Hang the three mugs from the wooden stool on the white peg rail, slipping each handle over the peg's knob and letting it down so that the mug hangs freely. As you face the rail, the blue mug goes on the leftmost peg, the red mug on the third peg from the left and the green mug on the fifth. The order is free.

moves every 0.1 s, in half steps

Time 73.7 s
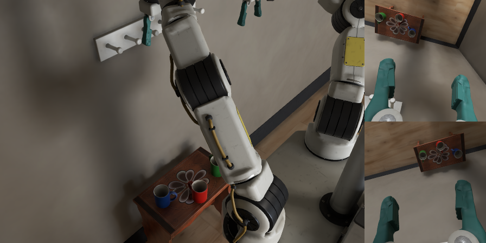C543 R548623497500600500428500431072e609603456 L481603437500600500428500431072e504592373

R501498496 L501498496
R500500497500504500500
R501506499499510501500
R500512500497520503500
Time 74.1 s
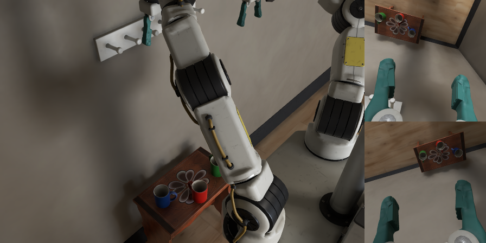C543 R548624497499600499425499434072e609603456 L481603437500600500428500431072e504592373

R500518503494528503497
R500520506493534504500
R502522507493538504500
R503524506493540504500
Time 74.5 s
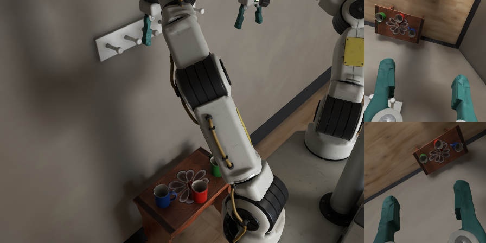C543 R548629499496600495411494455069e610604457 L481603438500600500428500431072e504592373

R503526506493542504500 L500500494
R503524506493540504500
R500524506493540504497
R500524506493540504500
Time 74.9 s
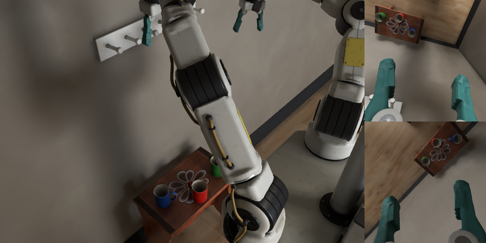C543 R548634501491599491402490483069e612605457 L481603437500600500428500431072e504592373

R502524507493542504500
R502524507492542503500
R500524506492540503500
R501524504492538503500e504500499
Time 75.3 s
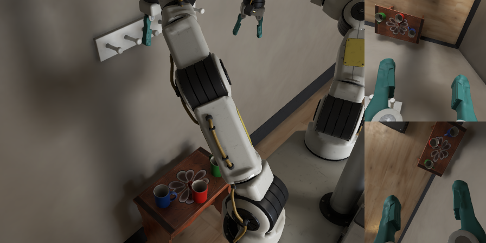C543 R548640503486598489402488513066e614606458 L481603437500600500428500431072e504592373

R502524507492540503500
R502524507490540502497
R502524507490540502500
R500524506490540502500
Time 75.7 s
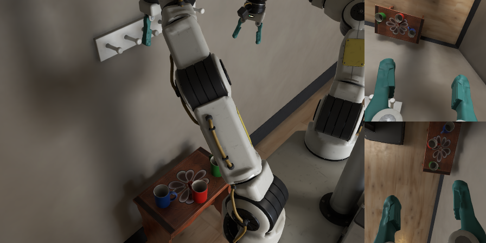C543 R549645505482597486408489538066e615607458 L481603437500600500428500431072e504592373

R500522506490540502500
R501522504489538500500
R503524506489540500500
R502524507489540500500
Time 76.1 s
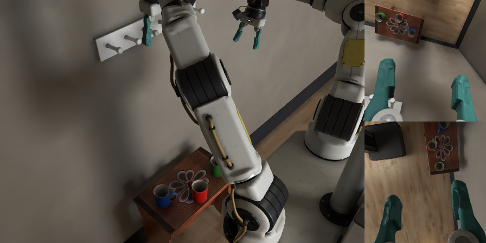C543 R549651507477596484425493566063e616608458 L481603437500600500428500431072e504592373

R502524507489540500497
R500524506487538499500
R502524507487538499500e504514510
R500524506487540499500e506518511
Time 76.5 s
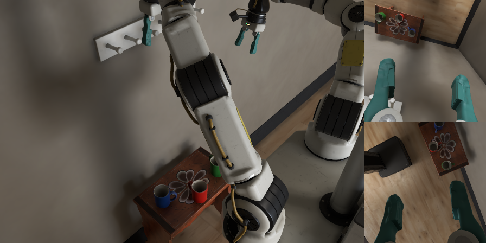C543 R549656509473595482446501584060e616610460 L481603437500600500428500431072e504592373

R502524507487540499500
R502524507486538497500
R500522506486538497497e504520513
R500522506486538497500e507524513
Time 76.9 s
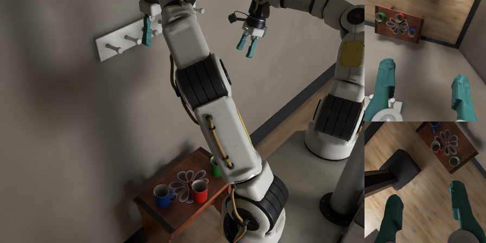C543 R549661511470593480468510594060e617613462 L481603437500600500428500431072e504592373

R502524507486540497500
R502524507486538497500
R500522506486538497500
R500522506486538497500e503516508
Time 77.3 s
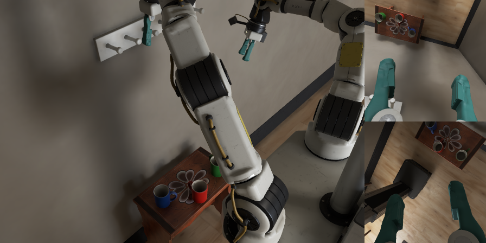C543 R549667514465592479499522598057e618616463 L481603437500600500428500431072e504592373

R502524507484538496497e504520510
R503524506484538496500e504520510
R502524507484538496500
R502524507484538496500e502520510
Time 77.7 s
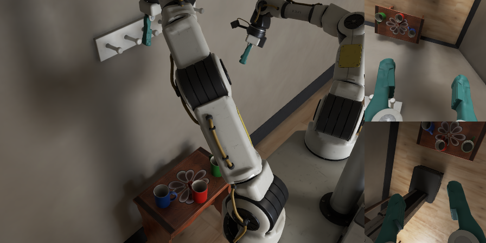C543 R550672516462590478526533591054e619619465 L481603438500600500428500431072e504592373

R502524507484536496500e503526511
R502522507484536496500e502522510
R502524507483538495497
R500524506483538495500
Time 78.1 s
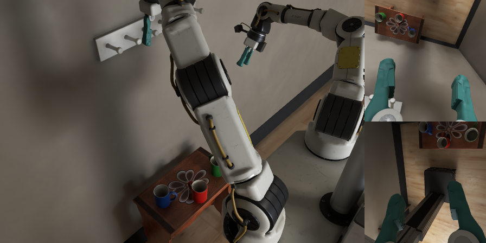C543 R550678518459589478550542576054e619623467 L481603438500600500428500431072e504592373

R500524506483538495500e500520508
R500522506483536495500e503526508
R502522507483536495500
R502524507483536495500
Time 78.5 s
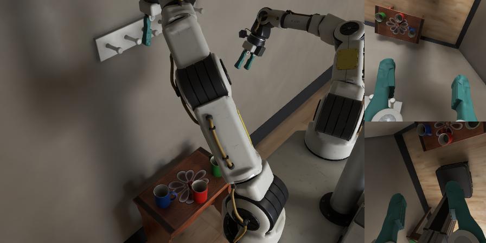C543 R550683520457587477569548554051e619627468 L481603437500600500428500431072e504592373

R502524507483536495500
R503522506483536495500e499518507
R502522507481536493497
R502522507480536495500
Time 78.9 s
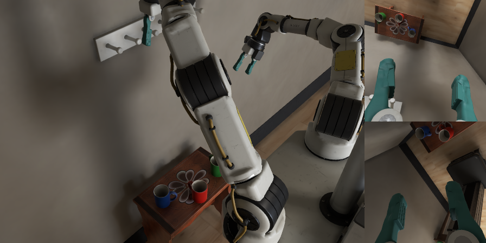C543 R551688522454586477582551528051e619630469 L481603437500600500428500431072e504592373

R502524507480536495500e499526507
R500524506483536495500e502528507
R502524507483536495500e497518506
R502524507481536493500e492512506
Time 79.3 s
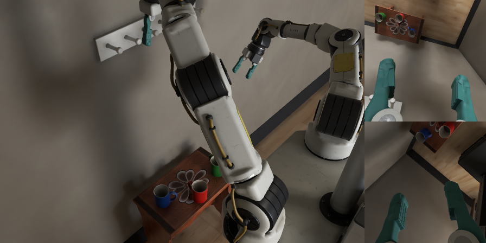C543 R551694525452585478587549498048e618635471 L481603438500600500428500431072e504592373

R502522507480536492500e493522507
R502524507481536493500e496526507
R502524507481534493497
R502524507481536493500
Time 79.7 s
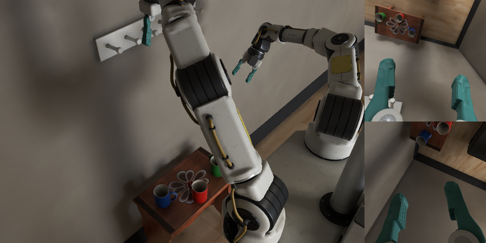C543 R551699527450584478585542470048e617639472 L481603437500600500428500431072e504592373

R502524507480536492496
R502524507480536492500e490524507
R502522507480534495500e494530506
R502522507480534495500
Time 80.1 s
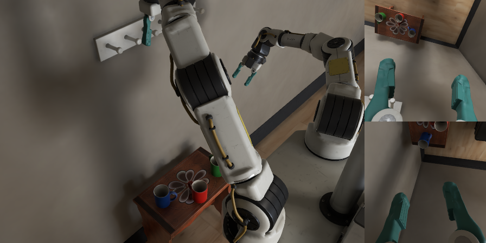C543 R551705529449583478576532443044e616643473 L481603438500600500428500431072e504592373

R500524506480536492500
R500524506480534492500
R502524507480534492497
R502522507481534493500
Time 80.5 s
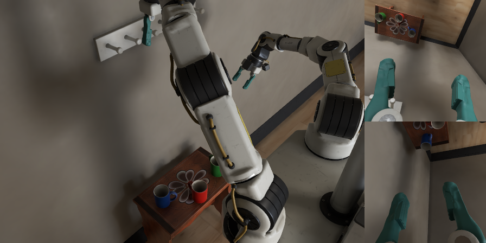C543 R552710531448583478560518422044e613646474 L481603437500600500428500431072e504591372

R502522507481536493500
R503522506480534495500e492526503
R503520506481530493496e489532503
R501516504486524495500e492524500
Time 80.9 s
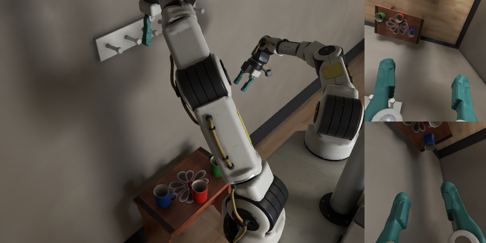C543 R552715533447582479541504409040e612650474 L481603437500600500428500431072e504592373

R500512503490518496500e490514502
R499506499494512497500e493506502
hold
hold
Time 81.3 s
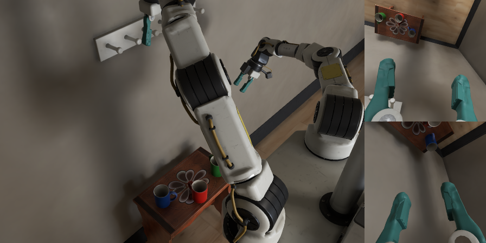C543 R552717534446582480535500406040e611652475 L481603437500600500428500431072e504592373

hold
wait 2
R500496494
R501496493
hold
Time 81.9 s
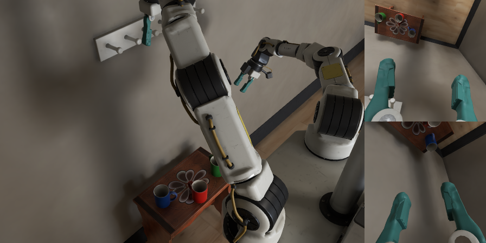C543 R552716533447582480535500406040e611652474 L481603438500600500428500431072e504592373

R500496494
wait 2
R500498497
R500500497 L500502494
R500506497e497512500 L500508494e499510504
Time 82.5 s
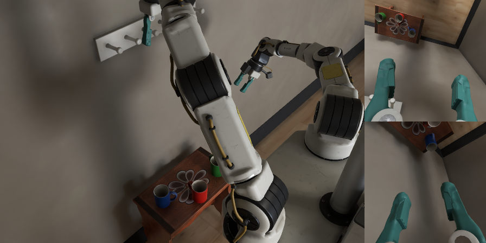C543 R552716533447582480535500406040e611652474 L481604438500600500428500431072e504592373

R499514496e497520500 L500514494e499520504
R500520494e497526500 L501522496e497528506
R500526497e497530500 L501528496e499532504
R500532497e497538500 L500534494e499538504
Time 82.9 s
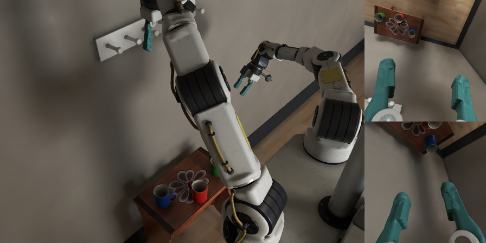C543 R552721533447582480535500406040e611656474 L481608438500600500428500431072e504597373

R500538497e497544500 L500540494e500542503
R501544496e496548501 L500548494e499542499
R501552496e494550500 L500554494e500542494
R499552496e494552500 L500552494e499542496
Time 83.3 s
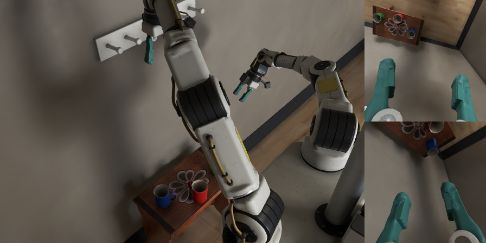C543 R552731533447582480535500406040e611666474 L481618437500600500428500431072e504605372

R499544496e496548501 L500544494e499544501
R500538497e497544500 L501540496e499546504
R500538497e497542500 L501540496e499546504
R500538497e497544500 L501542496e499544504
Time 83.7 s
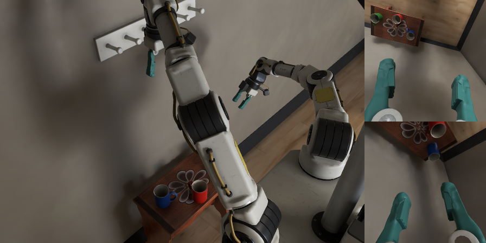C543 R552740533447582480535500406040e611675474 L481627438500600500428500431072e504614372

R500540497e497544500 L500542494e499544501
R501540496e497544500 L500540494e499546504
R501540496e497544500 L500540494e499546504
R500542497e497546500 L499544496e499546501
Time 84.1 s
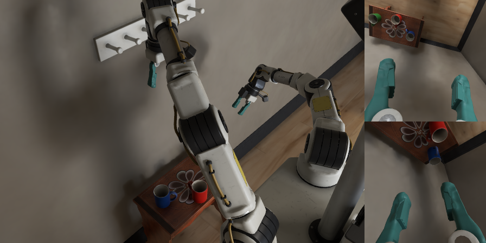C543 R552749533447582480535500406040e611684474 L481636437500600500428500431072e504623372

R500542497e496546501 L499544496e499544501
R500538497e496544501 L501542496e499544501
R500538497e497544500 L501540496e500544503
R500538497e497542500 L500538494e500544503
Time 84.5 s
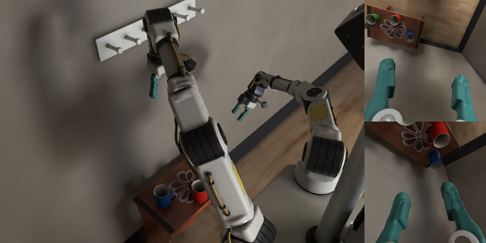C543 R552758533447582480535500406040e611693474 L481645438500600500428500431072e504631371

R501540496e497542500 L500540494e499544504
R500538497e497542500 L501540496e497546503
R500538497e497544500 L501542496e499546504
R499542496e497546500 L499544496e499546501
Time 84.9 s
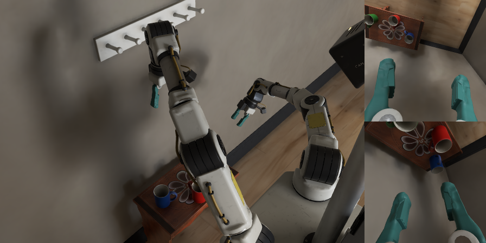C543 R552766533446582480535500406040e611701474 L481654437500600500428500431072e504640372

R500542497e497546500 L499544496e499544501
R500540497e497544500 L500540494e499542501
R500538497e497544500 L501540496e500544503
R501538496e497544500 L501540496e499546504
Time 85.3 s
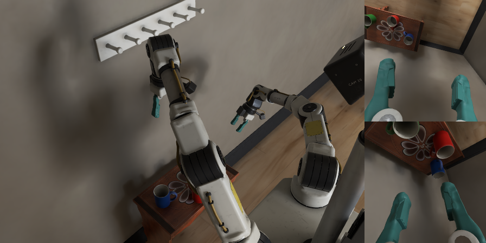C543 R552774533447582480535500406040e611710474 L481661437500600500428500431072e504649371

R500538497e497542500 L501540496e499546504
R500540497e497544500 L499542496e499544501
R500538497e497544500 L499540496e499542501
R500538497e497542500 L500540494e500544503
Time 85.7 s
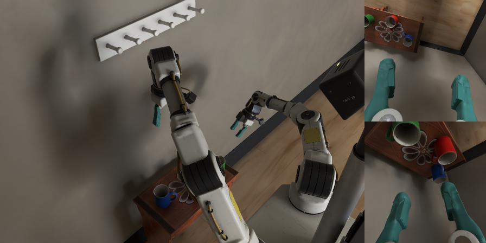C543 R552784533447582480535500406040e611719474 L481671437500600500428500431072e504658372

R500540497e497544500 L501540496e500546503
R500540497e497544500 L501542496e499544501
R500540497e497544500 L500542497e499544501
R500540497e497544500 L499542496e499544501
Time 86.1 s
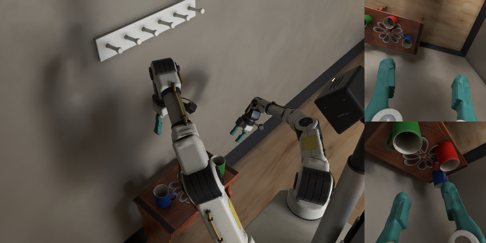C543 R552793533447582480535500406040e611728474 L481680437500600500428500431072e504666372

R500538497e497544500 L500540497e499544504
R500536497e497542500 L501538496e499544504
R500540497e497542500 L501542496e499544501
R500540497e497544500 L500542494e499544501
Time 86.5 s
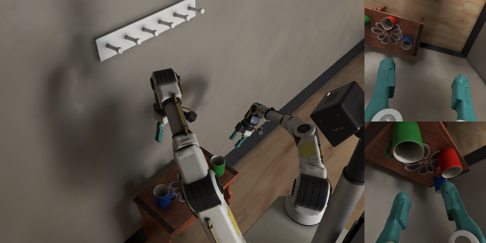C543 R552800533447582480535500406040e611736474 L481687437500600500428500431072e504675372

R500540497e497544500 L499542496e499544501
R500538497e497542500 L500538497e499544504
R500538497e497542500 L500540497e500544503
R500536497e499542501 L501538496e500546506
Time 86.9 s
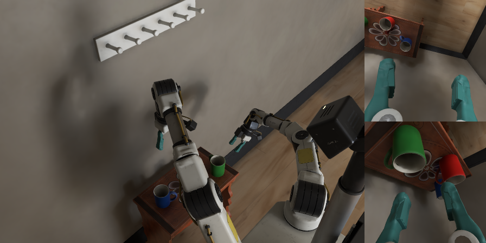C543 R552810533447582480535500406040e611745474 L481697437500600500428500431072e504684372

R500530497e500538500 L501532496e499550510
R500522497e500532500 L501524496e497542511
R500516497 L499518496e499526507
R500510497 L499510496e500512503
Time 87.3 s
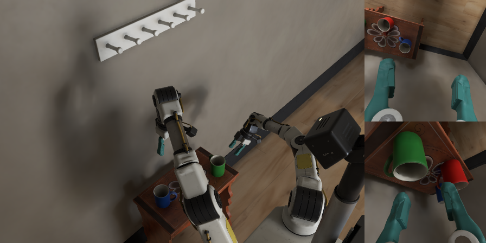C543 R552815533447582480535500406040e611751474 L481703437500600500428500431072e504692373

L500504497e499506501
Le499502501
hold
hold
hold
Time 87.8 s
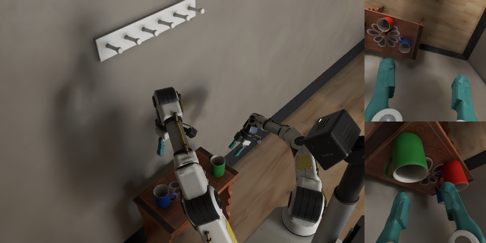C543 R552816533447582480535500406040e611752474 L481703437500600500428500431072e504692373

R500504497e497506500 L501504496e499508501
R500516497e497520500 L501518496e499522501
R500528497e497534500 L499532496e500534503
R500532497e499538501 L499534496e500538503
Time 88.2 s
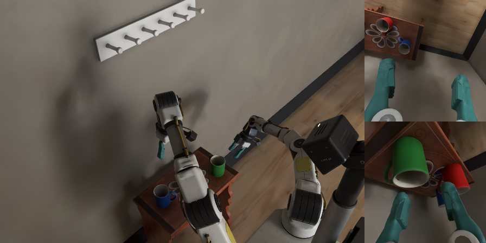C543 R552821533447582480535500406040e611755474 L481708437500600500428500431072e504696373

R500522497e497526500 L501524496e500528503
hold
hold
hold
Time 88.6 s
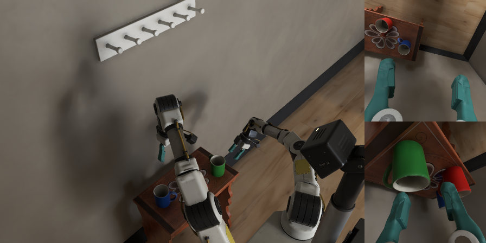C543 R552823533447582480535500406040e611758474 L481710437500600500428500431072e504699373

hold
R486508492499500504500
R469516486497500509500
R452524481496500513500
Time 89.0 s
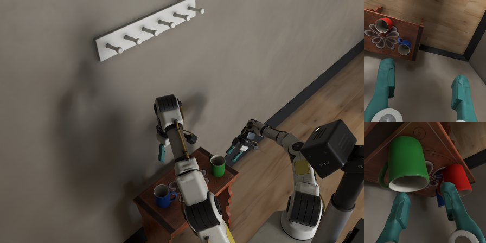C543 R548825532443580479535500406040e610760475 L481710437500600500428500431072e504699373

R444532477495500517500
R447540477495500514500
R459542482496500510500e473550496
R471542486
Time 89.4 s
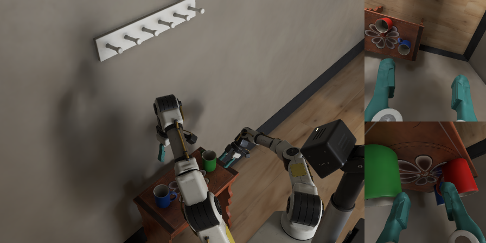C543 R538834528437573475536499407040e606768474 L481710437500600500428500431072e504699373

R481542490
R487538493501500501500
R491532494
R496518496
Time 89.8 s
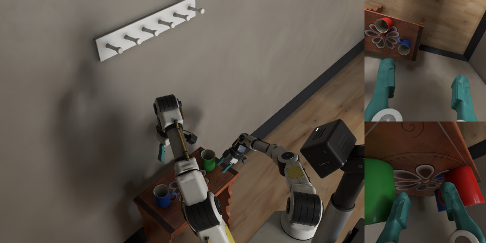C543 R535841527436573475536500407040e601774474 L481710437500600500428500431072e504699373

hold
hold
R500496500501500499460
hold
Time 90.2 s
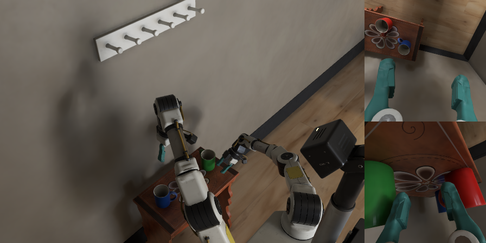C543 R535842527436573476536500407040e600775474 L481710437500600500428500431072e504699373

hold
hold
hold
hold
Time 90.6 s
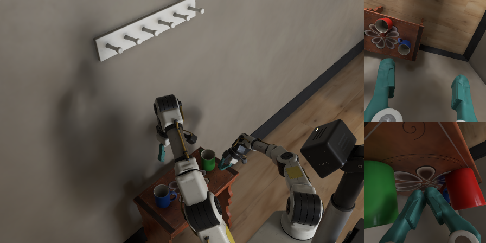C543 R535842527436573476536500407000e600775474 L481710437500600500428500431072e504699373

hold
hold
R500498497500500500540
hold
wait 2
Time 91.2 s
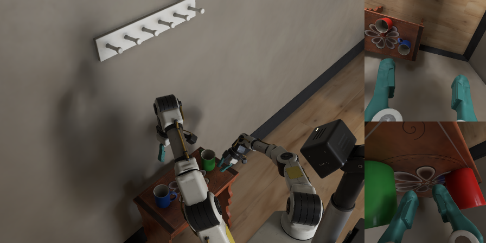C543 R535842527436573476536500407031e600775474 L481710437500600500428500431072e504699373

hold
hold
R501490496
R504478493
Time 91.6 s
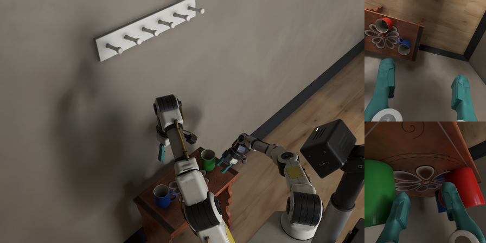C543 R535841527436573476536500407040e601774474 L481710437500600500428500431072e504699373

R508462491
R510448487
R511440486
R511438486
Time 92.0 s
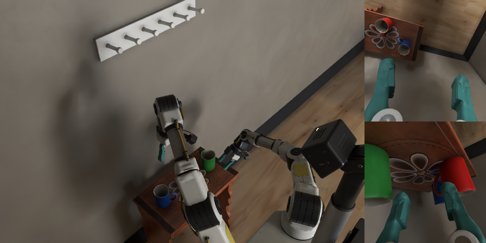C543 R537831525437574476535500406040e609768474 L481710437500600500428500431072e504699373

R510446490
R508460491
R504476493
hold
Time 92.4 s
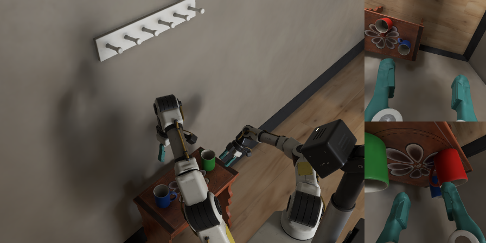C543 R539824523437573476535500406040e614763473 L481710437500600500428500431072e504699373

R500494497
hold
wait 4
R500498500
hold
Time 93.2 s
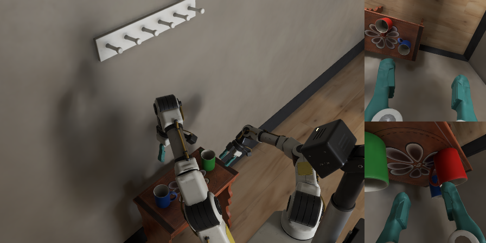C543 R539824524436573476536500407040e614763473 L481710437500600500428500431072e504699373

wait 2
R500496497 L500500497
Re503502500 L500504497e499510504
Re503506500 L500512497e499518504
Re503510500 L500518497e499524504
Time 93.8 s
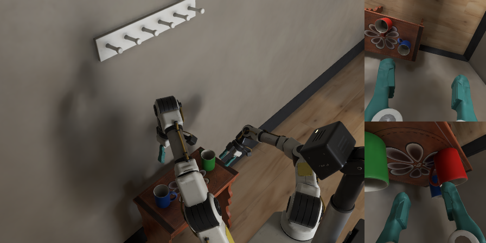C543 R539824524436573476535500407040e614764473 L481712437500600500428500431072e504700373

Re506512500 L500522497e499526501
R500496497e506514500 L500528494e499532501
Re506516500 L500534494e500538500
Re506518500 L501538496e500542503
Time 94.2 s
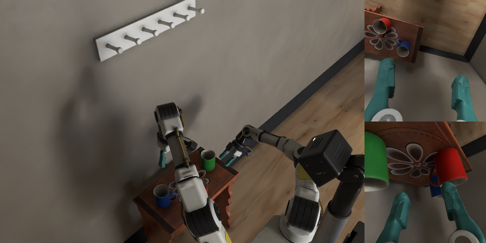C543 R539824524437573476535500407040e615766473 L481719437500600500428500431072e504706373

Re504520499 L500540497e500542503
Re504522499 L500542497e499544501
Re504522499 L500544497e500544500
Re503522500 L501542496e500544500
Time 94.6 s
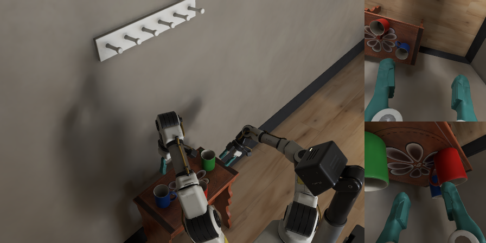C543 R539824524436573476535500406040e617770473 L481727437500600500428500431072e504715373

Re501522499 L500540494e499544501
Re501524499 L499540496e499546504
Re501522499 L500536497e499544504
Re499520499 L500532497e499538504
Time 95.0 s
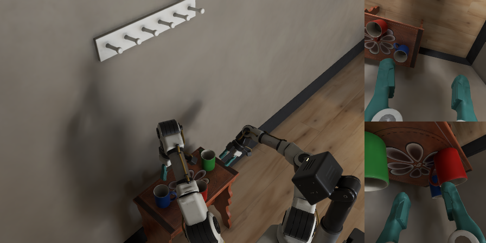C543 R539824524436573476535500406040e617775472 L481736437500600500428500431072e504724373

Re499516499 L501526496e500530503
R501500499e499514499 L500522497e500524500
Re500510500 L500514497e499516501
L500508497e499510501
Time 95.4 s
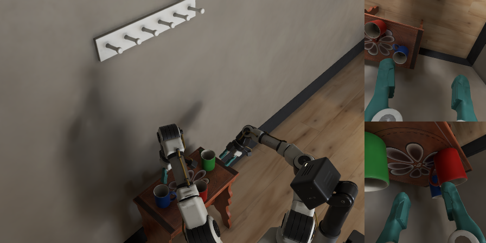C543 R539824524436573476535500407040e617777472 L481740437500600500428500431072e504729373

hold
hold
hold
R499498510501504499500
R500498525501506496500
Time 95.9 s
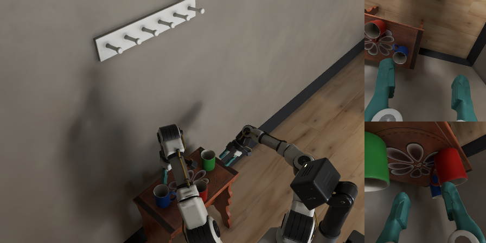C543 R539824524436574476535500406040e617778472 L481740437500600500428500431072e504729373

R501498542503510491500
R501498557504512487500
R501498559504514487500
R501496557505514489500
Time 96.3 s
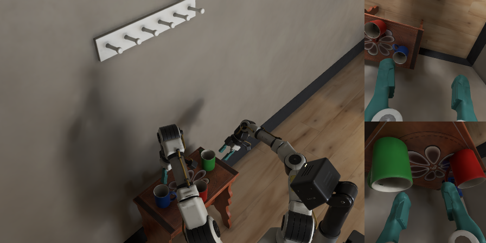C543 R539824535440578482528499404040e607778475 L481740437500600500428500431072e504729373

R501496545504512490500
R501496531504508493500
R500498514
hold
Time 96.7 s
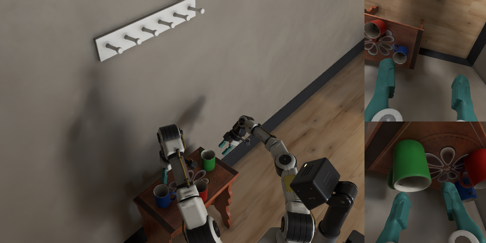C543 R539823542443581487522500402040e599779476 L481740437500600500428500431072e504729373

R500498500
hold
hold
R500498497
R491502494
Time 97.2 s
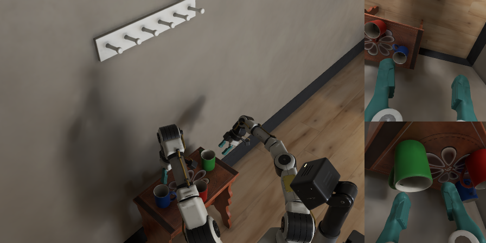C543 R539823543443581487522500402040e599779476 L481740437500600500428500431072e504729373

R479508490499500504500
R460518484497500511500
R444526480496500516500
R442534480496500516500
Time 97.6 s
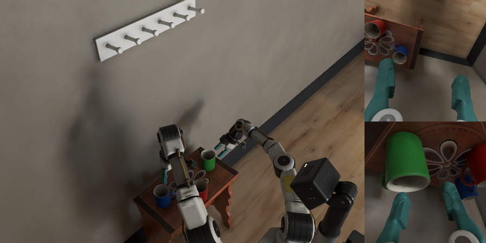C543 R532827540438578486522500402040e598782476 L481740437500600500428500431072e504729373

R450538482497500511500
R463542486499500507500
R476542491
R486540495
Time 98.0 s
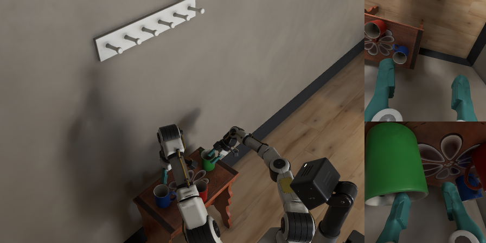C543 R523836538434574484522499403040e594788477 L481740437500600500428500431072e504729373

R489534495
R493524496
hold
hold
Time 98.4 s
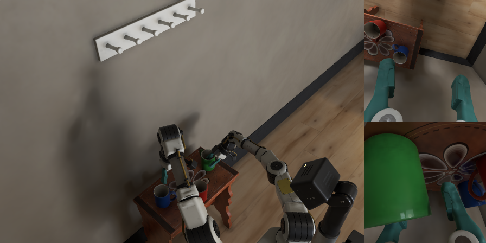C543 R522842538434574484522499403040e592791476 L481740437500600500428500431072e504729373

hold
R500498497501500501460
hold
hold
hold
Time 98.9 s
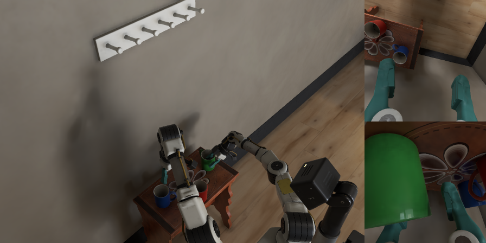C543 R522842538434573485522500403040e592791476 L481740437500600500428500431072e504729373

hold
hold
hold
hold
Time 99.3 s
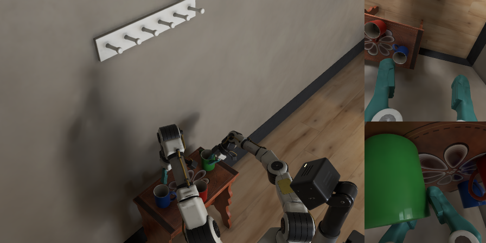C543 R522842538434573485522500402004e592791476 L481740437500600500428500431072e504729373

hold
hold
hold
R500496497500500500500
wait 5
R500494497
hold
hold
hold
hold
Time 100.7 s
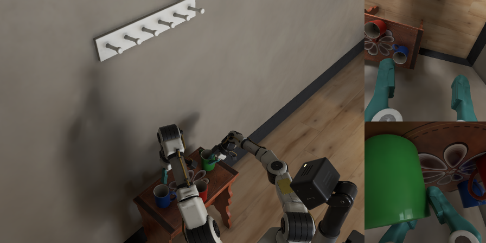C543 R522842537434573484522499402004e592791476 L481740437500600500428500431072e504729373

R500490497 L500494497e499496501
R500482497e500486500 L500486497e499488501
R501474499e497478500 L501478496e499480501
R501470499e497474500 L501472496e499474501
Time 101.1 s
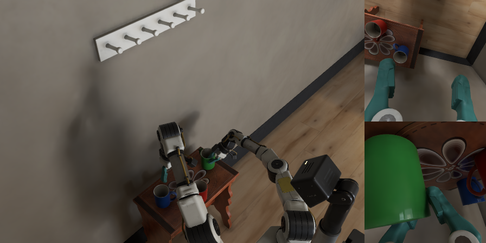C543 R522838538434573484522499402004e592788476 L481737437500600500428500431072e504726373

R501462499e497468500 L501466496e500468503
R500456497e500460500 L500460497e499464504
R500450497e500456500 L499454496e497462506
R501444499e500452500 L499448496e502460510
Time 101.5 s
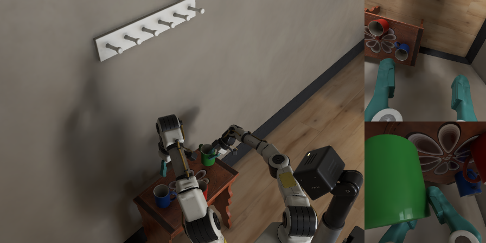C543 R522830537434573484522499402004e593780476 L481728437500600500428500431072e504719373

R501440499e500452500 L501444496e509456511
R501446499e500454500 L501448496e506454506
R500450497e500454500 L501452496e500456503
R500450497e500454500 L500452497e500456503
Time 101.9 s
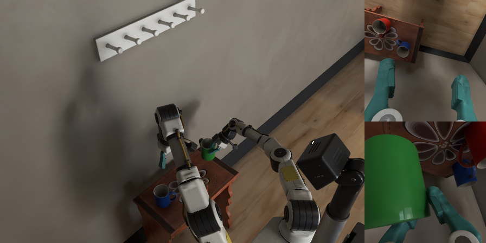C543 R522819537434573485522499402004e593770476 L481718437500600500428500431072e505709374

R500446497e500452500 L500450497e501456504
R501446499e497452500 L501450496e499454501
R501448499e497452500 L500452494e496456501
R500450497e497454500 L499452496e496456501
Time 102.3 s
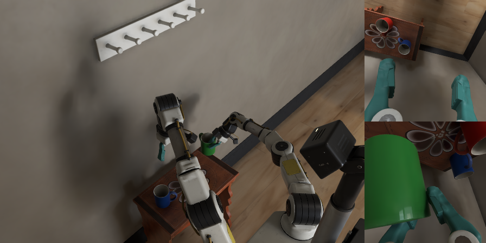C543 R522809538434573485522499402004e593760476 L481708437500600500428500431072e505699374

R500448497e500452500 L499452496e497456503
R500448497e500454500 L501452496e499456501
R500448497e500452500 L501450496e500456503
R501446496e497452500 L501450496e500456503
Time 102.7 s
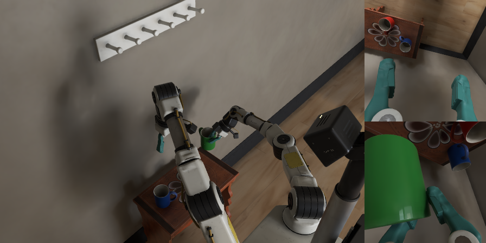C543 R522799538434573485522499402004e593750476 L481698437500600500428500431072e505689374

R501446496e499452501 L500450497e500456503
R500448497e497454500 L499452496e496456501
R500450497e497454500 L500452494e496456501
R500448497e497452500 L500450494e499456501
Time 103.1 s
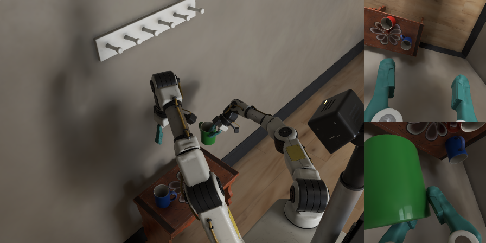C543 R522789538434573484522499402004e593740476 L481688437500600500428500431072e505680374

R501446499e497452500 L501448496e501454504
R501448499e497454500 L501452496e496456501
R501450496e497454500 L501454496e496458501
R500450497e500454500 L499452496e499458504
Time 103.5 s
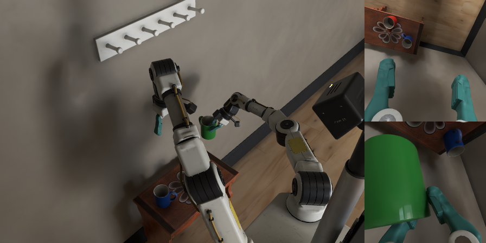C543 R522780538434573484522499402004e593730476 L481678437500600500428500431072e505670374

R500446497e497452500 L499450496e499456504
R501448496e497454500 L501452496e497456503
R501446496e497452500 L501450496e500456503
R500448497e497452500 L501450496e499456501
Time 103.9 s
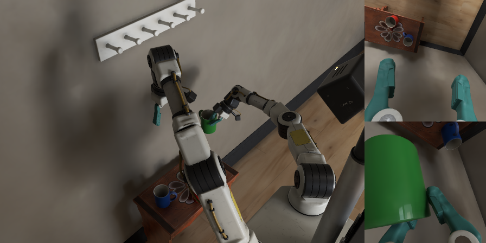C543 R522769538434573484522499402004e593720476 L481668438500600500428500431072e506660374

R500446497e497452500 L500450494e499456501
R500448497e497452500 L500450494e499456501
R501448496e497452500 L500450494e497456503
R501446496e497452500 L501450496e499456504
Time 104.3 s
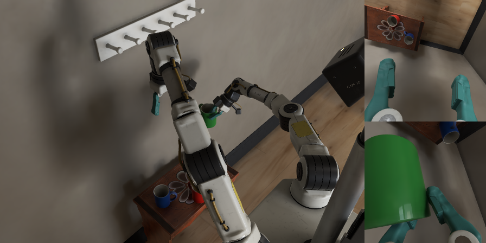C543 R522761538434573484522499402004e593710476 L481659437500600500428500431072e506650374

R501446496e497452500 L500450494e497456503
R500448497e497454500 L500450494e497456503
R500450497e497454500 L500452494e496458501
R500450497e497454500 L501454496e493458502
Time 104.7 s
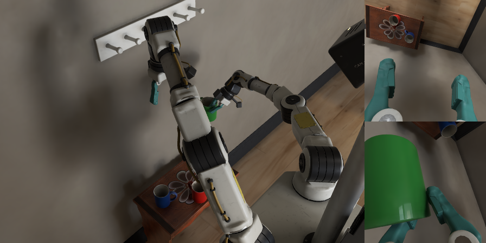C543 R522750538434573485522499402004e593701476 L481648437500600500428500431072e505640374

R501454496e496456499 L501458496e487458499
R501460496e494460500 L500464494e490456493
R501468496e494468500 L500470494e496464496
R500474497e496480499 L500478494e499478501
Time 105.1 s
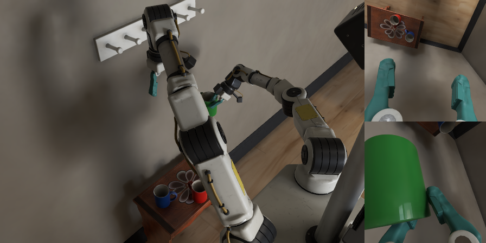C543 R522743538434573484522499402004e593692476 L481641437500600500428500431072e504631373

R500480497e497488500 L500484494e499490504
Re497494500 Le499496504
hold
hold
R501492496 L501496496
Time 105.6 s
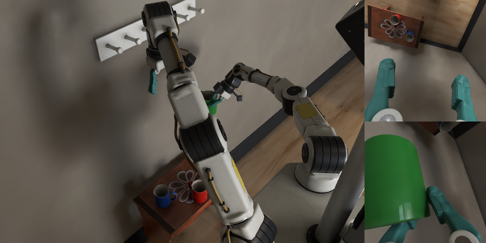C543 R522742538434573485522499402004e592691476 L481640438500600500428500431072e504629373

R501482496e497488500 L501486496e497492506
R501470496e497474500 L501474496e499476504
R501466496e497470500 L500468494e499470501
R501474496e496480499 L501476493e497480503
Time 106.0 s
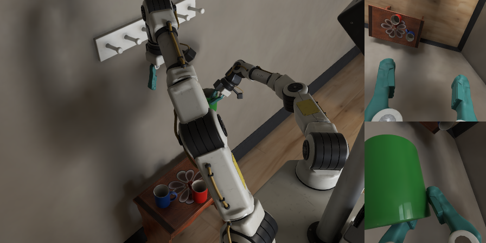C543 R522738538434573484522499402004e593686476 L481636438500600500428500431072e504625373

Le499494504
hold
hold
hold
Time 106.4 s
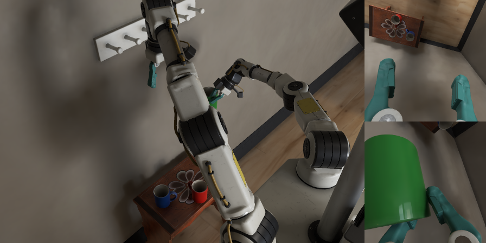C543 R522737538434573484522499402004e592685476 L481635438500600500428500431072e504624373

L500498494
R500494494503500500500
R501492493506496500500
R504490493510490498500
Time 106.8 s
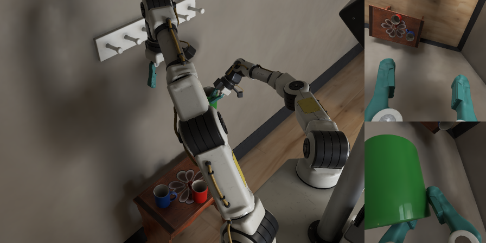C543 R522736537434574485524501403004e593685476 L481635438500600500428500431072e504624373

R506486491514482497500
R504484490518476493500
R504482487521472493500
R505482486524470493500
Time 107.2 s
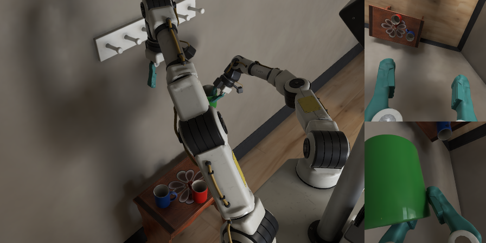C543 R523734536441579484541512409004e593682477 L481635438500600500428500431072e504624373

R507482484524470493500
R505482486524468493500
R507482487524468493500
R507482487522468491500
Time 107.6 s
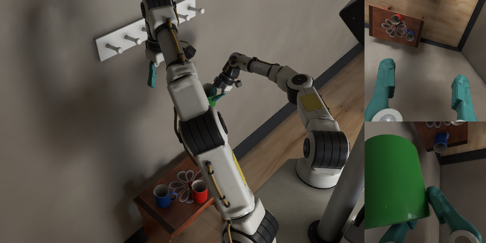C543 R524731534449585485561523424004e595678476 L481635438500600500428500431072e504624373

R507482487522468491500
R504482487522468491500
R505482489522468491500
R505480489521468493500
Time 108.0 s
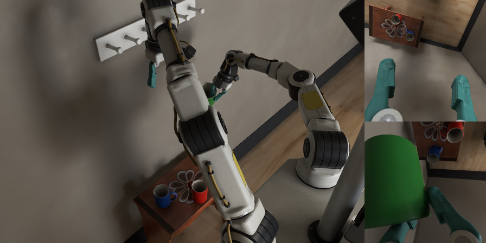C543 R525728532458590487578528444004e595674476 L481635438500600500428500431072e504624373

R505480489521468493500
R504482487521468493500
R505482489522468491500
R505480489521466490500
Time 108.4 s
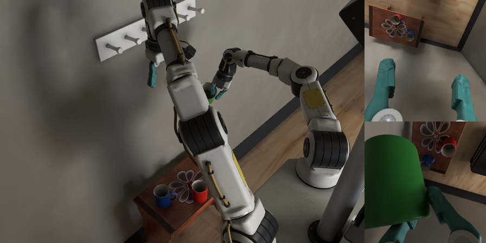C543 R526726530467594492590529468004e596670476 L481635438500600500428500431072e504624373

R504480487520466491500
R503482489518466490500
R504482490518466490500
R504482490518466490500
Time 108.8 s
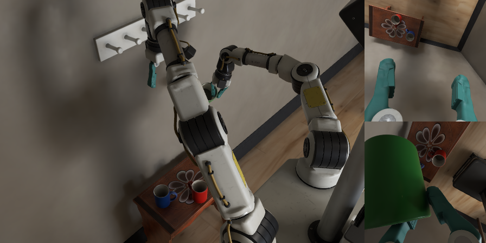C543 R527723529476597497597524495004e596666475 L481635438500600500428500431072e504624373

R504480490518466490500
R504480490517468491500
R503480491515468490500
R503482491517466488500
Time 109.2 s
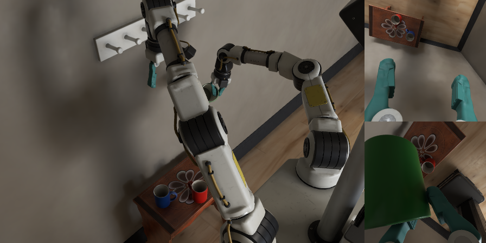C543 R528719528483599504597515521004e596662474 L481635438500600500428500431072e504624373

R503482491515466487500
R501480490515466487500
R500480492514466488500
R501480493514466486500
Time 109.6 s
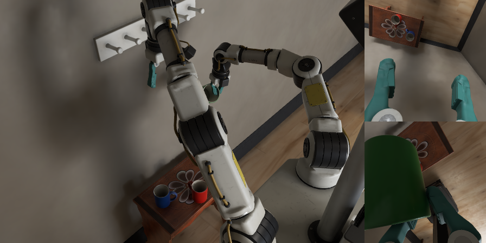C543 R528716527491599511589503545004e595659473 L481635438500600500428500431072e504624373

R501480493514466486500
R501480493514466486500
R501480493511466486500
R501480493512468484500
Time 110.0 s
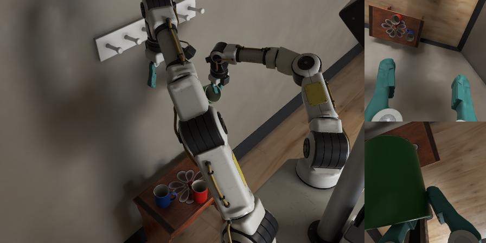C543 R528713526499598518575488565004e594656472 L481635438500600500428500431072e504624373

R498480493512466484500
R498480493511466483500
R499480496511466483500
R500482494511468483500
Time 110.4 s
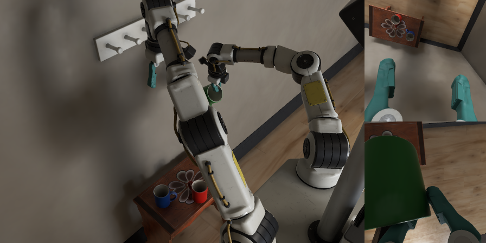C543 R528710525506596527555474580004e592653470 L481635437500600500428500431072e504624373

R499480496511468483500
R499480496511468483500
R499480496510466481500
R499480496510466481500
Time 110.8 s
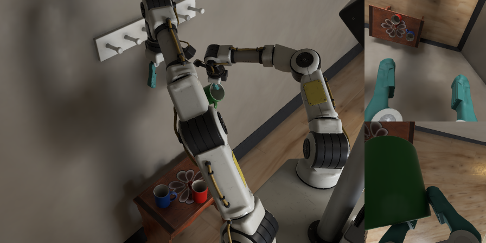C543 R528707525511592536530462587004e591650469 L481635437500600500428500431072e504624373

R497480494508468480500
R496480496510468479500
R497480497510470479500
R497480497510470479500
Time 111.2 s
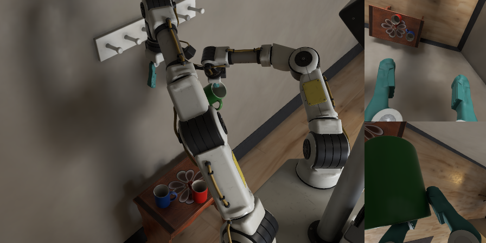C543 R527704525516588545503454589004e589647468 L481635437500600500428500431072e504624373

R496480496508468477500
R494478497508470477500
R496478499508470477500
R493478499509470476500
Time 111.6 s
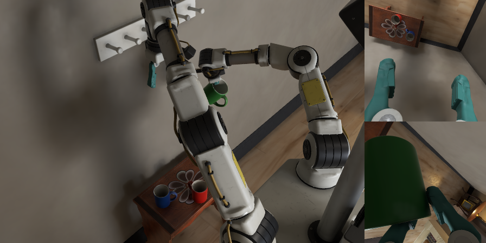C543 R526700526519582553479450584004e587645466 L481635437500600500428500431072e504624373

R493480499509470476500
R493480499508472474500
R494480500508474474500
R493478499507472473500
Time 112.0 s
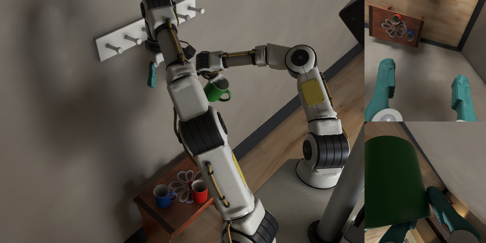C543 R524697526522574564451452573004e585643464 L481635437500600500428500431072e504624373

R494480500507472473500
R493480502508474472500
R492480500509474473500
R492478500508474472500
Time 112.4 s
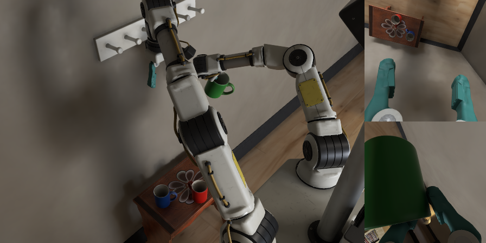C543 R522693527523565572429461558004e583641463 L481635437500600500428500431072e504624373

R492480500508474472500
R492480500508476472500
R493480502509476470500
R492478503508476469500
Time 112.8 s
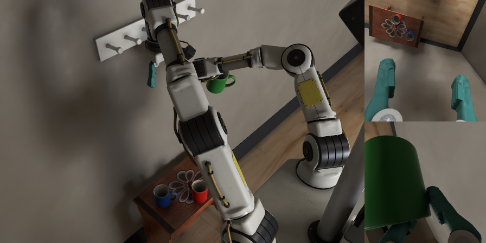C543 R521690528523556580413475542004e581640461 L481635437500600500428500431072e504624373

R490478502508478469500
R490478502508478469500
R489478503509478467500
R489480503509478467500
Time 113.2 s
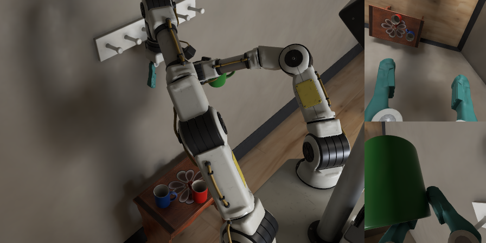C543 R518686530521546586404495526004e579639460 L481635437500600500428500431072e504624373

R489478503509480467500
R490478502509480467500
R489478503509482467500e493502499
R489478503509482467500
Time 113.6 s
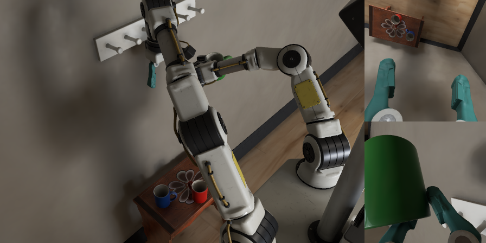C543 R516682531518536591402516513004e577638458 L481635437500600500428500431072e504624373

R487478504511482466500
R489480503511484469500
R494486500507490479500
R497492497503496491500
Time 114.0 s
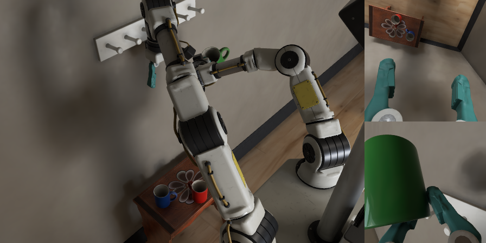C543 R514679532515528595406533505004e576637458 L481635437500600500428500431072e504624373

hold
R503498497501500499500
hold
hold
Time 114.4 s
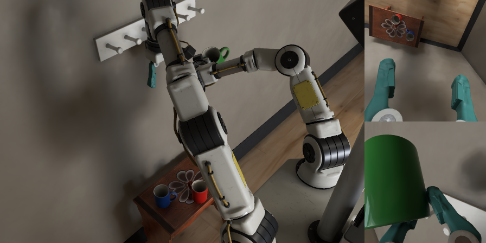C543 R514679532515528595406534505004e576637458 L481635437500600500428500431072e504624373

hold
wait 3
R497490500505494483500
R492482503509488470500
R489478503512484464500
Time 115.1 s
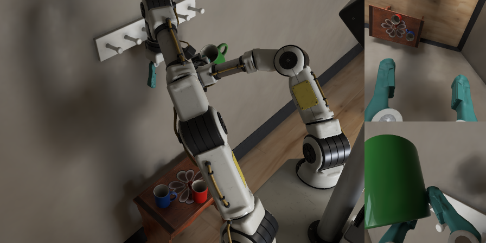C543 R512678533513522597411546502004e575637457 L481635437500600500428500431072e504624373

R486478503512484464500
R486478503512486464500
R487478504514486466500
R487480504514486466500
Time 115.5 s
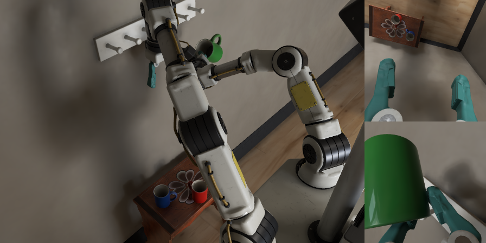C543 R509674535507511599425566498004e573637456 L481635437500600500428500431072e504624373

R487480504512486464500
R487478504512486464500
R485478505512486467500
R479476513509488473500
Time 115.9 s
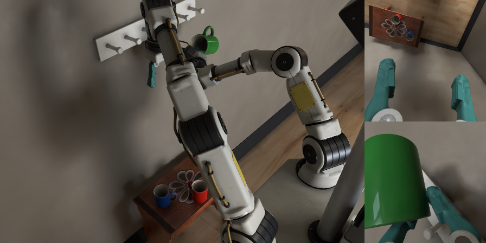C543 R506670537498502600444583497004e572636455 L481635437500600500428500431072e504624373

R472474523508492480500
R465472530504496487500e479530516
R461474535503498494500
R467476532
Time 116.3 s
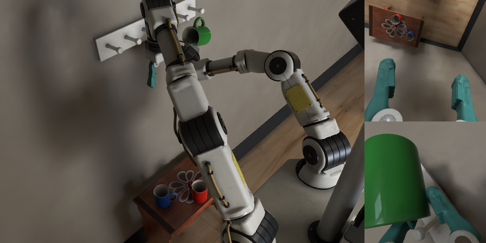C543 R500666543496500600450587498004e569641457 L481635437500600500428500431072e504624373

R475480523
R487486510
hold
hold
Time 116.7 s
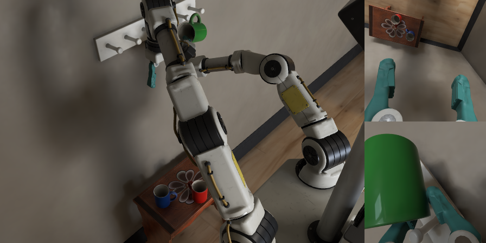C543 R496664547496500600450587498004e566644458 L481635437500600500428500431072e504624373

R501498496501500499500
hold
R501498499500498500500
R500498500499496499500
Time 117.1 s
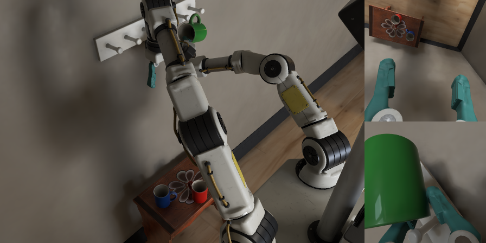C543 R496664547495500600450587497004e566644458 L481635437500600500428500431072e504624373

R497496500499496499500
R497496500499496499500
R497498500499494499500
R497500500499494499500
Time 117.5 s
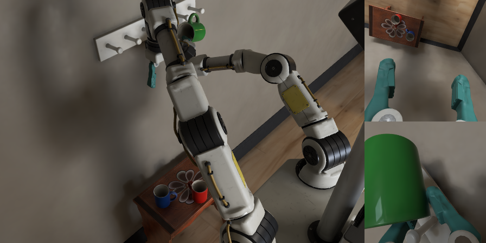C543 R495664548491502600451587494004e566644458 L481635437500600500428500431072e504624373

R496498501499494499500
R496498501497494497500
R497498500497494497500
R497498500499494499500
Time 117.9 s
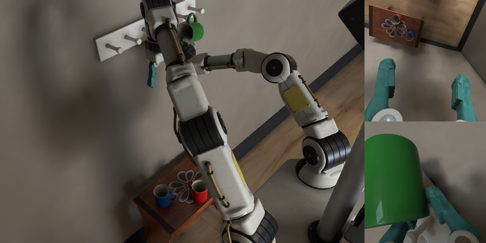C543 R494665548487505599453587490004e567643458 L481635437500600500428500431072e504624373

R499498501499496499500
R496498504499496499500
R494498506
R493498504
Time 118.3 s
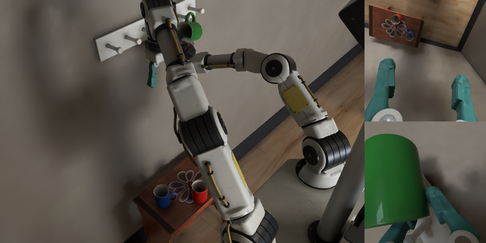C543 R493665550485506599453587487004e567644459 L481635437500600500428500431072e504624373

R493498504
R493498504
R493498504
R494498503
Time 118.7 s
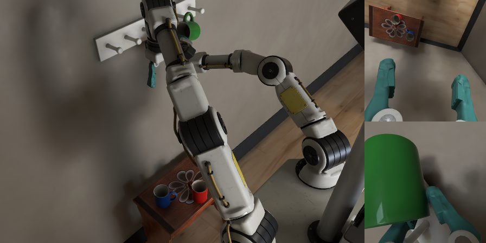C543 R491665552485506599453588487004e565647459 L481635437500600500428500431072e504624373

R494498503
R493498504
R493496504
R493498504
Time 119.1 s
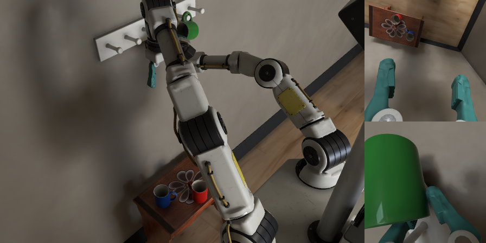C543 R489666554485506599453587487004e563649460 L481635437500600500428500431072e504624373

R493498504
R494498506
R496498504
R496500504
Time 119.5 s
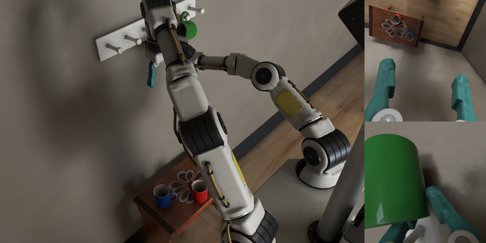C543 R487666556485506599453587488004e561652460 L481635437500600500428500431072e504624373

R496500504
R496502504
R497504503
R499506501
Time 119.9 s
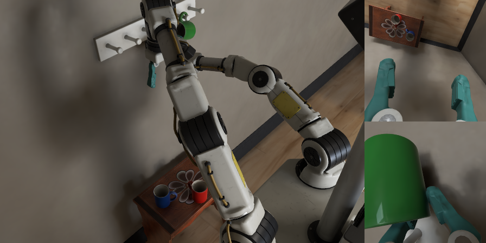C543 R486667557485506599453587487004e559655460 L481635437500600500428500431072e504624373

R500506500
R501502499
hold
hold
hold
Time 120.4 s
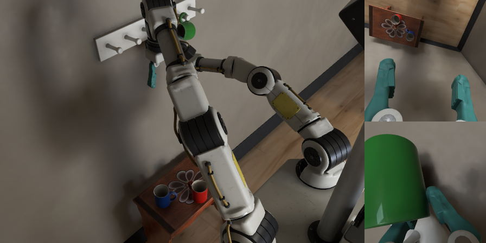C543 R486668558485506599453588488004e558657461 L481635437500600500428500431072e504624373

R501500496499498501534
hold
R503498497500500500500
hold
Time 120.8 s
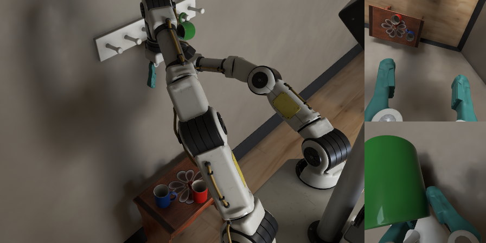C543 R486668558484506599453587487009e558657461 L481635437500600500428500431072e504624373

hold
R501498496
R500496492
R495492482
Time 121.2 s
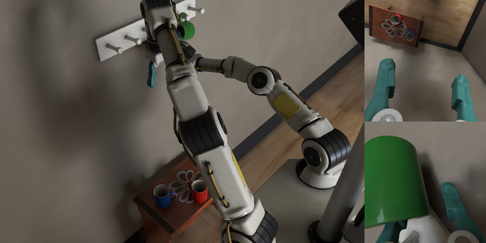C543 R486669558484506599453587487040e558657460 L481635437500600500428500431072e504624373

R491490472
R491488466
R492488462
R501488456
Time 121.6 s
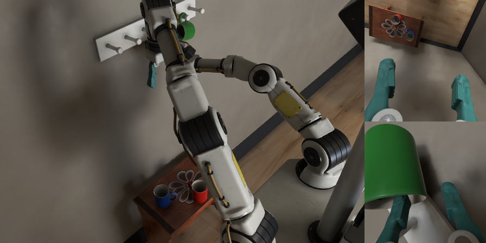C543 R484667551484506599453587487040e559653459 L481635437500600500428500431072e504624373

R515490450
R533490443
R543492438e545444488
R546492438
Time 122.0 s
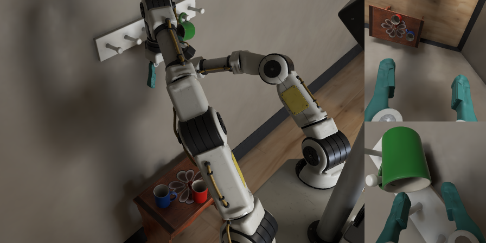C543 R487665542484506599453587487040e566641456 L481635437500600500428500431072e504624373

R537494450
R528496463
R517498477
R510498490
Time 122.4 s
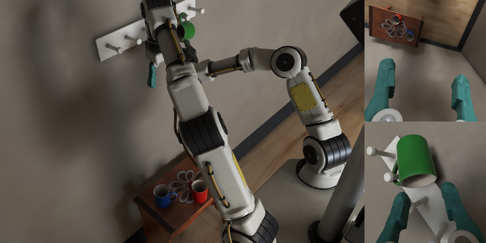C543 R494665532484506599453587487040e571634453 L481635437500600500428500431072e504624373

hold
R503498497
hold
hold
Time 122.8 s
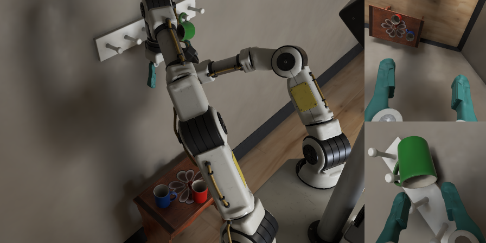C543 R495665532484506599453587487040e571634452 L481635437500600500428500431072e504624373

R504508493496496499500 L497500492503500503500
R507524490491492497500 L490500487507500507500
R514542486486486495500 L483498480512500511500e502484458
R518556481481480493500 L478496476516500515500e505480446
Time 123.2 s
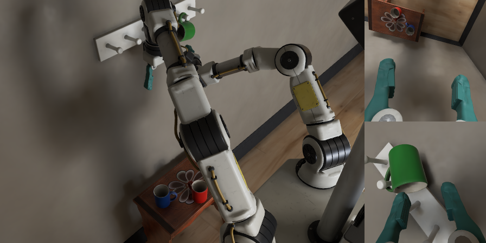C543 R496671530477514596457587478040e574633452 L478635435495600506428500431072e505621368

R521564478476476493500 L473496471519500518500e517476436
R522570477474474492500 L468496469520500519500e534472436
R524572476473474491500 L470498471520500519500e543476444
R522572477473474491500 L476498476517500517500e543482458
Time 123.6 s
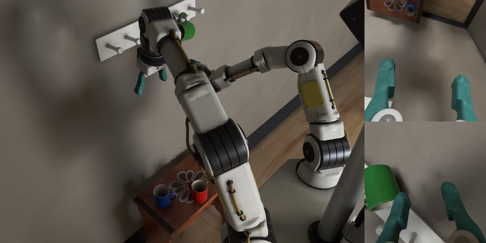C543 R501686525462532587468584456040e581630452 L472635430481596519428500431072e511616355

R522572477470474491500 L480498481513500513500e532490470
R522570477473472491500 L486498486509500508500e517494480
R519568477473472491500 Le505498489
R521568476473472491500
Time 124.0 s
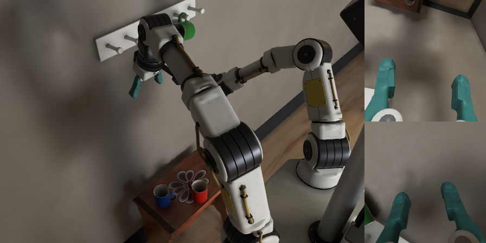C543 R505701521449550570484575435040e587630453 L469635428476594524428500431072e516614350

R521566476473474491500
R522564477473474491500
R522566477472472492500
R522566474472472492500
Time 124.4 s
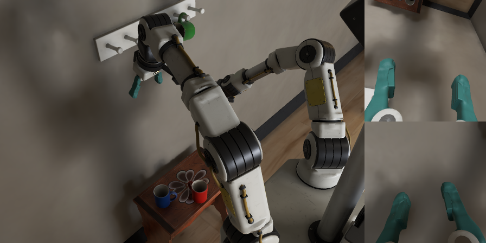C543 R509715517442565549502561421040e591632456 L469635428477594524428500431072e516614350

R524564476473474491500
R522564474473472491500
R522564474473472491500e479520516
R524566473473474491500
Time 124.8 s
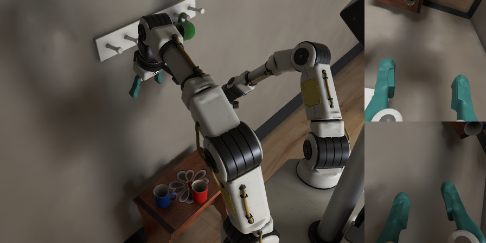C543 R513729512439576524521544413040e589637460 L469635428477594524428500431072e516614350

R524564473473474491500
R525568474473474491500
R525568474473474491500
R526568473473472491500
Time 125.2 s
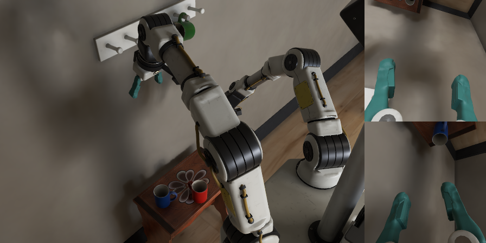C543 R518743507442582497540525412040e585644465 L469635428477594524428500431072e516614350

R526568473473472491500
R526568473473474491500
R525564474477476492500
R522558477480478492500
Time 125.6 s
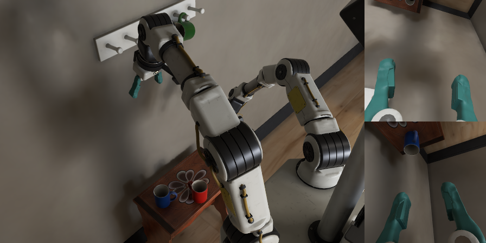C543 R523757502450582472557507418040e582657471 L469635428477594524428500431072e516614350

R518546481484484493500
R512530484490490496500
R507516490496494499500
R504504496499498499500
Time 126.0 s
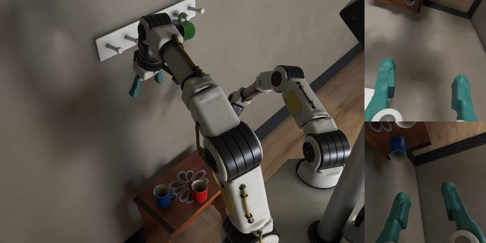C543 R525763499454581463563500422040e580665473 L469635428477594524428500431072e516614350

hold
hold
hold
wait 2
R499498499 L503498491
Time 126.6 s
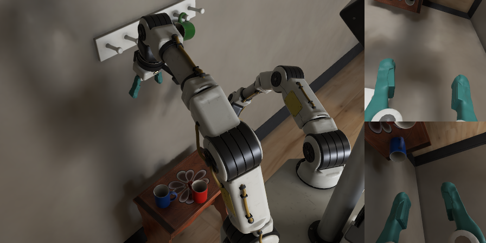C543 R525763500455581463563499422040e580665473 L469635428477594524428500431072e516614350

R497498500
L503498491
hold
hold
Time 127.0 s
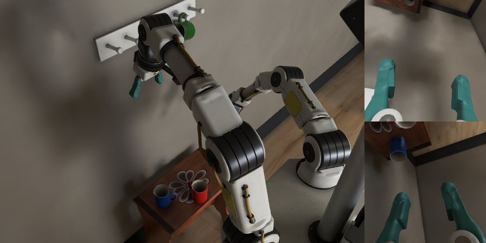C543 R525763500455581463563499422040e580665473 L469634428477594524428500431072e517614350

hold
R501502499 L501502496e493506496
R501508499e496512499 L501510496e493514496
R500518497e496522499 L501520496e497524497
R500528497e497532500 L501530496e499532499
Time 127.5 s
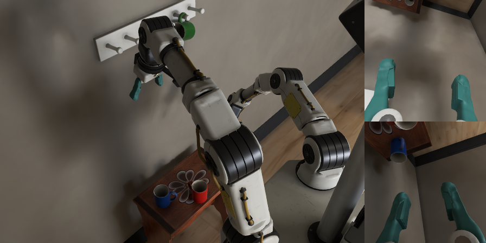C543 R525765500455581463563499422040e579667473 L469637428476594524428500431072e516616350

R500538497e499542501 L501540496e500538497
R500546497e499548501 L501548496e503540497
R500550497e499552501 L503550494e504542496
R501544499e499548501 L503544494e501542499
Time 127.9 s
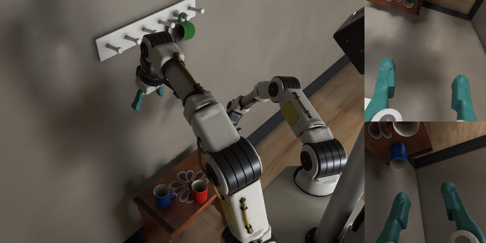C543 R525775500455581463563499422040e579676473 L469646428477594524428500431072e517624349

R501538499e499542499 L501540496e499542499
R500538497e499542499 L501540496e499542499
R500542497e499546501 L501542496e501542499
R500540497e500544500 L501540496e501542499
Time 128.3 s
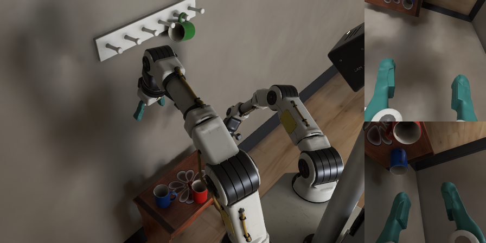C543 R525784500455581463563499422040e579685473 L469655428477594524428500431072e517633349

R501538499e500542500 L501540496e499542499
R501536499e499540499 L501538496e499542499
R501536499e499540499 L503538494e500542500
R500540497e499544499 L503540494e501542499
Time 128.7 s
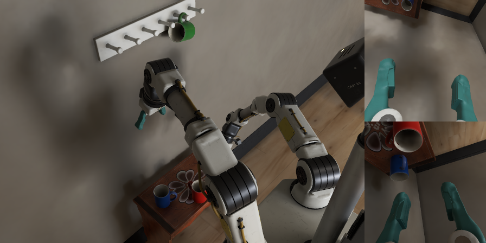C543 R525792500455581463563499422040e579693473 L469663428477594524428500431072e517641349

R500542497e500546500 L501542496e499544499
R500538497e500542500 L501540496e497544500
R500540497e500544500 L501540496e499544499
R501542499e497546500 L501542496e501542499
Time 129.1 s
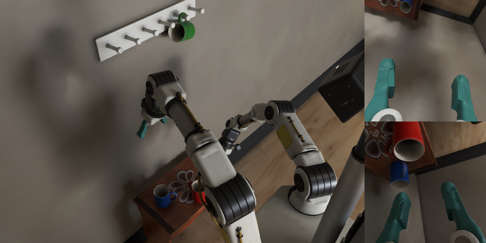C543 R525801500455581463563499422040e579702473 L469672427477594524428500431072e517650349

R501538499e497544500 L501540496e500542500
R500538497e500542500 L501540496e500544500
R500542497e500546500 L501542496e499546499
R501542499e499546501 L501542496e499544499
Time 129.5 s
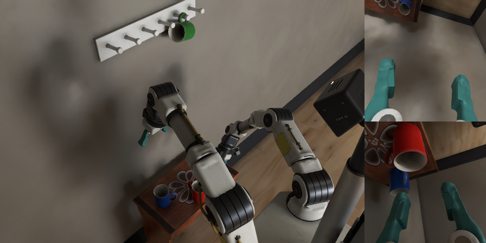C543 R525810500455581463563499422040e579711473 L469681427477594524428500431072e517659349

R501540499e497544500 L501540496e499542499
R500538497e499544499 L501540496e500542500
R500540497e500544500 L501542496e500544500
R500536500e500542500 L501538496e497544500
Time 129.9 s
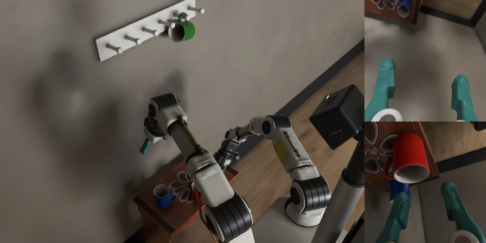C543 R525819500455581463563499422040e579720473 L469690427477594524428500431072e517668349

R500530500e499536499 L501530496e496544501
R501520499e499526499 L501520496e496534501
L501512496e497518500
Le499504499
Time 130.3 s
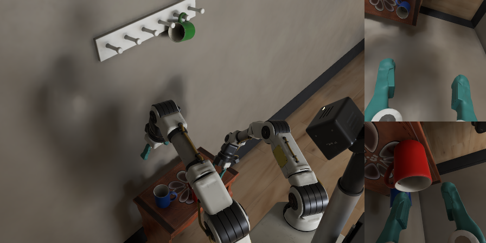C543 R525823500455581463563500422040e579725473 L469695427476594524428500431072e516674349

R500500497
hold
hold
hold
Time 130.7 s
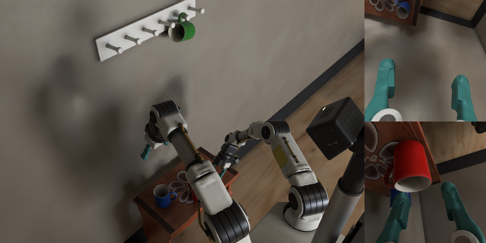C543 R525823500455581463563499422040e579725473 L469695427477594524428500431072e516674349

R494502492497500506500
R484506485494500509500
R474512475490500513500
R468516469488500516500
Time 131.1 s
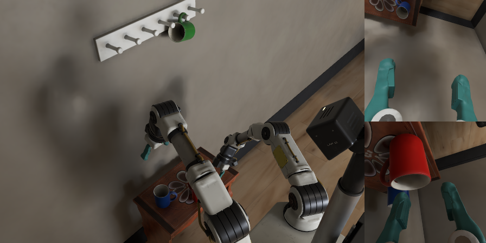C543 R522825497451577460563500422040e580728474 L469695427477594524428500431072e516674349

R465520467485500519500
R467524465486502517500
R471530469489502514500
R474536475493500510500
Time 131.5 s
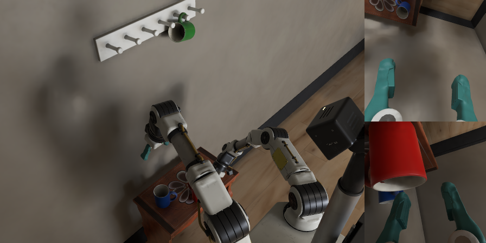C543 R515830491442567453563499422040e580737475 L469695427477594524428500431072e516674349

R481538482496500507500
R487538487
R493532490
R494526492
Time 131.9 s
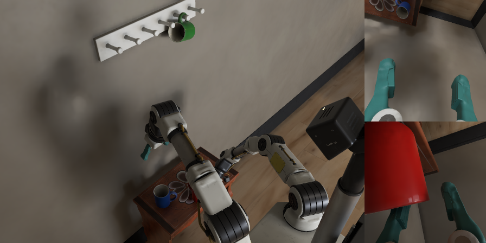C543 R512838488440564451563500422040e578746474 L469695427477594524428500431072e516674349

R497514494
hold
hold
R500498500500500500460
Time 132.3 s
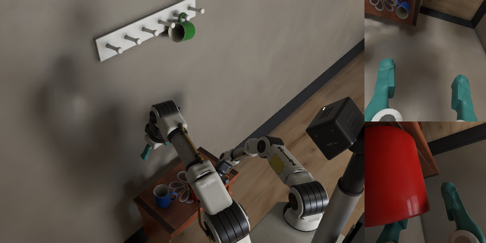C543 R512840487440564452563500422040e578748474 L469695427477594524428500431072e516674349

hold
hold
hold
hold
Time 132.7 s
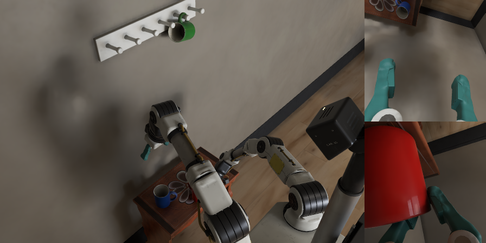C543 R511840488440564451563500422003e577748474 L469695427477594524428500431072e516674349

hold
hold
hold
R500494497 L503496497
R500488497e497490500 L503490497e500492500
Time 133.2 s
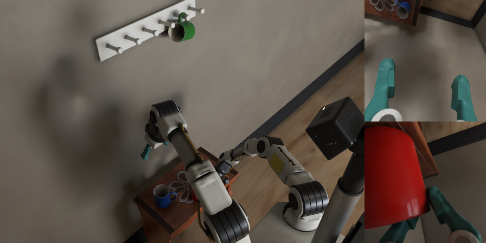C543 R511840487440564451563499422003e577748474 L469694428477594524428500431072e516674350

R501480499e497480500 L501480496e500482500
R501470499e499472499 L501472496e499470499
R501460499e500462500 L501462496e499462499
R501450499503500500500e501454501 L501454496e499456499
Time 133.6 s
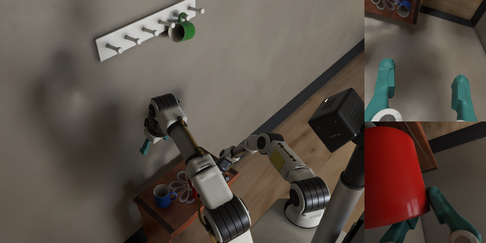C543 R511835487440564451563499422003e577742474 L469689427477594524428500431072e516669350

R501444499e501446501 L501446496e496456501
R501440499501500501500e501444501 L501442496e493458502
R500444500e500452500 L501448496e494458500
R500452500e500458500 L501456496e499456499
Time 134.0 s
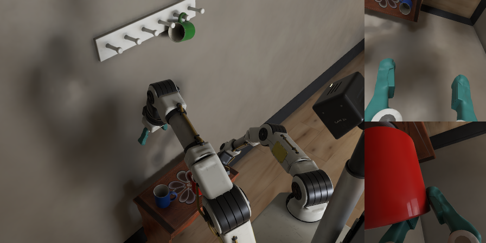C543 R511823488440564452563500422003e577731474 L469677427477594524428500431072e516660350

R501452499e500456500 L501454496e499456499
R501450499e500454500 L501452496e497456500
R501452499e500458500 L501456496e499456499
R500454497e500458500 L501456496e499456499
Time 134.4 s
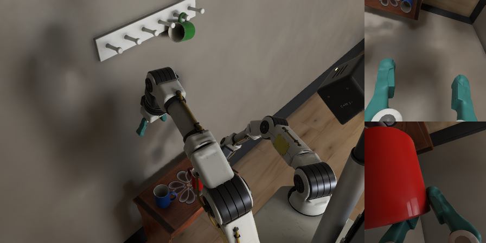C543 R512813488440564452563500422003e578722474 L469668427477594524428500431072e516650350

R500452497e500456500 L501454496e497456500
R501452499e500456500 L501454496e499456499
R501452499e500456500 L501454496e499456499
R501452499e500456500 L501454496e497456500
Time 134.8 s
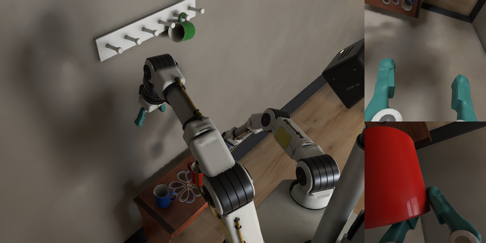C543 R512804487440564452563500422003e578712474 L469658428477594524428500431072e516641350

R500452497e499458499 L501454496e499456499
R500454497e499458499 L501456496e499456499
R501452499e499458499 L501454496e499456499
R501452499e500456500 L501454496e499454499
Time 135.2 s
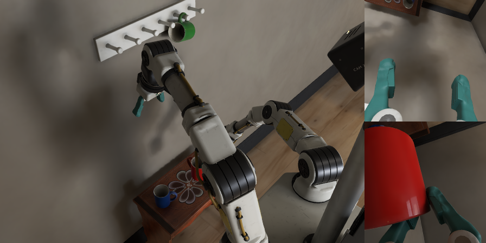C543 R511796487440564452563500422003e578703474 L469650428477594524428500431072e515632350

R501450499e500456500 L503454494e499454499
R501450499e500454500 L503452494e499454499
R500448500e500454500 L501452496e497456500
R500450497e500456500 L501452496e497456500
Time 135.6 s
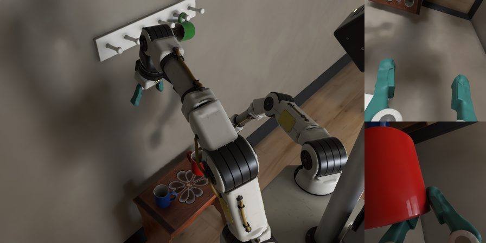C543 R511785488440564452563500422003e578694474 L469640428477594524428500431072e515622350

R500452497e500456500 L501454496e499456499
R501454499e499458499 L501456496e500456497
R501458499e496464499 L501462496e503454497
R501468499e497472497 L503470494e506458497
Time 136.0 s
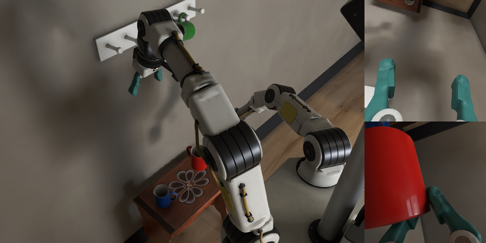C543 R511777487440564452563500422003e577685474 L469631428476594524428500431072e516613350

R501478499 L503480494e503472497
hold
R500494497 L501496496
hold
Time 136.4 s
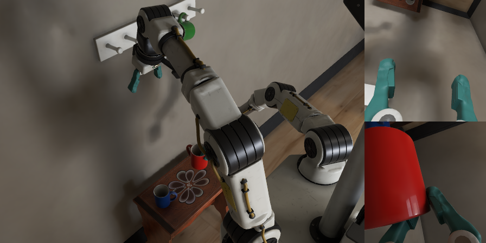C543 R511775488440564452563500422003e577683474 L469630428477594524428500431072e516609349

hold
hold
R497482500504504501500
R492468503510510501500
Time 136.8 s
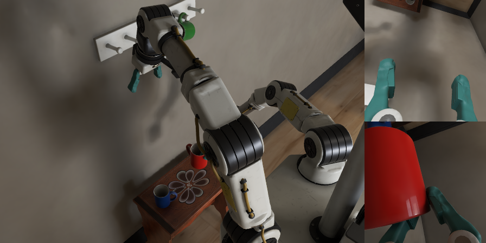C543 R511774488439565454561501421003e578681474 L469630428477594524428500431072e516609350

R485450507517514503500
R479438507521518504500
R473426510524522504500
R473420510524524504500
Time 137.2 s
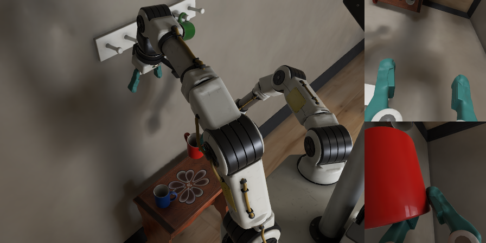C543 R506761490433569474549515414003e582667475 L469630428477594524428500431072e516609350

R473420510526524505500
R475422512526526505500 L503498494
R475424512527526504500
R476426510527524504500
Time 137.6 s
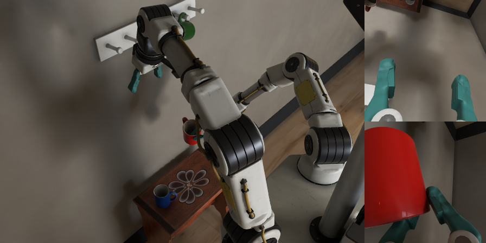C543 R501746493429570500532532411003e589655473 L469630428477594524428500431072e516609350

R475426509528524505500
R476426510527526507500
R478428512526526505500
R478426512527526504500e516502501
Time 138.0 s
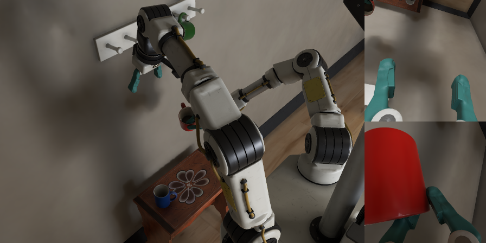C543 R497733495429567523517547414003e596652472 L469630428477594524428500431072e516609350

R476426510528526505500
R476426510528526505500
R476428510528526505500
R476428507528526505500
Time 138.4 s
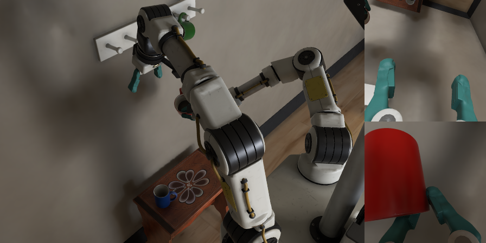C543 R491717498435557551498565424003e595650472 L469630428477594524428500431072e516609349

R478428509530526504500e462482491
R478426509528526502500e456482488
R478424509527526504500e453482485
R478424509528524505500e450482482
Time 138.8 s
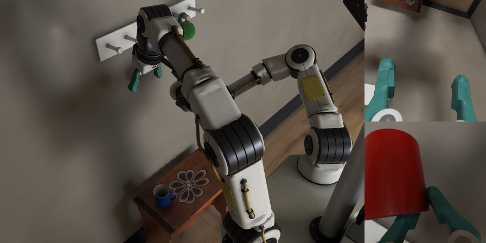C543 R487702501446544572483578440003e587646469 L469630428477594524428500431072e516609350

R478422509530524504500e447484482
R476420510528526502500e444486480
R476420507528526502500e443490478
R476420507527526504500e443492475
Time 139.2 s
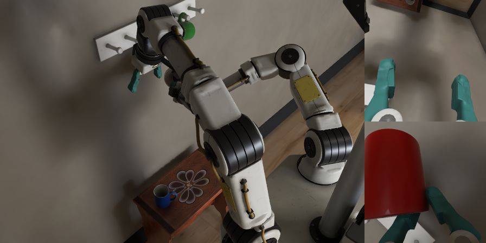C543 R482686503460527588472587460003e577643465 L469630427477594524428500431072e516609350

R475416509528526505500e443496475
R475416512527524504500e443500475
R468422519524520501500e444508477
R464432529518516501500
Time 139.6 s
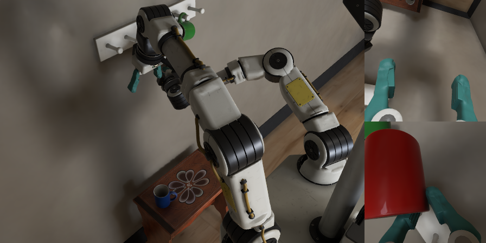C543 R476671507475511596465592480003e566642460 L469630427477594524428500431072e516609349

R461448535
R464464535507502501500
R471478530
R478482523
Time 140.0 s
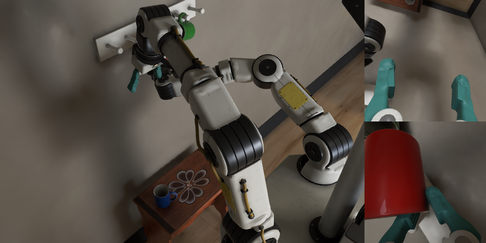C543 R469664513478508597464592484003e558646458 L469630428477594524428500431072e516609350

R489490512
R497494503
hold
hold
R503498497501500499500
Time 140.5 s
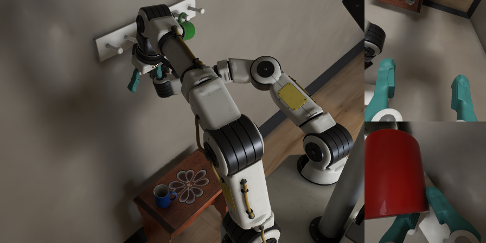C543 R467663515477507597464592485003e557647457 L469630427477594524428500431072e516609349

R500498500
R497500503500502497500
R494500506
R494500506499502499500
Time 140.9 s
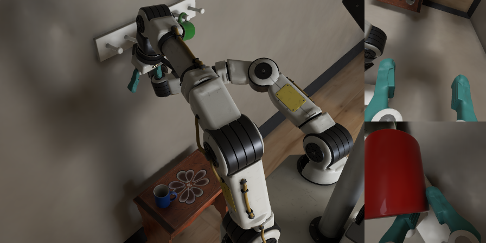C543 R466664516478508597465592484003e555648457 L469630427477594524428500431072e516609350

R494500506499502499500
R496500504497502497500
R496500504
R494500506
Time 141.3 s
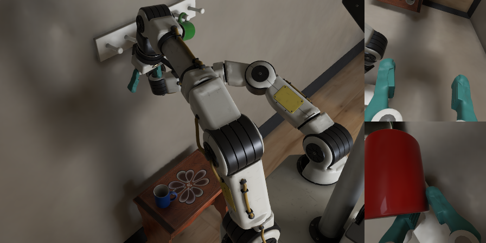C543 R464665518480511597466592483003e553650456 L469630427477594524428500431072e516609350

R494500506501500499500
R494500506
R496498507
R496498507
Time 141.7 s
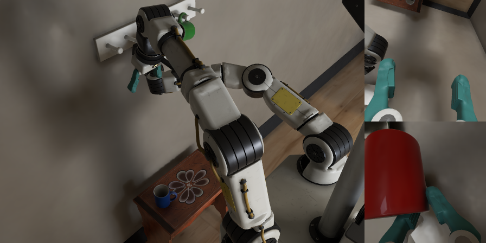C543 R462665520480511597466593483003e551652455 L469630427477594524428500431072e516609350

R496498504
R494498506
R494496506
R494498506
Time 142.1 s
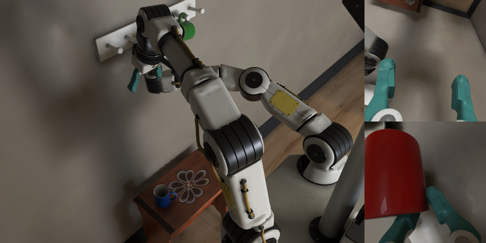C543 R461665521480511597466593483003e548654454 L469630427477594524428500431072e516609349

R494498506
R494498506
R496498504
R496498504
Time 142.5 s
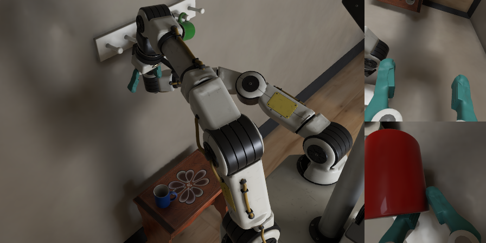C543 R459666523480511597466592483003e546657452 L469630427477594524428500431072e516609349

R496498507
R494500506
R497502506
R497502506
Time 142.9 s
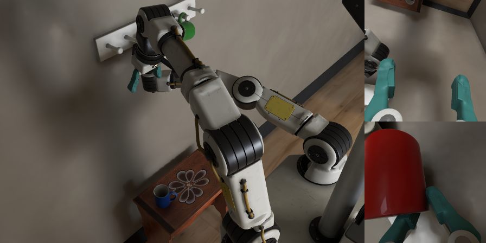C543 R457667525480511597466593483003e543659450 L469630427477594524428500431072e516609350

R499502504
R499504504
R500504503
R503504503
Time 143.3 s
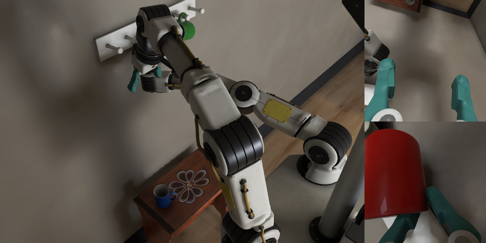C543 R456668527480511597466593483003e541662448 L469630427477594524428500431072e516609350

R504504499
hold
R503500497499500499500
R503500497
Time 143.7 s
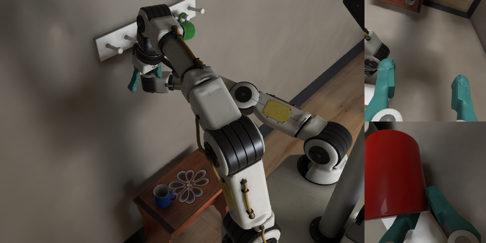C543 R456668527480511597467593483003e541663448 L469630427477594524428500431072e516609350

hold
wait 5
R504498499500500500534
hold
hold
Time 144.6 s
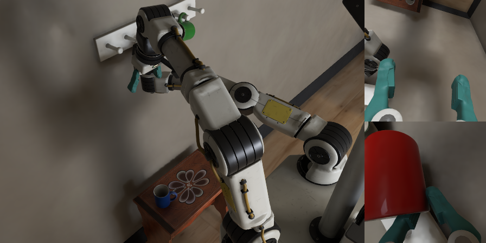C543 R456669527480511597467593483003e540663448 L469630427477594524428500431072e516609350

hold
hold
hold
hold
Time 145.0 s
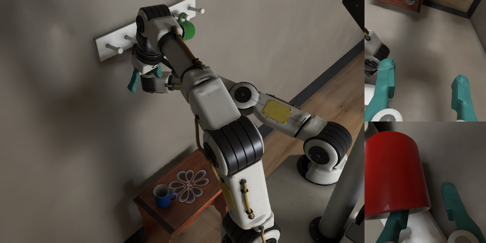C543 R456669527480511597467593483040e540663448 L469630427477594524428500431072e516609350

R501494487
R497492475
R494490463
R495488456499500501500
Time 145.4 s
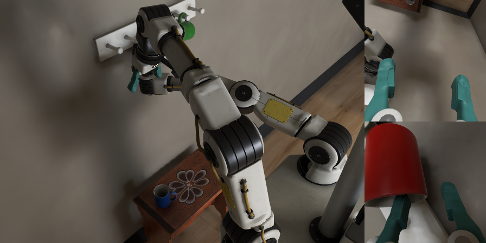C543 R455667522480511597467593482040e541662447 L469630427477594524428500431072e516609350

R508488449
R529490442
R546492436
R554492435500502500500
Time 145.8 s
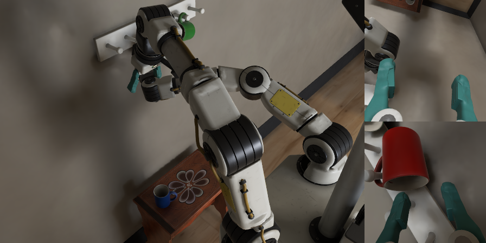C543 R460666509479511597467593482040e548651452 L469630427477594524428500431072e516609349

R547494445
R533494460
R518496476
R508498491
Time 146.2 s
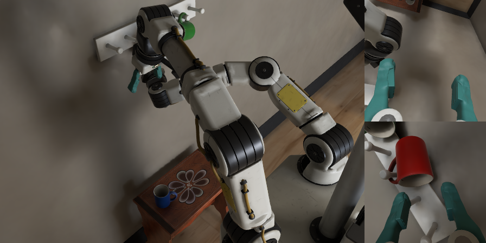C543 R466665502480511597467593482040e554644453 L469630427477594524428500431072e516609350

hold
hold
hold
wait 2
R504498499
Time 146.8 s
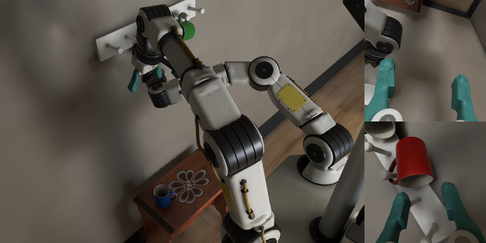C543 R466665502480511597467593482040e554644453 L469630427477594524428500431072e516609350

hold
R504498499
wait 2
R518498495e513498510 L499516499501500501500e490502490
R538498492 L493536502503502503495e477504481
R561498495 L486558503503506503500e457510470
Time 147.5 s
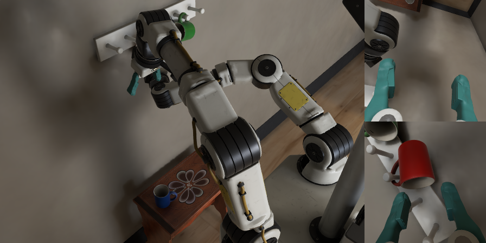C543 R469665501480511597467593482040e557643455 L468633428476594525428500431072e514610348

R578498500 L482576507506508503493e439520463
R592498514 L479590510506508503500e427528463
R598498531 L476598513507510504500e422536469
R598498548 L478604517507512504500e420542476
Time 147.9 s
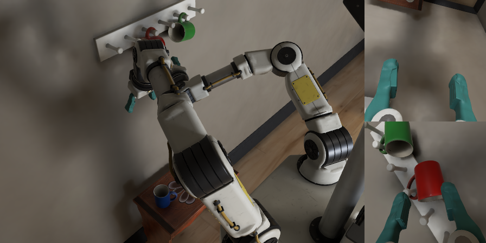C543 R486665504480511597467593482040e572634458 L463651430476592529424501435065e500615341

R591498558 L481604520507512504495e439538488
R590498562 L482606522507510504500e456528499
R592498564 L483604520507510504500e468522508
R592498564 L486604523507510504500
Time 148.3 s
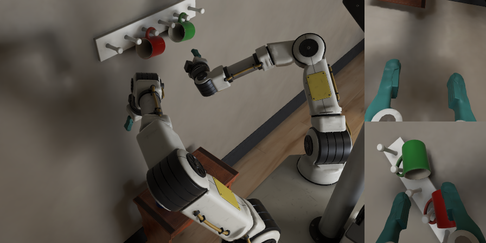C543 R505665516480511597467593482040e588629458 L458673435476591535419501442060e490621340

R589498561e564488492 L488604524507510504496
R579498554e555492492 L489606528507510504500
R569500547e545496494 L491606530507510504500
R550498535 L495604534507510504500
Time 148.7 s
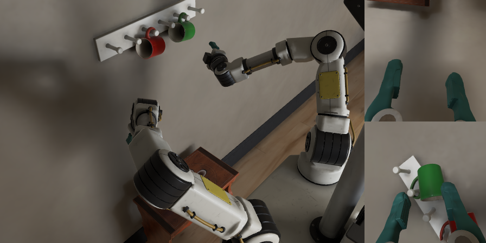C543 R521665528480512597467593482040e600627455 L456695441477588541415502448056e483627346

R534496522 L499600535506510506495
R519498510 L505600538506510506500
R507498501 L508600541507510504500
L512596545507510504500
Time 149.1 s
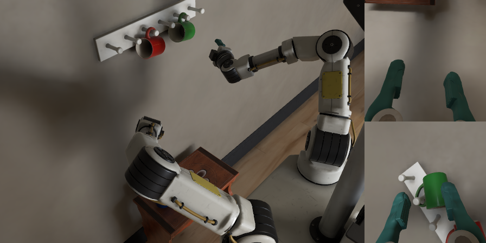C543 R525665531480512597467593482040e602626454 L456716450478586546411502454051e477635357

L515594551506510506496
R501498499 L519592552506508506500
L521592553506508503497
L521590553506508503500
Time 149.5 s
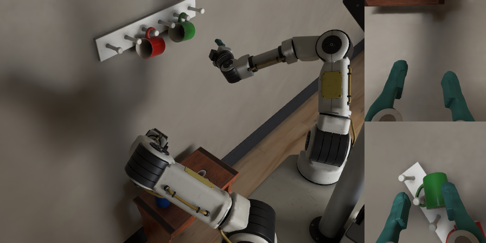C543 R525665531480512597467593482040e602626454 L460736461479584551408502460044e474647371

L519590552506510506500
L519582549506508506500
L516572541504506504496
L512554531504506504500
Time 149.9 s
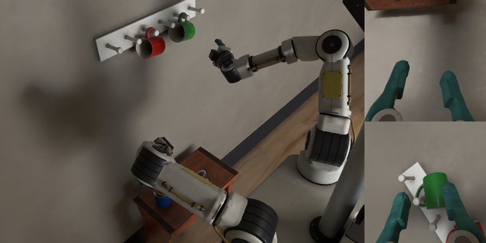C543 R525665531480512597467593482040e602626454 L464754472481582554406501465040e474661382

L507534518
L503516508
hold
hold
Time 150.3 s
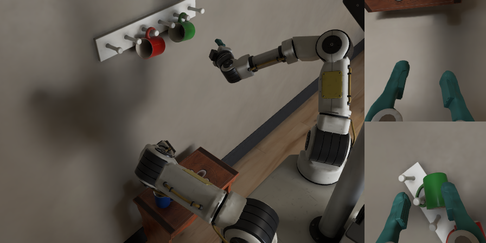C543 R525665531480512597467593482040e602626454 L465759475480581556406500467040e475666385

hold
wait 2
R499498496 L499498499
hold
hold
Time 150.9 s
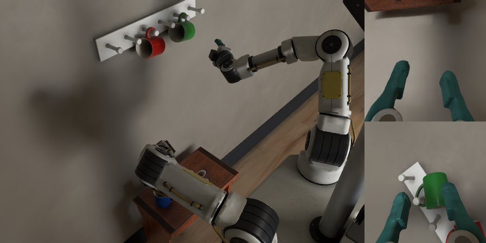C543 R525665531481512597467593482040e602626454 L464758475480581556406500467040e475666385

hold
hold
R501506496e500512503 L501506499e497514497
R501516496e500522503 L501516499e497524497
R500526497e500532503 L503526497e499532499
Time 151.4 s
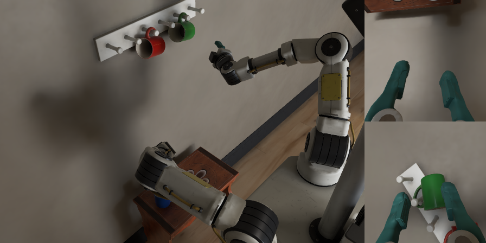C543 R525668531480512597467593482040e602628455 L464761475480581555406500467040e475669385

R501532499e499538501 L501532499e500536500
R501542499e497544503 L501542499e501544501
R500550497e497550506 L500550497e500552503
R500550497e497550506 L500550497e500552503
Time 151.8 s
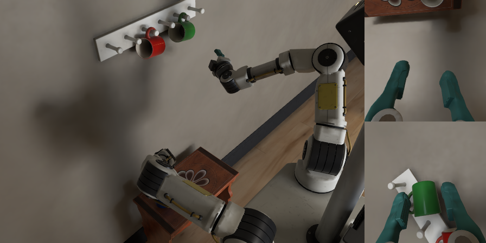C543 R525678531480512597467593482040e602637455 L464771475480581555406500467040e475678385

R501548496e499548504 L500548497e501550501
R501544496e497546503 L503544497e501546501
R501542496e497546503 L503542497e501546501
R501542499e497546503 L503542497e501546501
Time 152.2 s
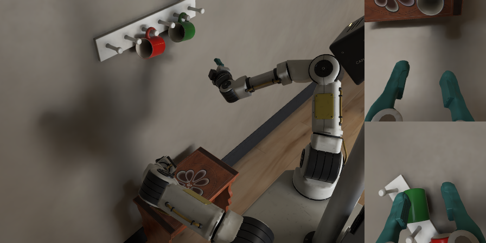C543 R525686531480511597467593482040e602646455 L464779475480581556406500467040e475687385

R501540499e499546501 L500540497e500544500
R501540499e499546501 L500542497e501546501
R501542496e500546503 L500544497e501546501
R501540496e500546503 L501542499e501546501
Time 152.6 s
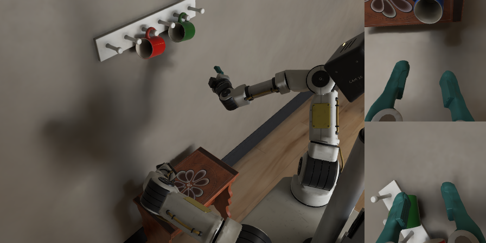C543 R525695531480512597467593482040e602655455 L464788475480581556406500467040e475696385

R500542497e497546503 L501542499e501546501
R500540497e499544501 L501540499e500544500
R500538497e499544501 L501540496e500542500
R503540497e499544501 L501540496e500542500
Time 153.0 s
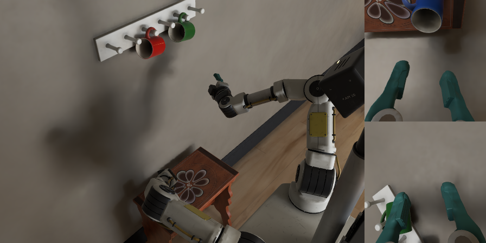C543 R525705531480512597467593482040e602664455 L464798475480581556406500467040e475705385

R503542497e499546501 L500542497e501544501
R500542497e499548501 L501542499e501546501
R500544497e497548503 L501544499e501548501
R500542497e499546501 L501544499e500546500
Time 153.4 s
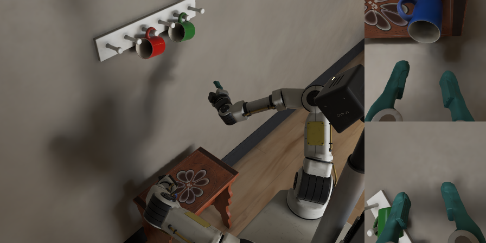C543 R525715531480512597467593482040e602673455 L464808475480581555406500467040e475715385

R500542497e499546501 L500542497e501546501
R501540499e499546501 L500542497e500544500
R503542497e500546503 L500542497e500544500
R501540496e500544503 L501540499e500544500
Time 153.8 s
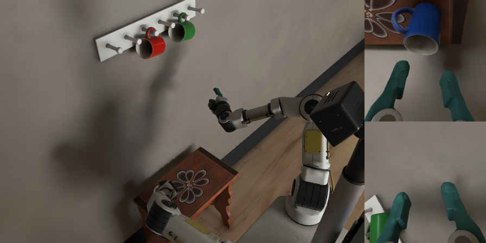C543 R525722531480512597467593482040e602683455 L464816475480581556406500467040e475724385

R500536497e499542501 L501536499e500540500
R500532497e499540499 L501532499e500536500
R500522497e500534497 L501524499e501528499
R500512497e500522497 L501512499
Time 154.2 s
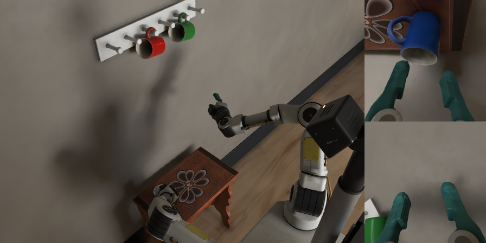C543 R525730531480512597467593482040e602690455 L464823475480581556406500467040e475731385

L500504497
hold
hold
hold
hold
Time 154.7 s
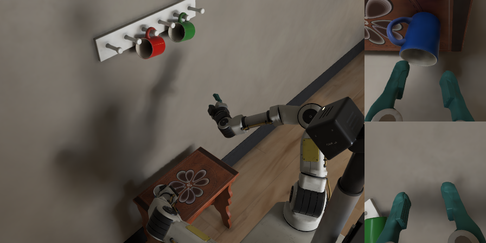C543 R525730531480512597467593482040e602691455 L464823475480581556406500467040e475732385

L490504507507500501500
L478510520513500504500
L465516533521500507500
L457522542526502508500
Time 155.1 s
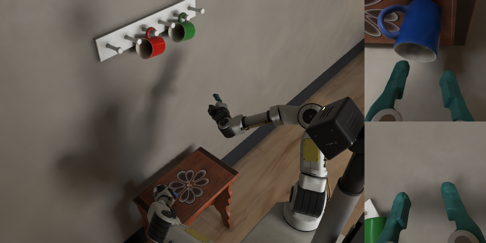C543 R525730531480512597467593482040e602691455 L459826480478574564406500467040e474738385

L454530542526502508500
L460536539520500508500
R503498497 L474542527514500505500
L485544519
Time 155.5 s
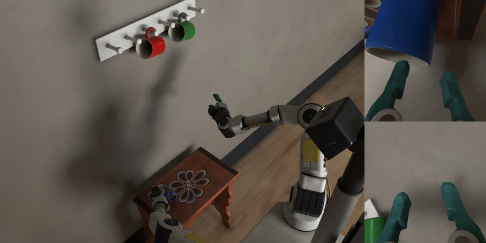C543 R525730531480512597467593482040e602691454 L452834488476565572405501468040e477754387

L493540513
L496534510
L499520504501498501500
hold
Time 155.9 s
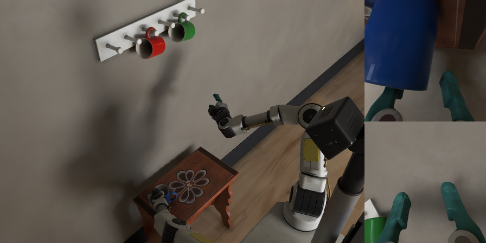C543 R525730531480512597467593482040e602691454 L452840490476565572405500468040e483761391

hold
R500498497 L500498497501500501460
hold
L500498497500500500500
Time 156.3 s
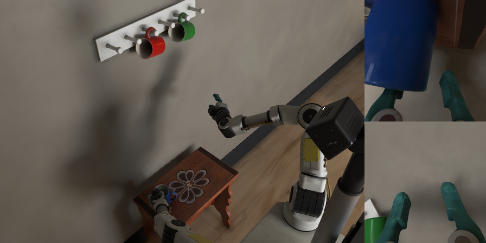C543 R525730531480512597467593482040e602691455 L451840490475564573405500467038e482762390

hold
hold
hold
L501496499
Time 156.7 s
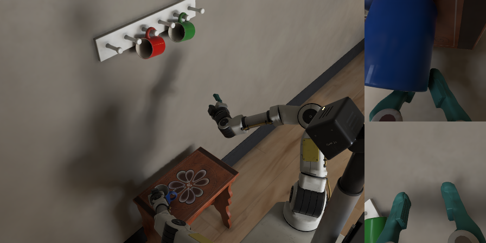C543 R525730531480512597467593482040e602691455 L451840490475564572405500467004e483761391

hold
hold
hold
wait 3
L503494494
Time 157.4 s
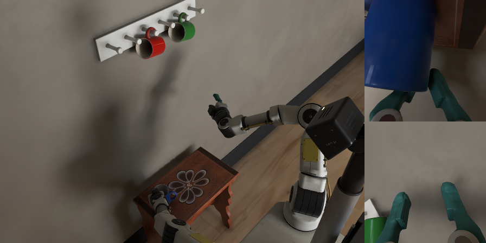C543 R525730531480512597467593482040e602691454 L451840490475564572405500467003e483761391

hold
hold
hold
hold
R501494499 L501492499
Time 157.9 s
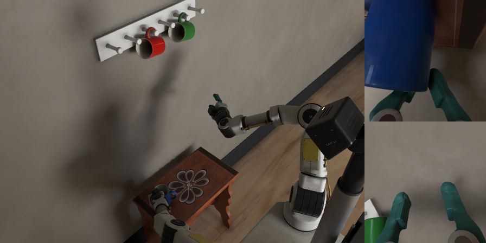C543 R525730531480512597467593482040e602691454 L451840489475564572405500467003e482761390

R501486499e499490504 L501486499e503492500
R501476496e499480504 L503476497e503482500
R501468496e499470504 L501468496e503472500
R501462496e499466504 L501458496e500462500
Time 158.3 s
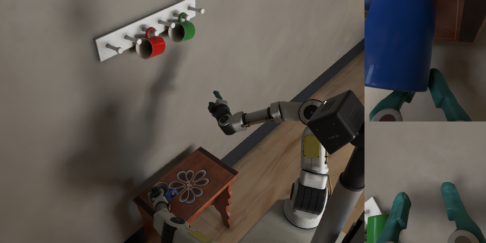C543 R525725531480512597467593482040e602687454 L451835490475564572405500467003e482757390

R501454499e499460501 L501452496e499454501
R501446499e499456499 L501444496e496448499
R501444496e499454499 L503444497e496448499
R501446496e499454499 L501446496e497450500
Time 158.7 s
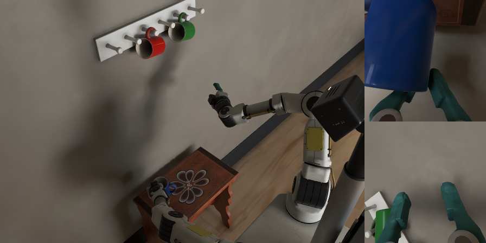C543 R525715531480512597467593482040e602678454 L451825490475564572405500467003e481747390

R503454497e497458503 L501454496e501456501
R501456499e499458504 L501454496e501456501
R500456497e499458504 L503454497e503456503
R500452497e497458503 L503452497e501456501
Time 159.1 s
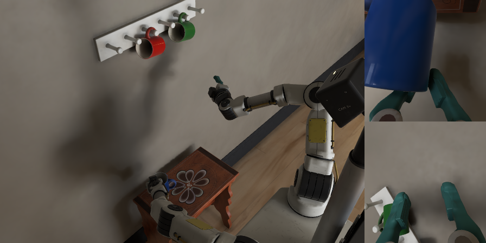C543 R525706531480512597467593482040e602669454 L451816490475564572405500467003e481738390

R501452496e499458501 L503450497e500456500
R501454496e499458501 L501452496e501456501
R503452497e499458501 L501452496501500499500e501454501
R501454499e499460504 L501454496e501456501
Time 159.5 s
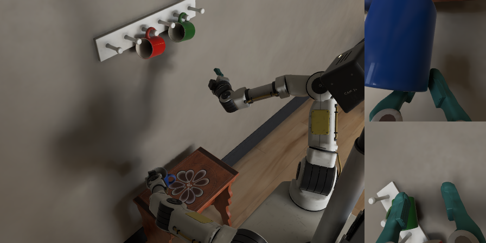C543 R525697531480512597467593482040e602660454 L451806490475564572405500468003e481729389

R500454497e499460504 L503454497e503458503
R501454496e497458503 L503452497e501456501
R501456496e497458503 L503454497e501458501
R503454497e497458503 L501452496e501456501
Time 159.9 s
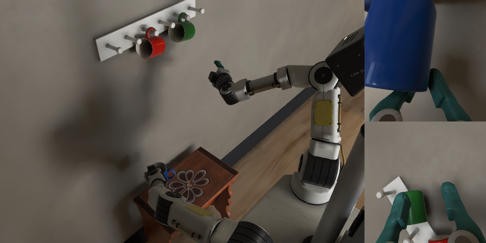C543 R525688531480512597467593482040e602651454 L451797490475564572405500467003e481720389

R500454497e499458504 L501452496e503456503
R500452497e499458504 L501452496e503454503
R501452496e497458503 L501452496e503456503
R501452496e499458501 L501452496e501456501
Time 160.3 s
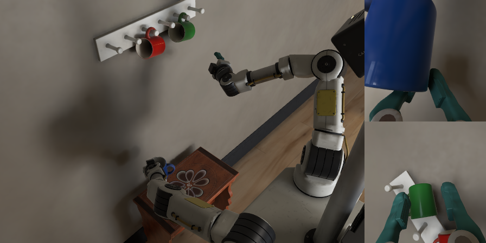C543 R525679531480512597467593482040e602641454 L451789490475564572405500468003e481711390

R501454496e497460503 L501452496e501456501
R500454497e499460504 L503454497e503456503
R503454497e497460503 L503452497e503456503
R503454497e497460503 L501452496e501456501
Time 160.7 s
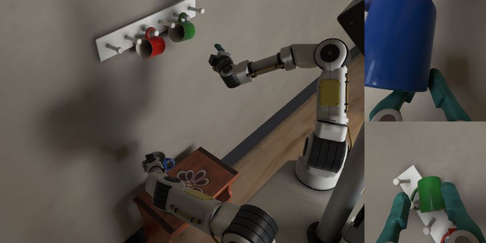C543 R525669531481512597467593482040e602632454 L451779490475564572405500468003e481702390

R503452497e497458503 L501450496e500454500
R501454496e497458503 L501454496e503456503
R501456496e497460503 L501456496e503458503
R500458497e497462506 L501456496e503460503
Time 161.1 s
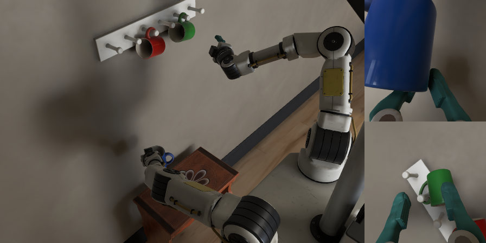C543 R525660531480512597467593482040e602623454 L451770490475564572405500468003e481693390

R500462497e497464509 L501460496e506464503
R501470496e497468509 L501468496e509470506
R501480496e499480507 L504478496e509482506
R501486496
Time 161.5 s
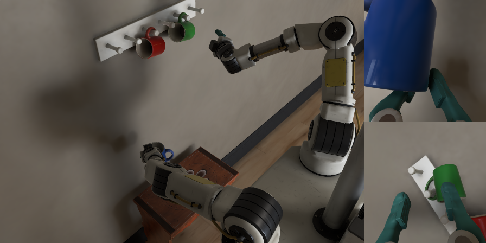C543 R525655531480512597467593482040e602616455 L452765490475564572405500468003e482687390

L501492496
hold
R500496497
hold
hold
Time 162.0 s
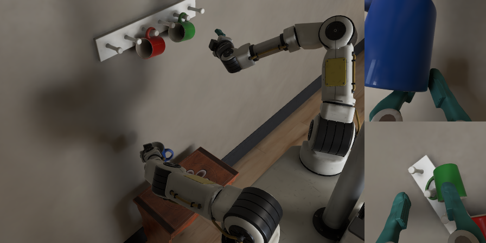C543 R525655531480512597467593482040e602616455 L451765490475564572405500468003e482686390

L503480494503498494500
L503464491504494490500
L500444486508490483500
L501432484511486477500
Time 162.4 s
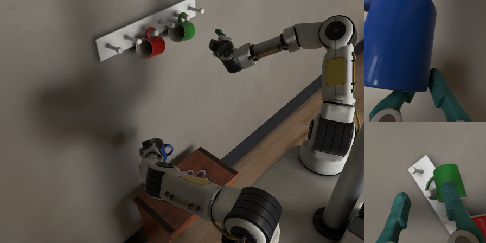C543 R525655531480512597467593482040e602616455 L451757488477564574408509463003e478682387

L500418483512484473500
L501412482512484470500
L501410482514482469500e470448459
L500412483514482469500e475456459
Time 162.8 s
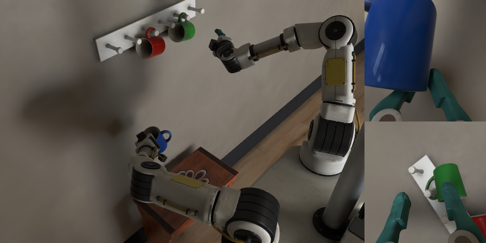C543 R525655531480512597467593482040e602616455 L451740485480562576417531453003e470671378

L500412486514482469500
L500414486514482469500
L501414484515482470500
L501412484515482470500
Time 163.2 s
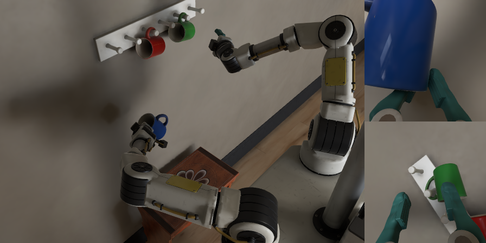C543 R525655531480512597467593482040e602616455 L451723483483558579432552448003e466663370

L501414484514482469500e492464468
L501414484514482469500e494468466
L501414484514482469500e495470468
L501412484514482469500
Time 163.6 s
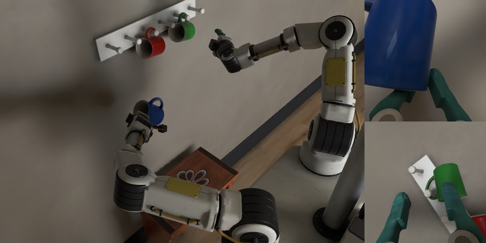C543 R525655531480512597467593482040e602616455 L450706480484555582452569445003e465656363

L501412484514480469500
L501412484515480470500
L501410484515482470500e501476473
L500408486515482470500e501482473
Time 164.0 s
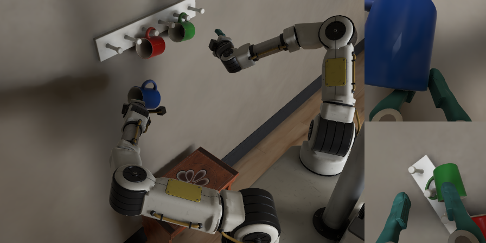C543 R525655531480512597467593482040e602616455 L450689477484550585476581447003e465649356

L500408486514482469500
L497408489515482470500
L486416500512486476500
L476426513510490481500
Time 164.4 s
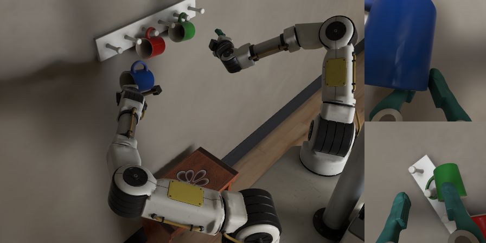C543 R525655531480511597467593482040e602616455 L448672476483547587498588452003e466645352

L469444526507494490500
L465460533504496496500
L471476530
L478482523
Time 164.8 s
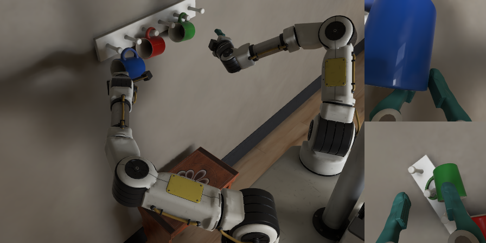C543 R525655531480512597467593482040e602616455 L441665483483546587502589454003e466647360

L489488509
L497492500
hold
hold
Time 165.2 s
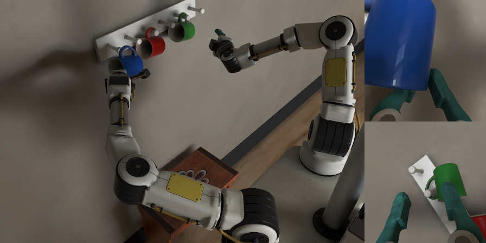C543 R525655531480511597467593482040e602616455 L440664484483546587501589454003e466648362

hold
hold
hold
L503498497
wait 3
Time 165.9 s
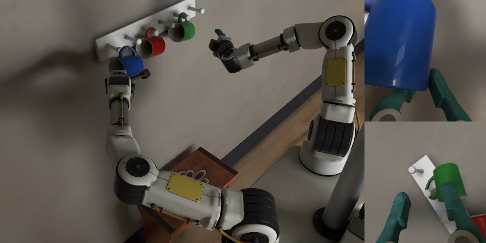C543 R525655531480512597467593482040e602616455 L440664484483546587501589454003e466648362

L500496500
L497498503500498500500
L494498506497496500500
L494498506496496501500
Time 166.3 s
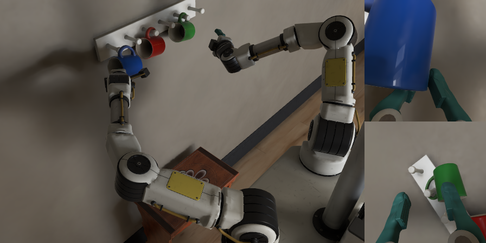C543 R525655531480512597467593482040e602616455 L439665485481547586502588452003e467648364

L494496506496496501500
L496496504497496500500
L493496504497496500500
L494498506497496500500
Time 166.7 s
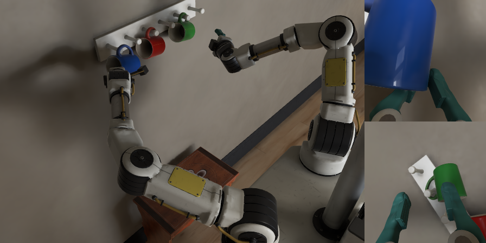C543 R525655531480512597467593482040e602616455 L437665487479550584503586449003e468647367

L494498506
L494498506
L493498504500500500500
L493496504
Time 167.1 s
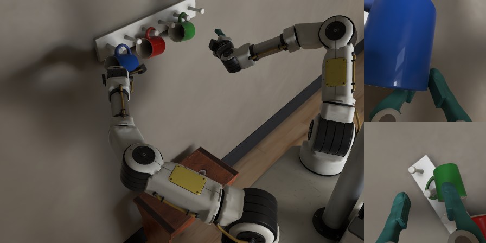C543 R525655531480512597467593482040e602616455 L435665489478551583503585448003e469648370

L494496506
L494498506
L494498506
L494496506
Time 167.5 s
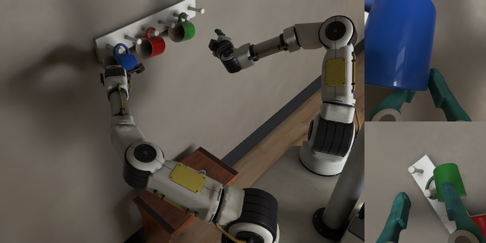C543 R525655531480512597467593482040e602616455 L433666491478551583503585448003e470649373

L494496506
L494494506
L496494507
L496496507
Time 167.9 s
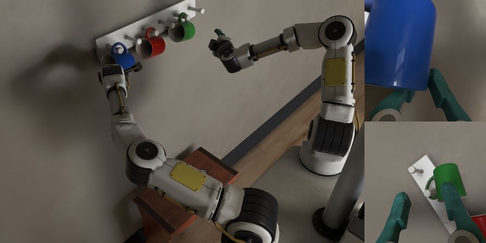C543 R525655531480512597467593482040e602616455 L432666492478552583503585448003e471650376

L496498504
L494500503
L496500504
L494502506
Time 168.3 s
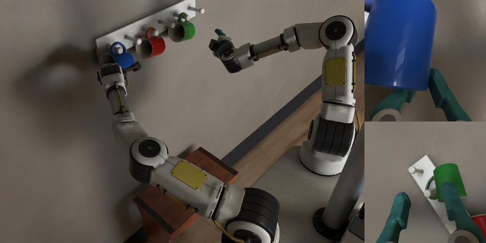C543 R525655531480512597467593482040e602616455 L430666494478551583503585448003e472651379

L496502504
L497504503
L499504501
L499506501
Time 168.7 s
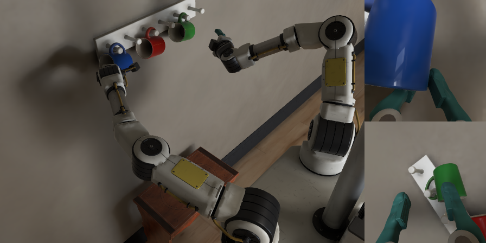C543 R525655531480512597467593482040e602616455 L429668496478551583503585448003e473653381

L503504500
hold
hold
L501496496
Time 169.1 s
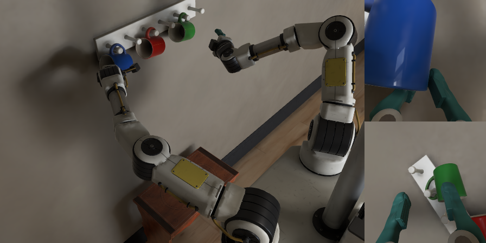C543 R525655531480512597467593482040e602616455 L429669496478551583503585448003e473653382

hold
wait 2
L501500496
hold
hold
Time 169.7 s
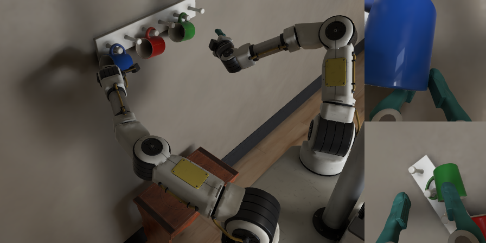C543 R525655531480512597467593482040e602616455 L429669496478551583503586448003e474654382

L501500496500500500534
hold
hold
hold
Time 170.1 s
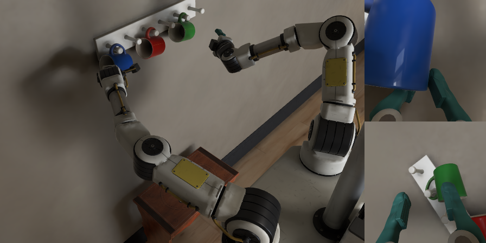C543 R525655531480512597467593482040e602616455 L429669496478551583503585448011e474654382

hold
hold
L504496496
hold
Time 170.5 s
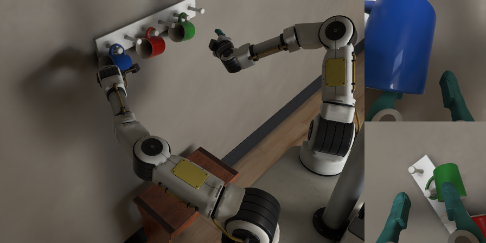C543 R525655531480512597467593482040e602616455 L429669496478551583503586448040e474654382

L501496493
L494494483
L490490470
L487486462
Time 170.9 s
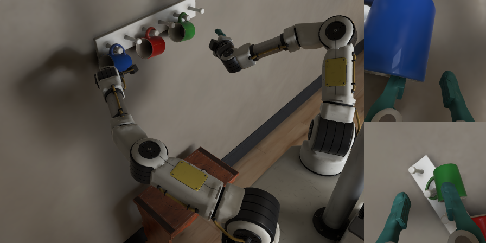C543 R525655531480512597467593482040e602616455 L427668493478551583503586448040e472653379

L491486455
L509488450
L527492443
L546492433500500500500
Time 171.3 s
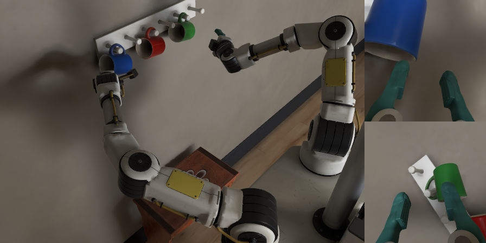C543 R525655531480512597467593482040e602616455 L430666483478551583503586449040e467650367

L555494426
L557496427
L550496437
L540498453
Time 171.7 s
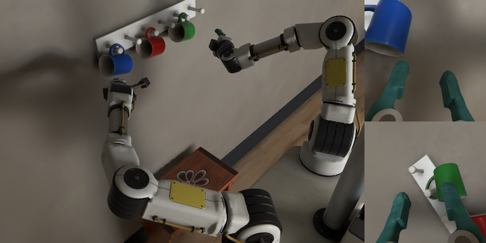C543 R525655531480511597467593482040e602616455 L440665469477550583503586449040e467642350

L526500470
L514500486
L507498496
hold
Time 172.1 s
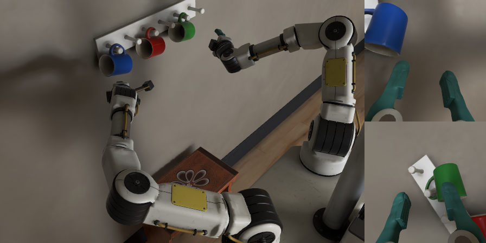C543 R525655531480512597467593482040e602616455 L442665466478551583503586448040e467640345

hold
hold
hold
hold
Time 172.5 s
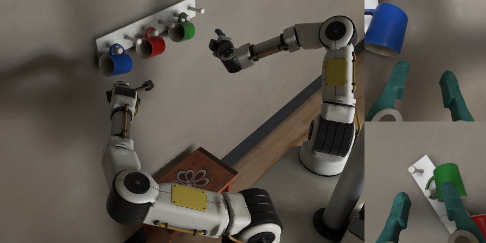C543 R525655531480512597467593482040e602616455 L442665466478551583503586448040e467640345

hold
hold
hold
hold
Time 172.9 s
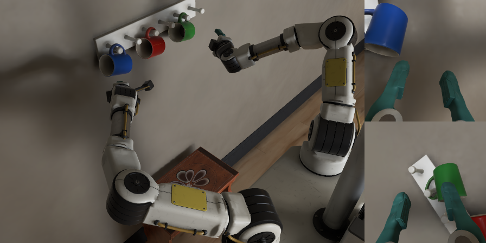C543 R525655531480512597467593482040e602616455 L442665466478551583503586448040e467640345

done
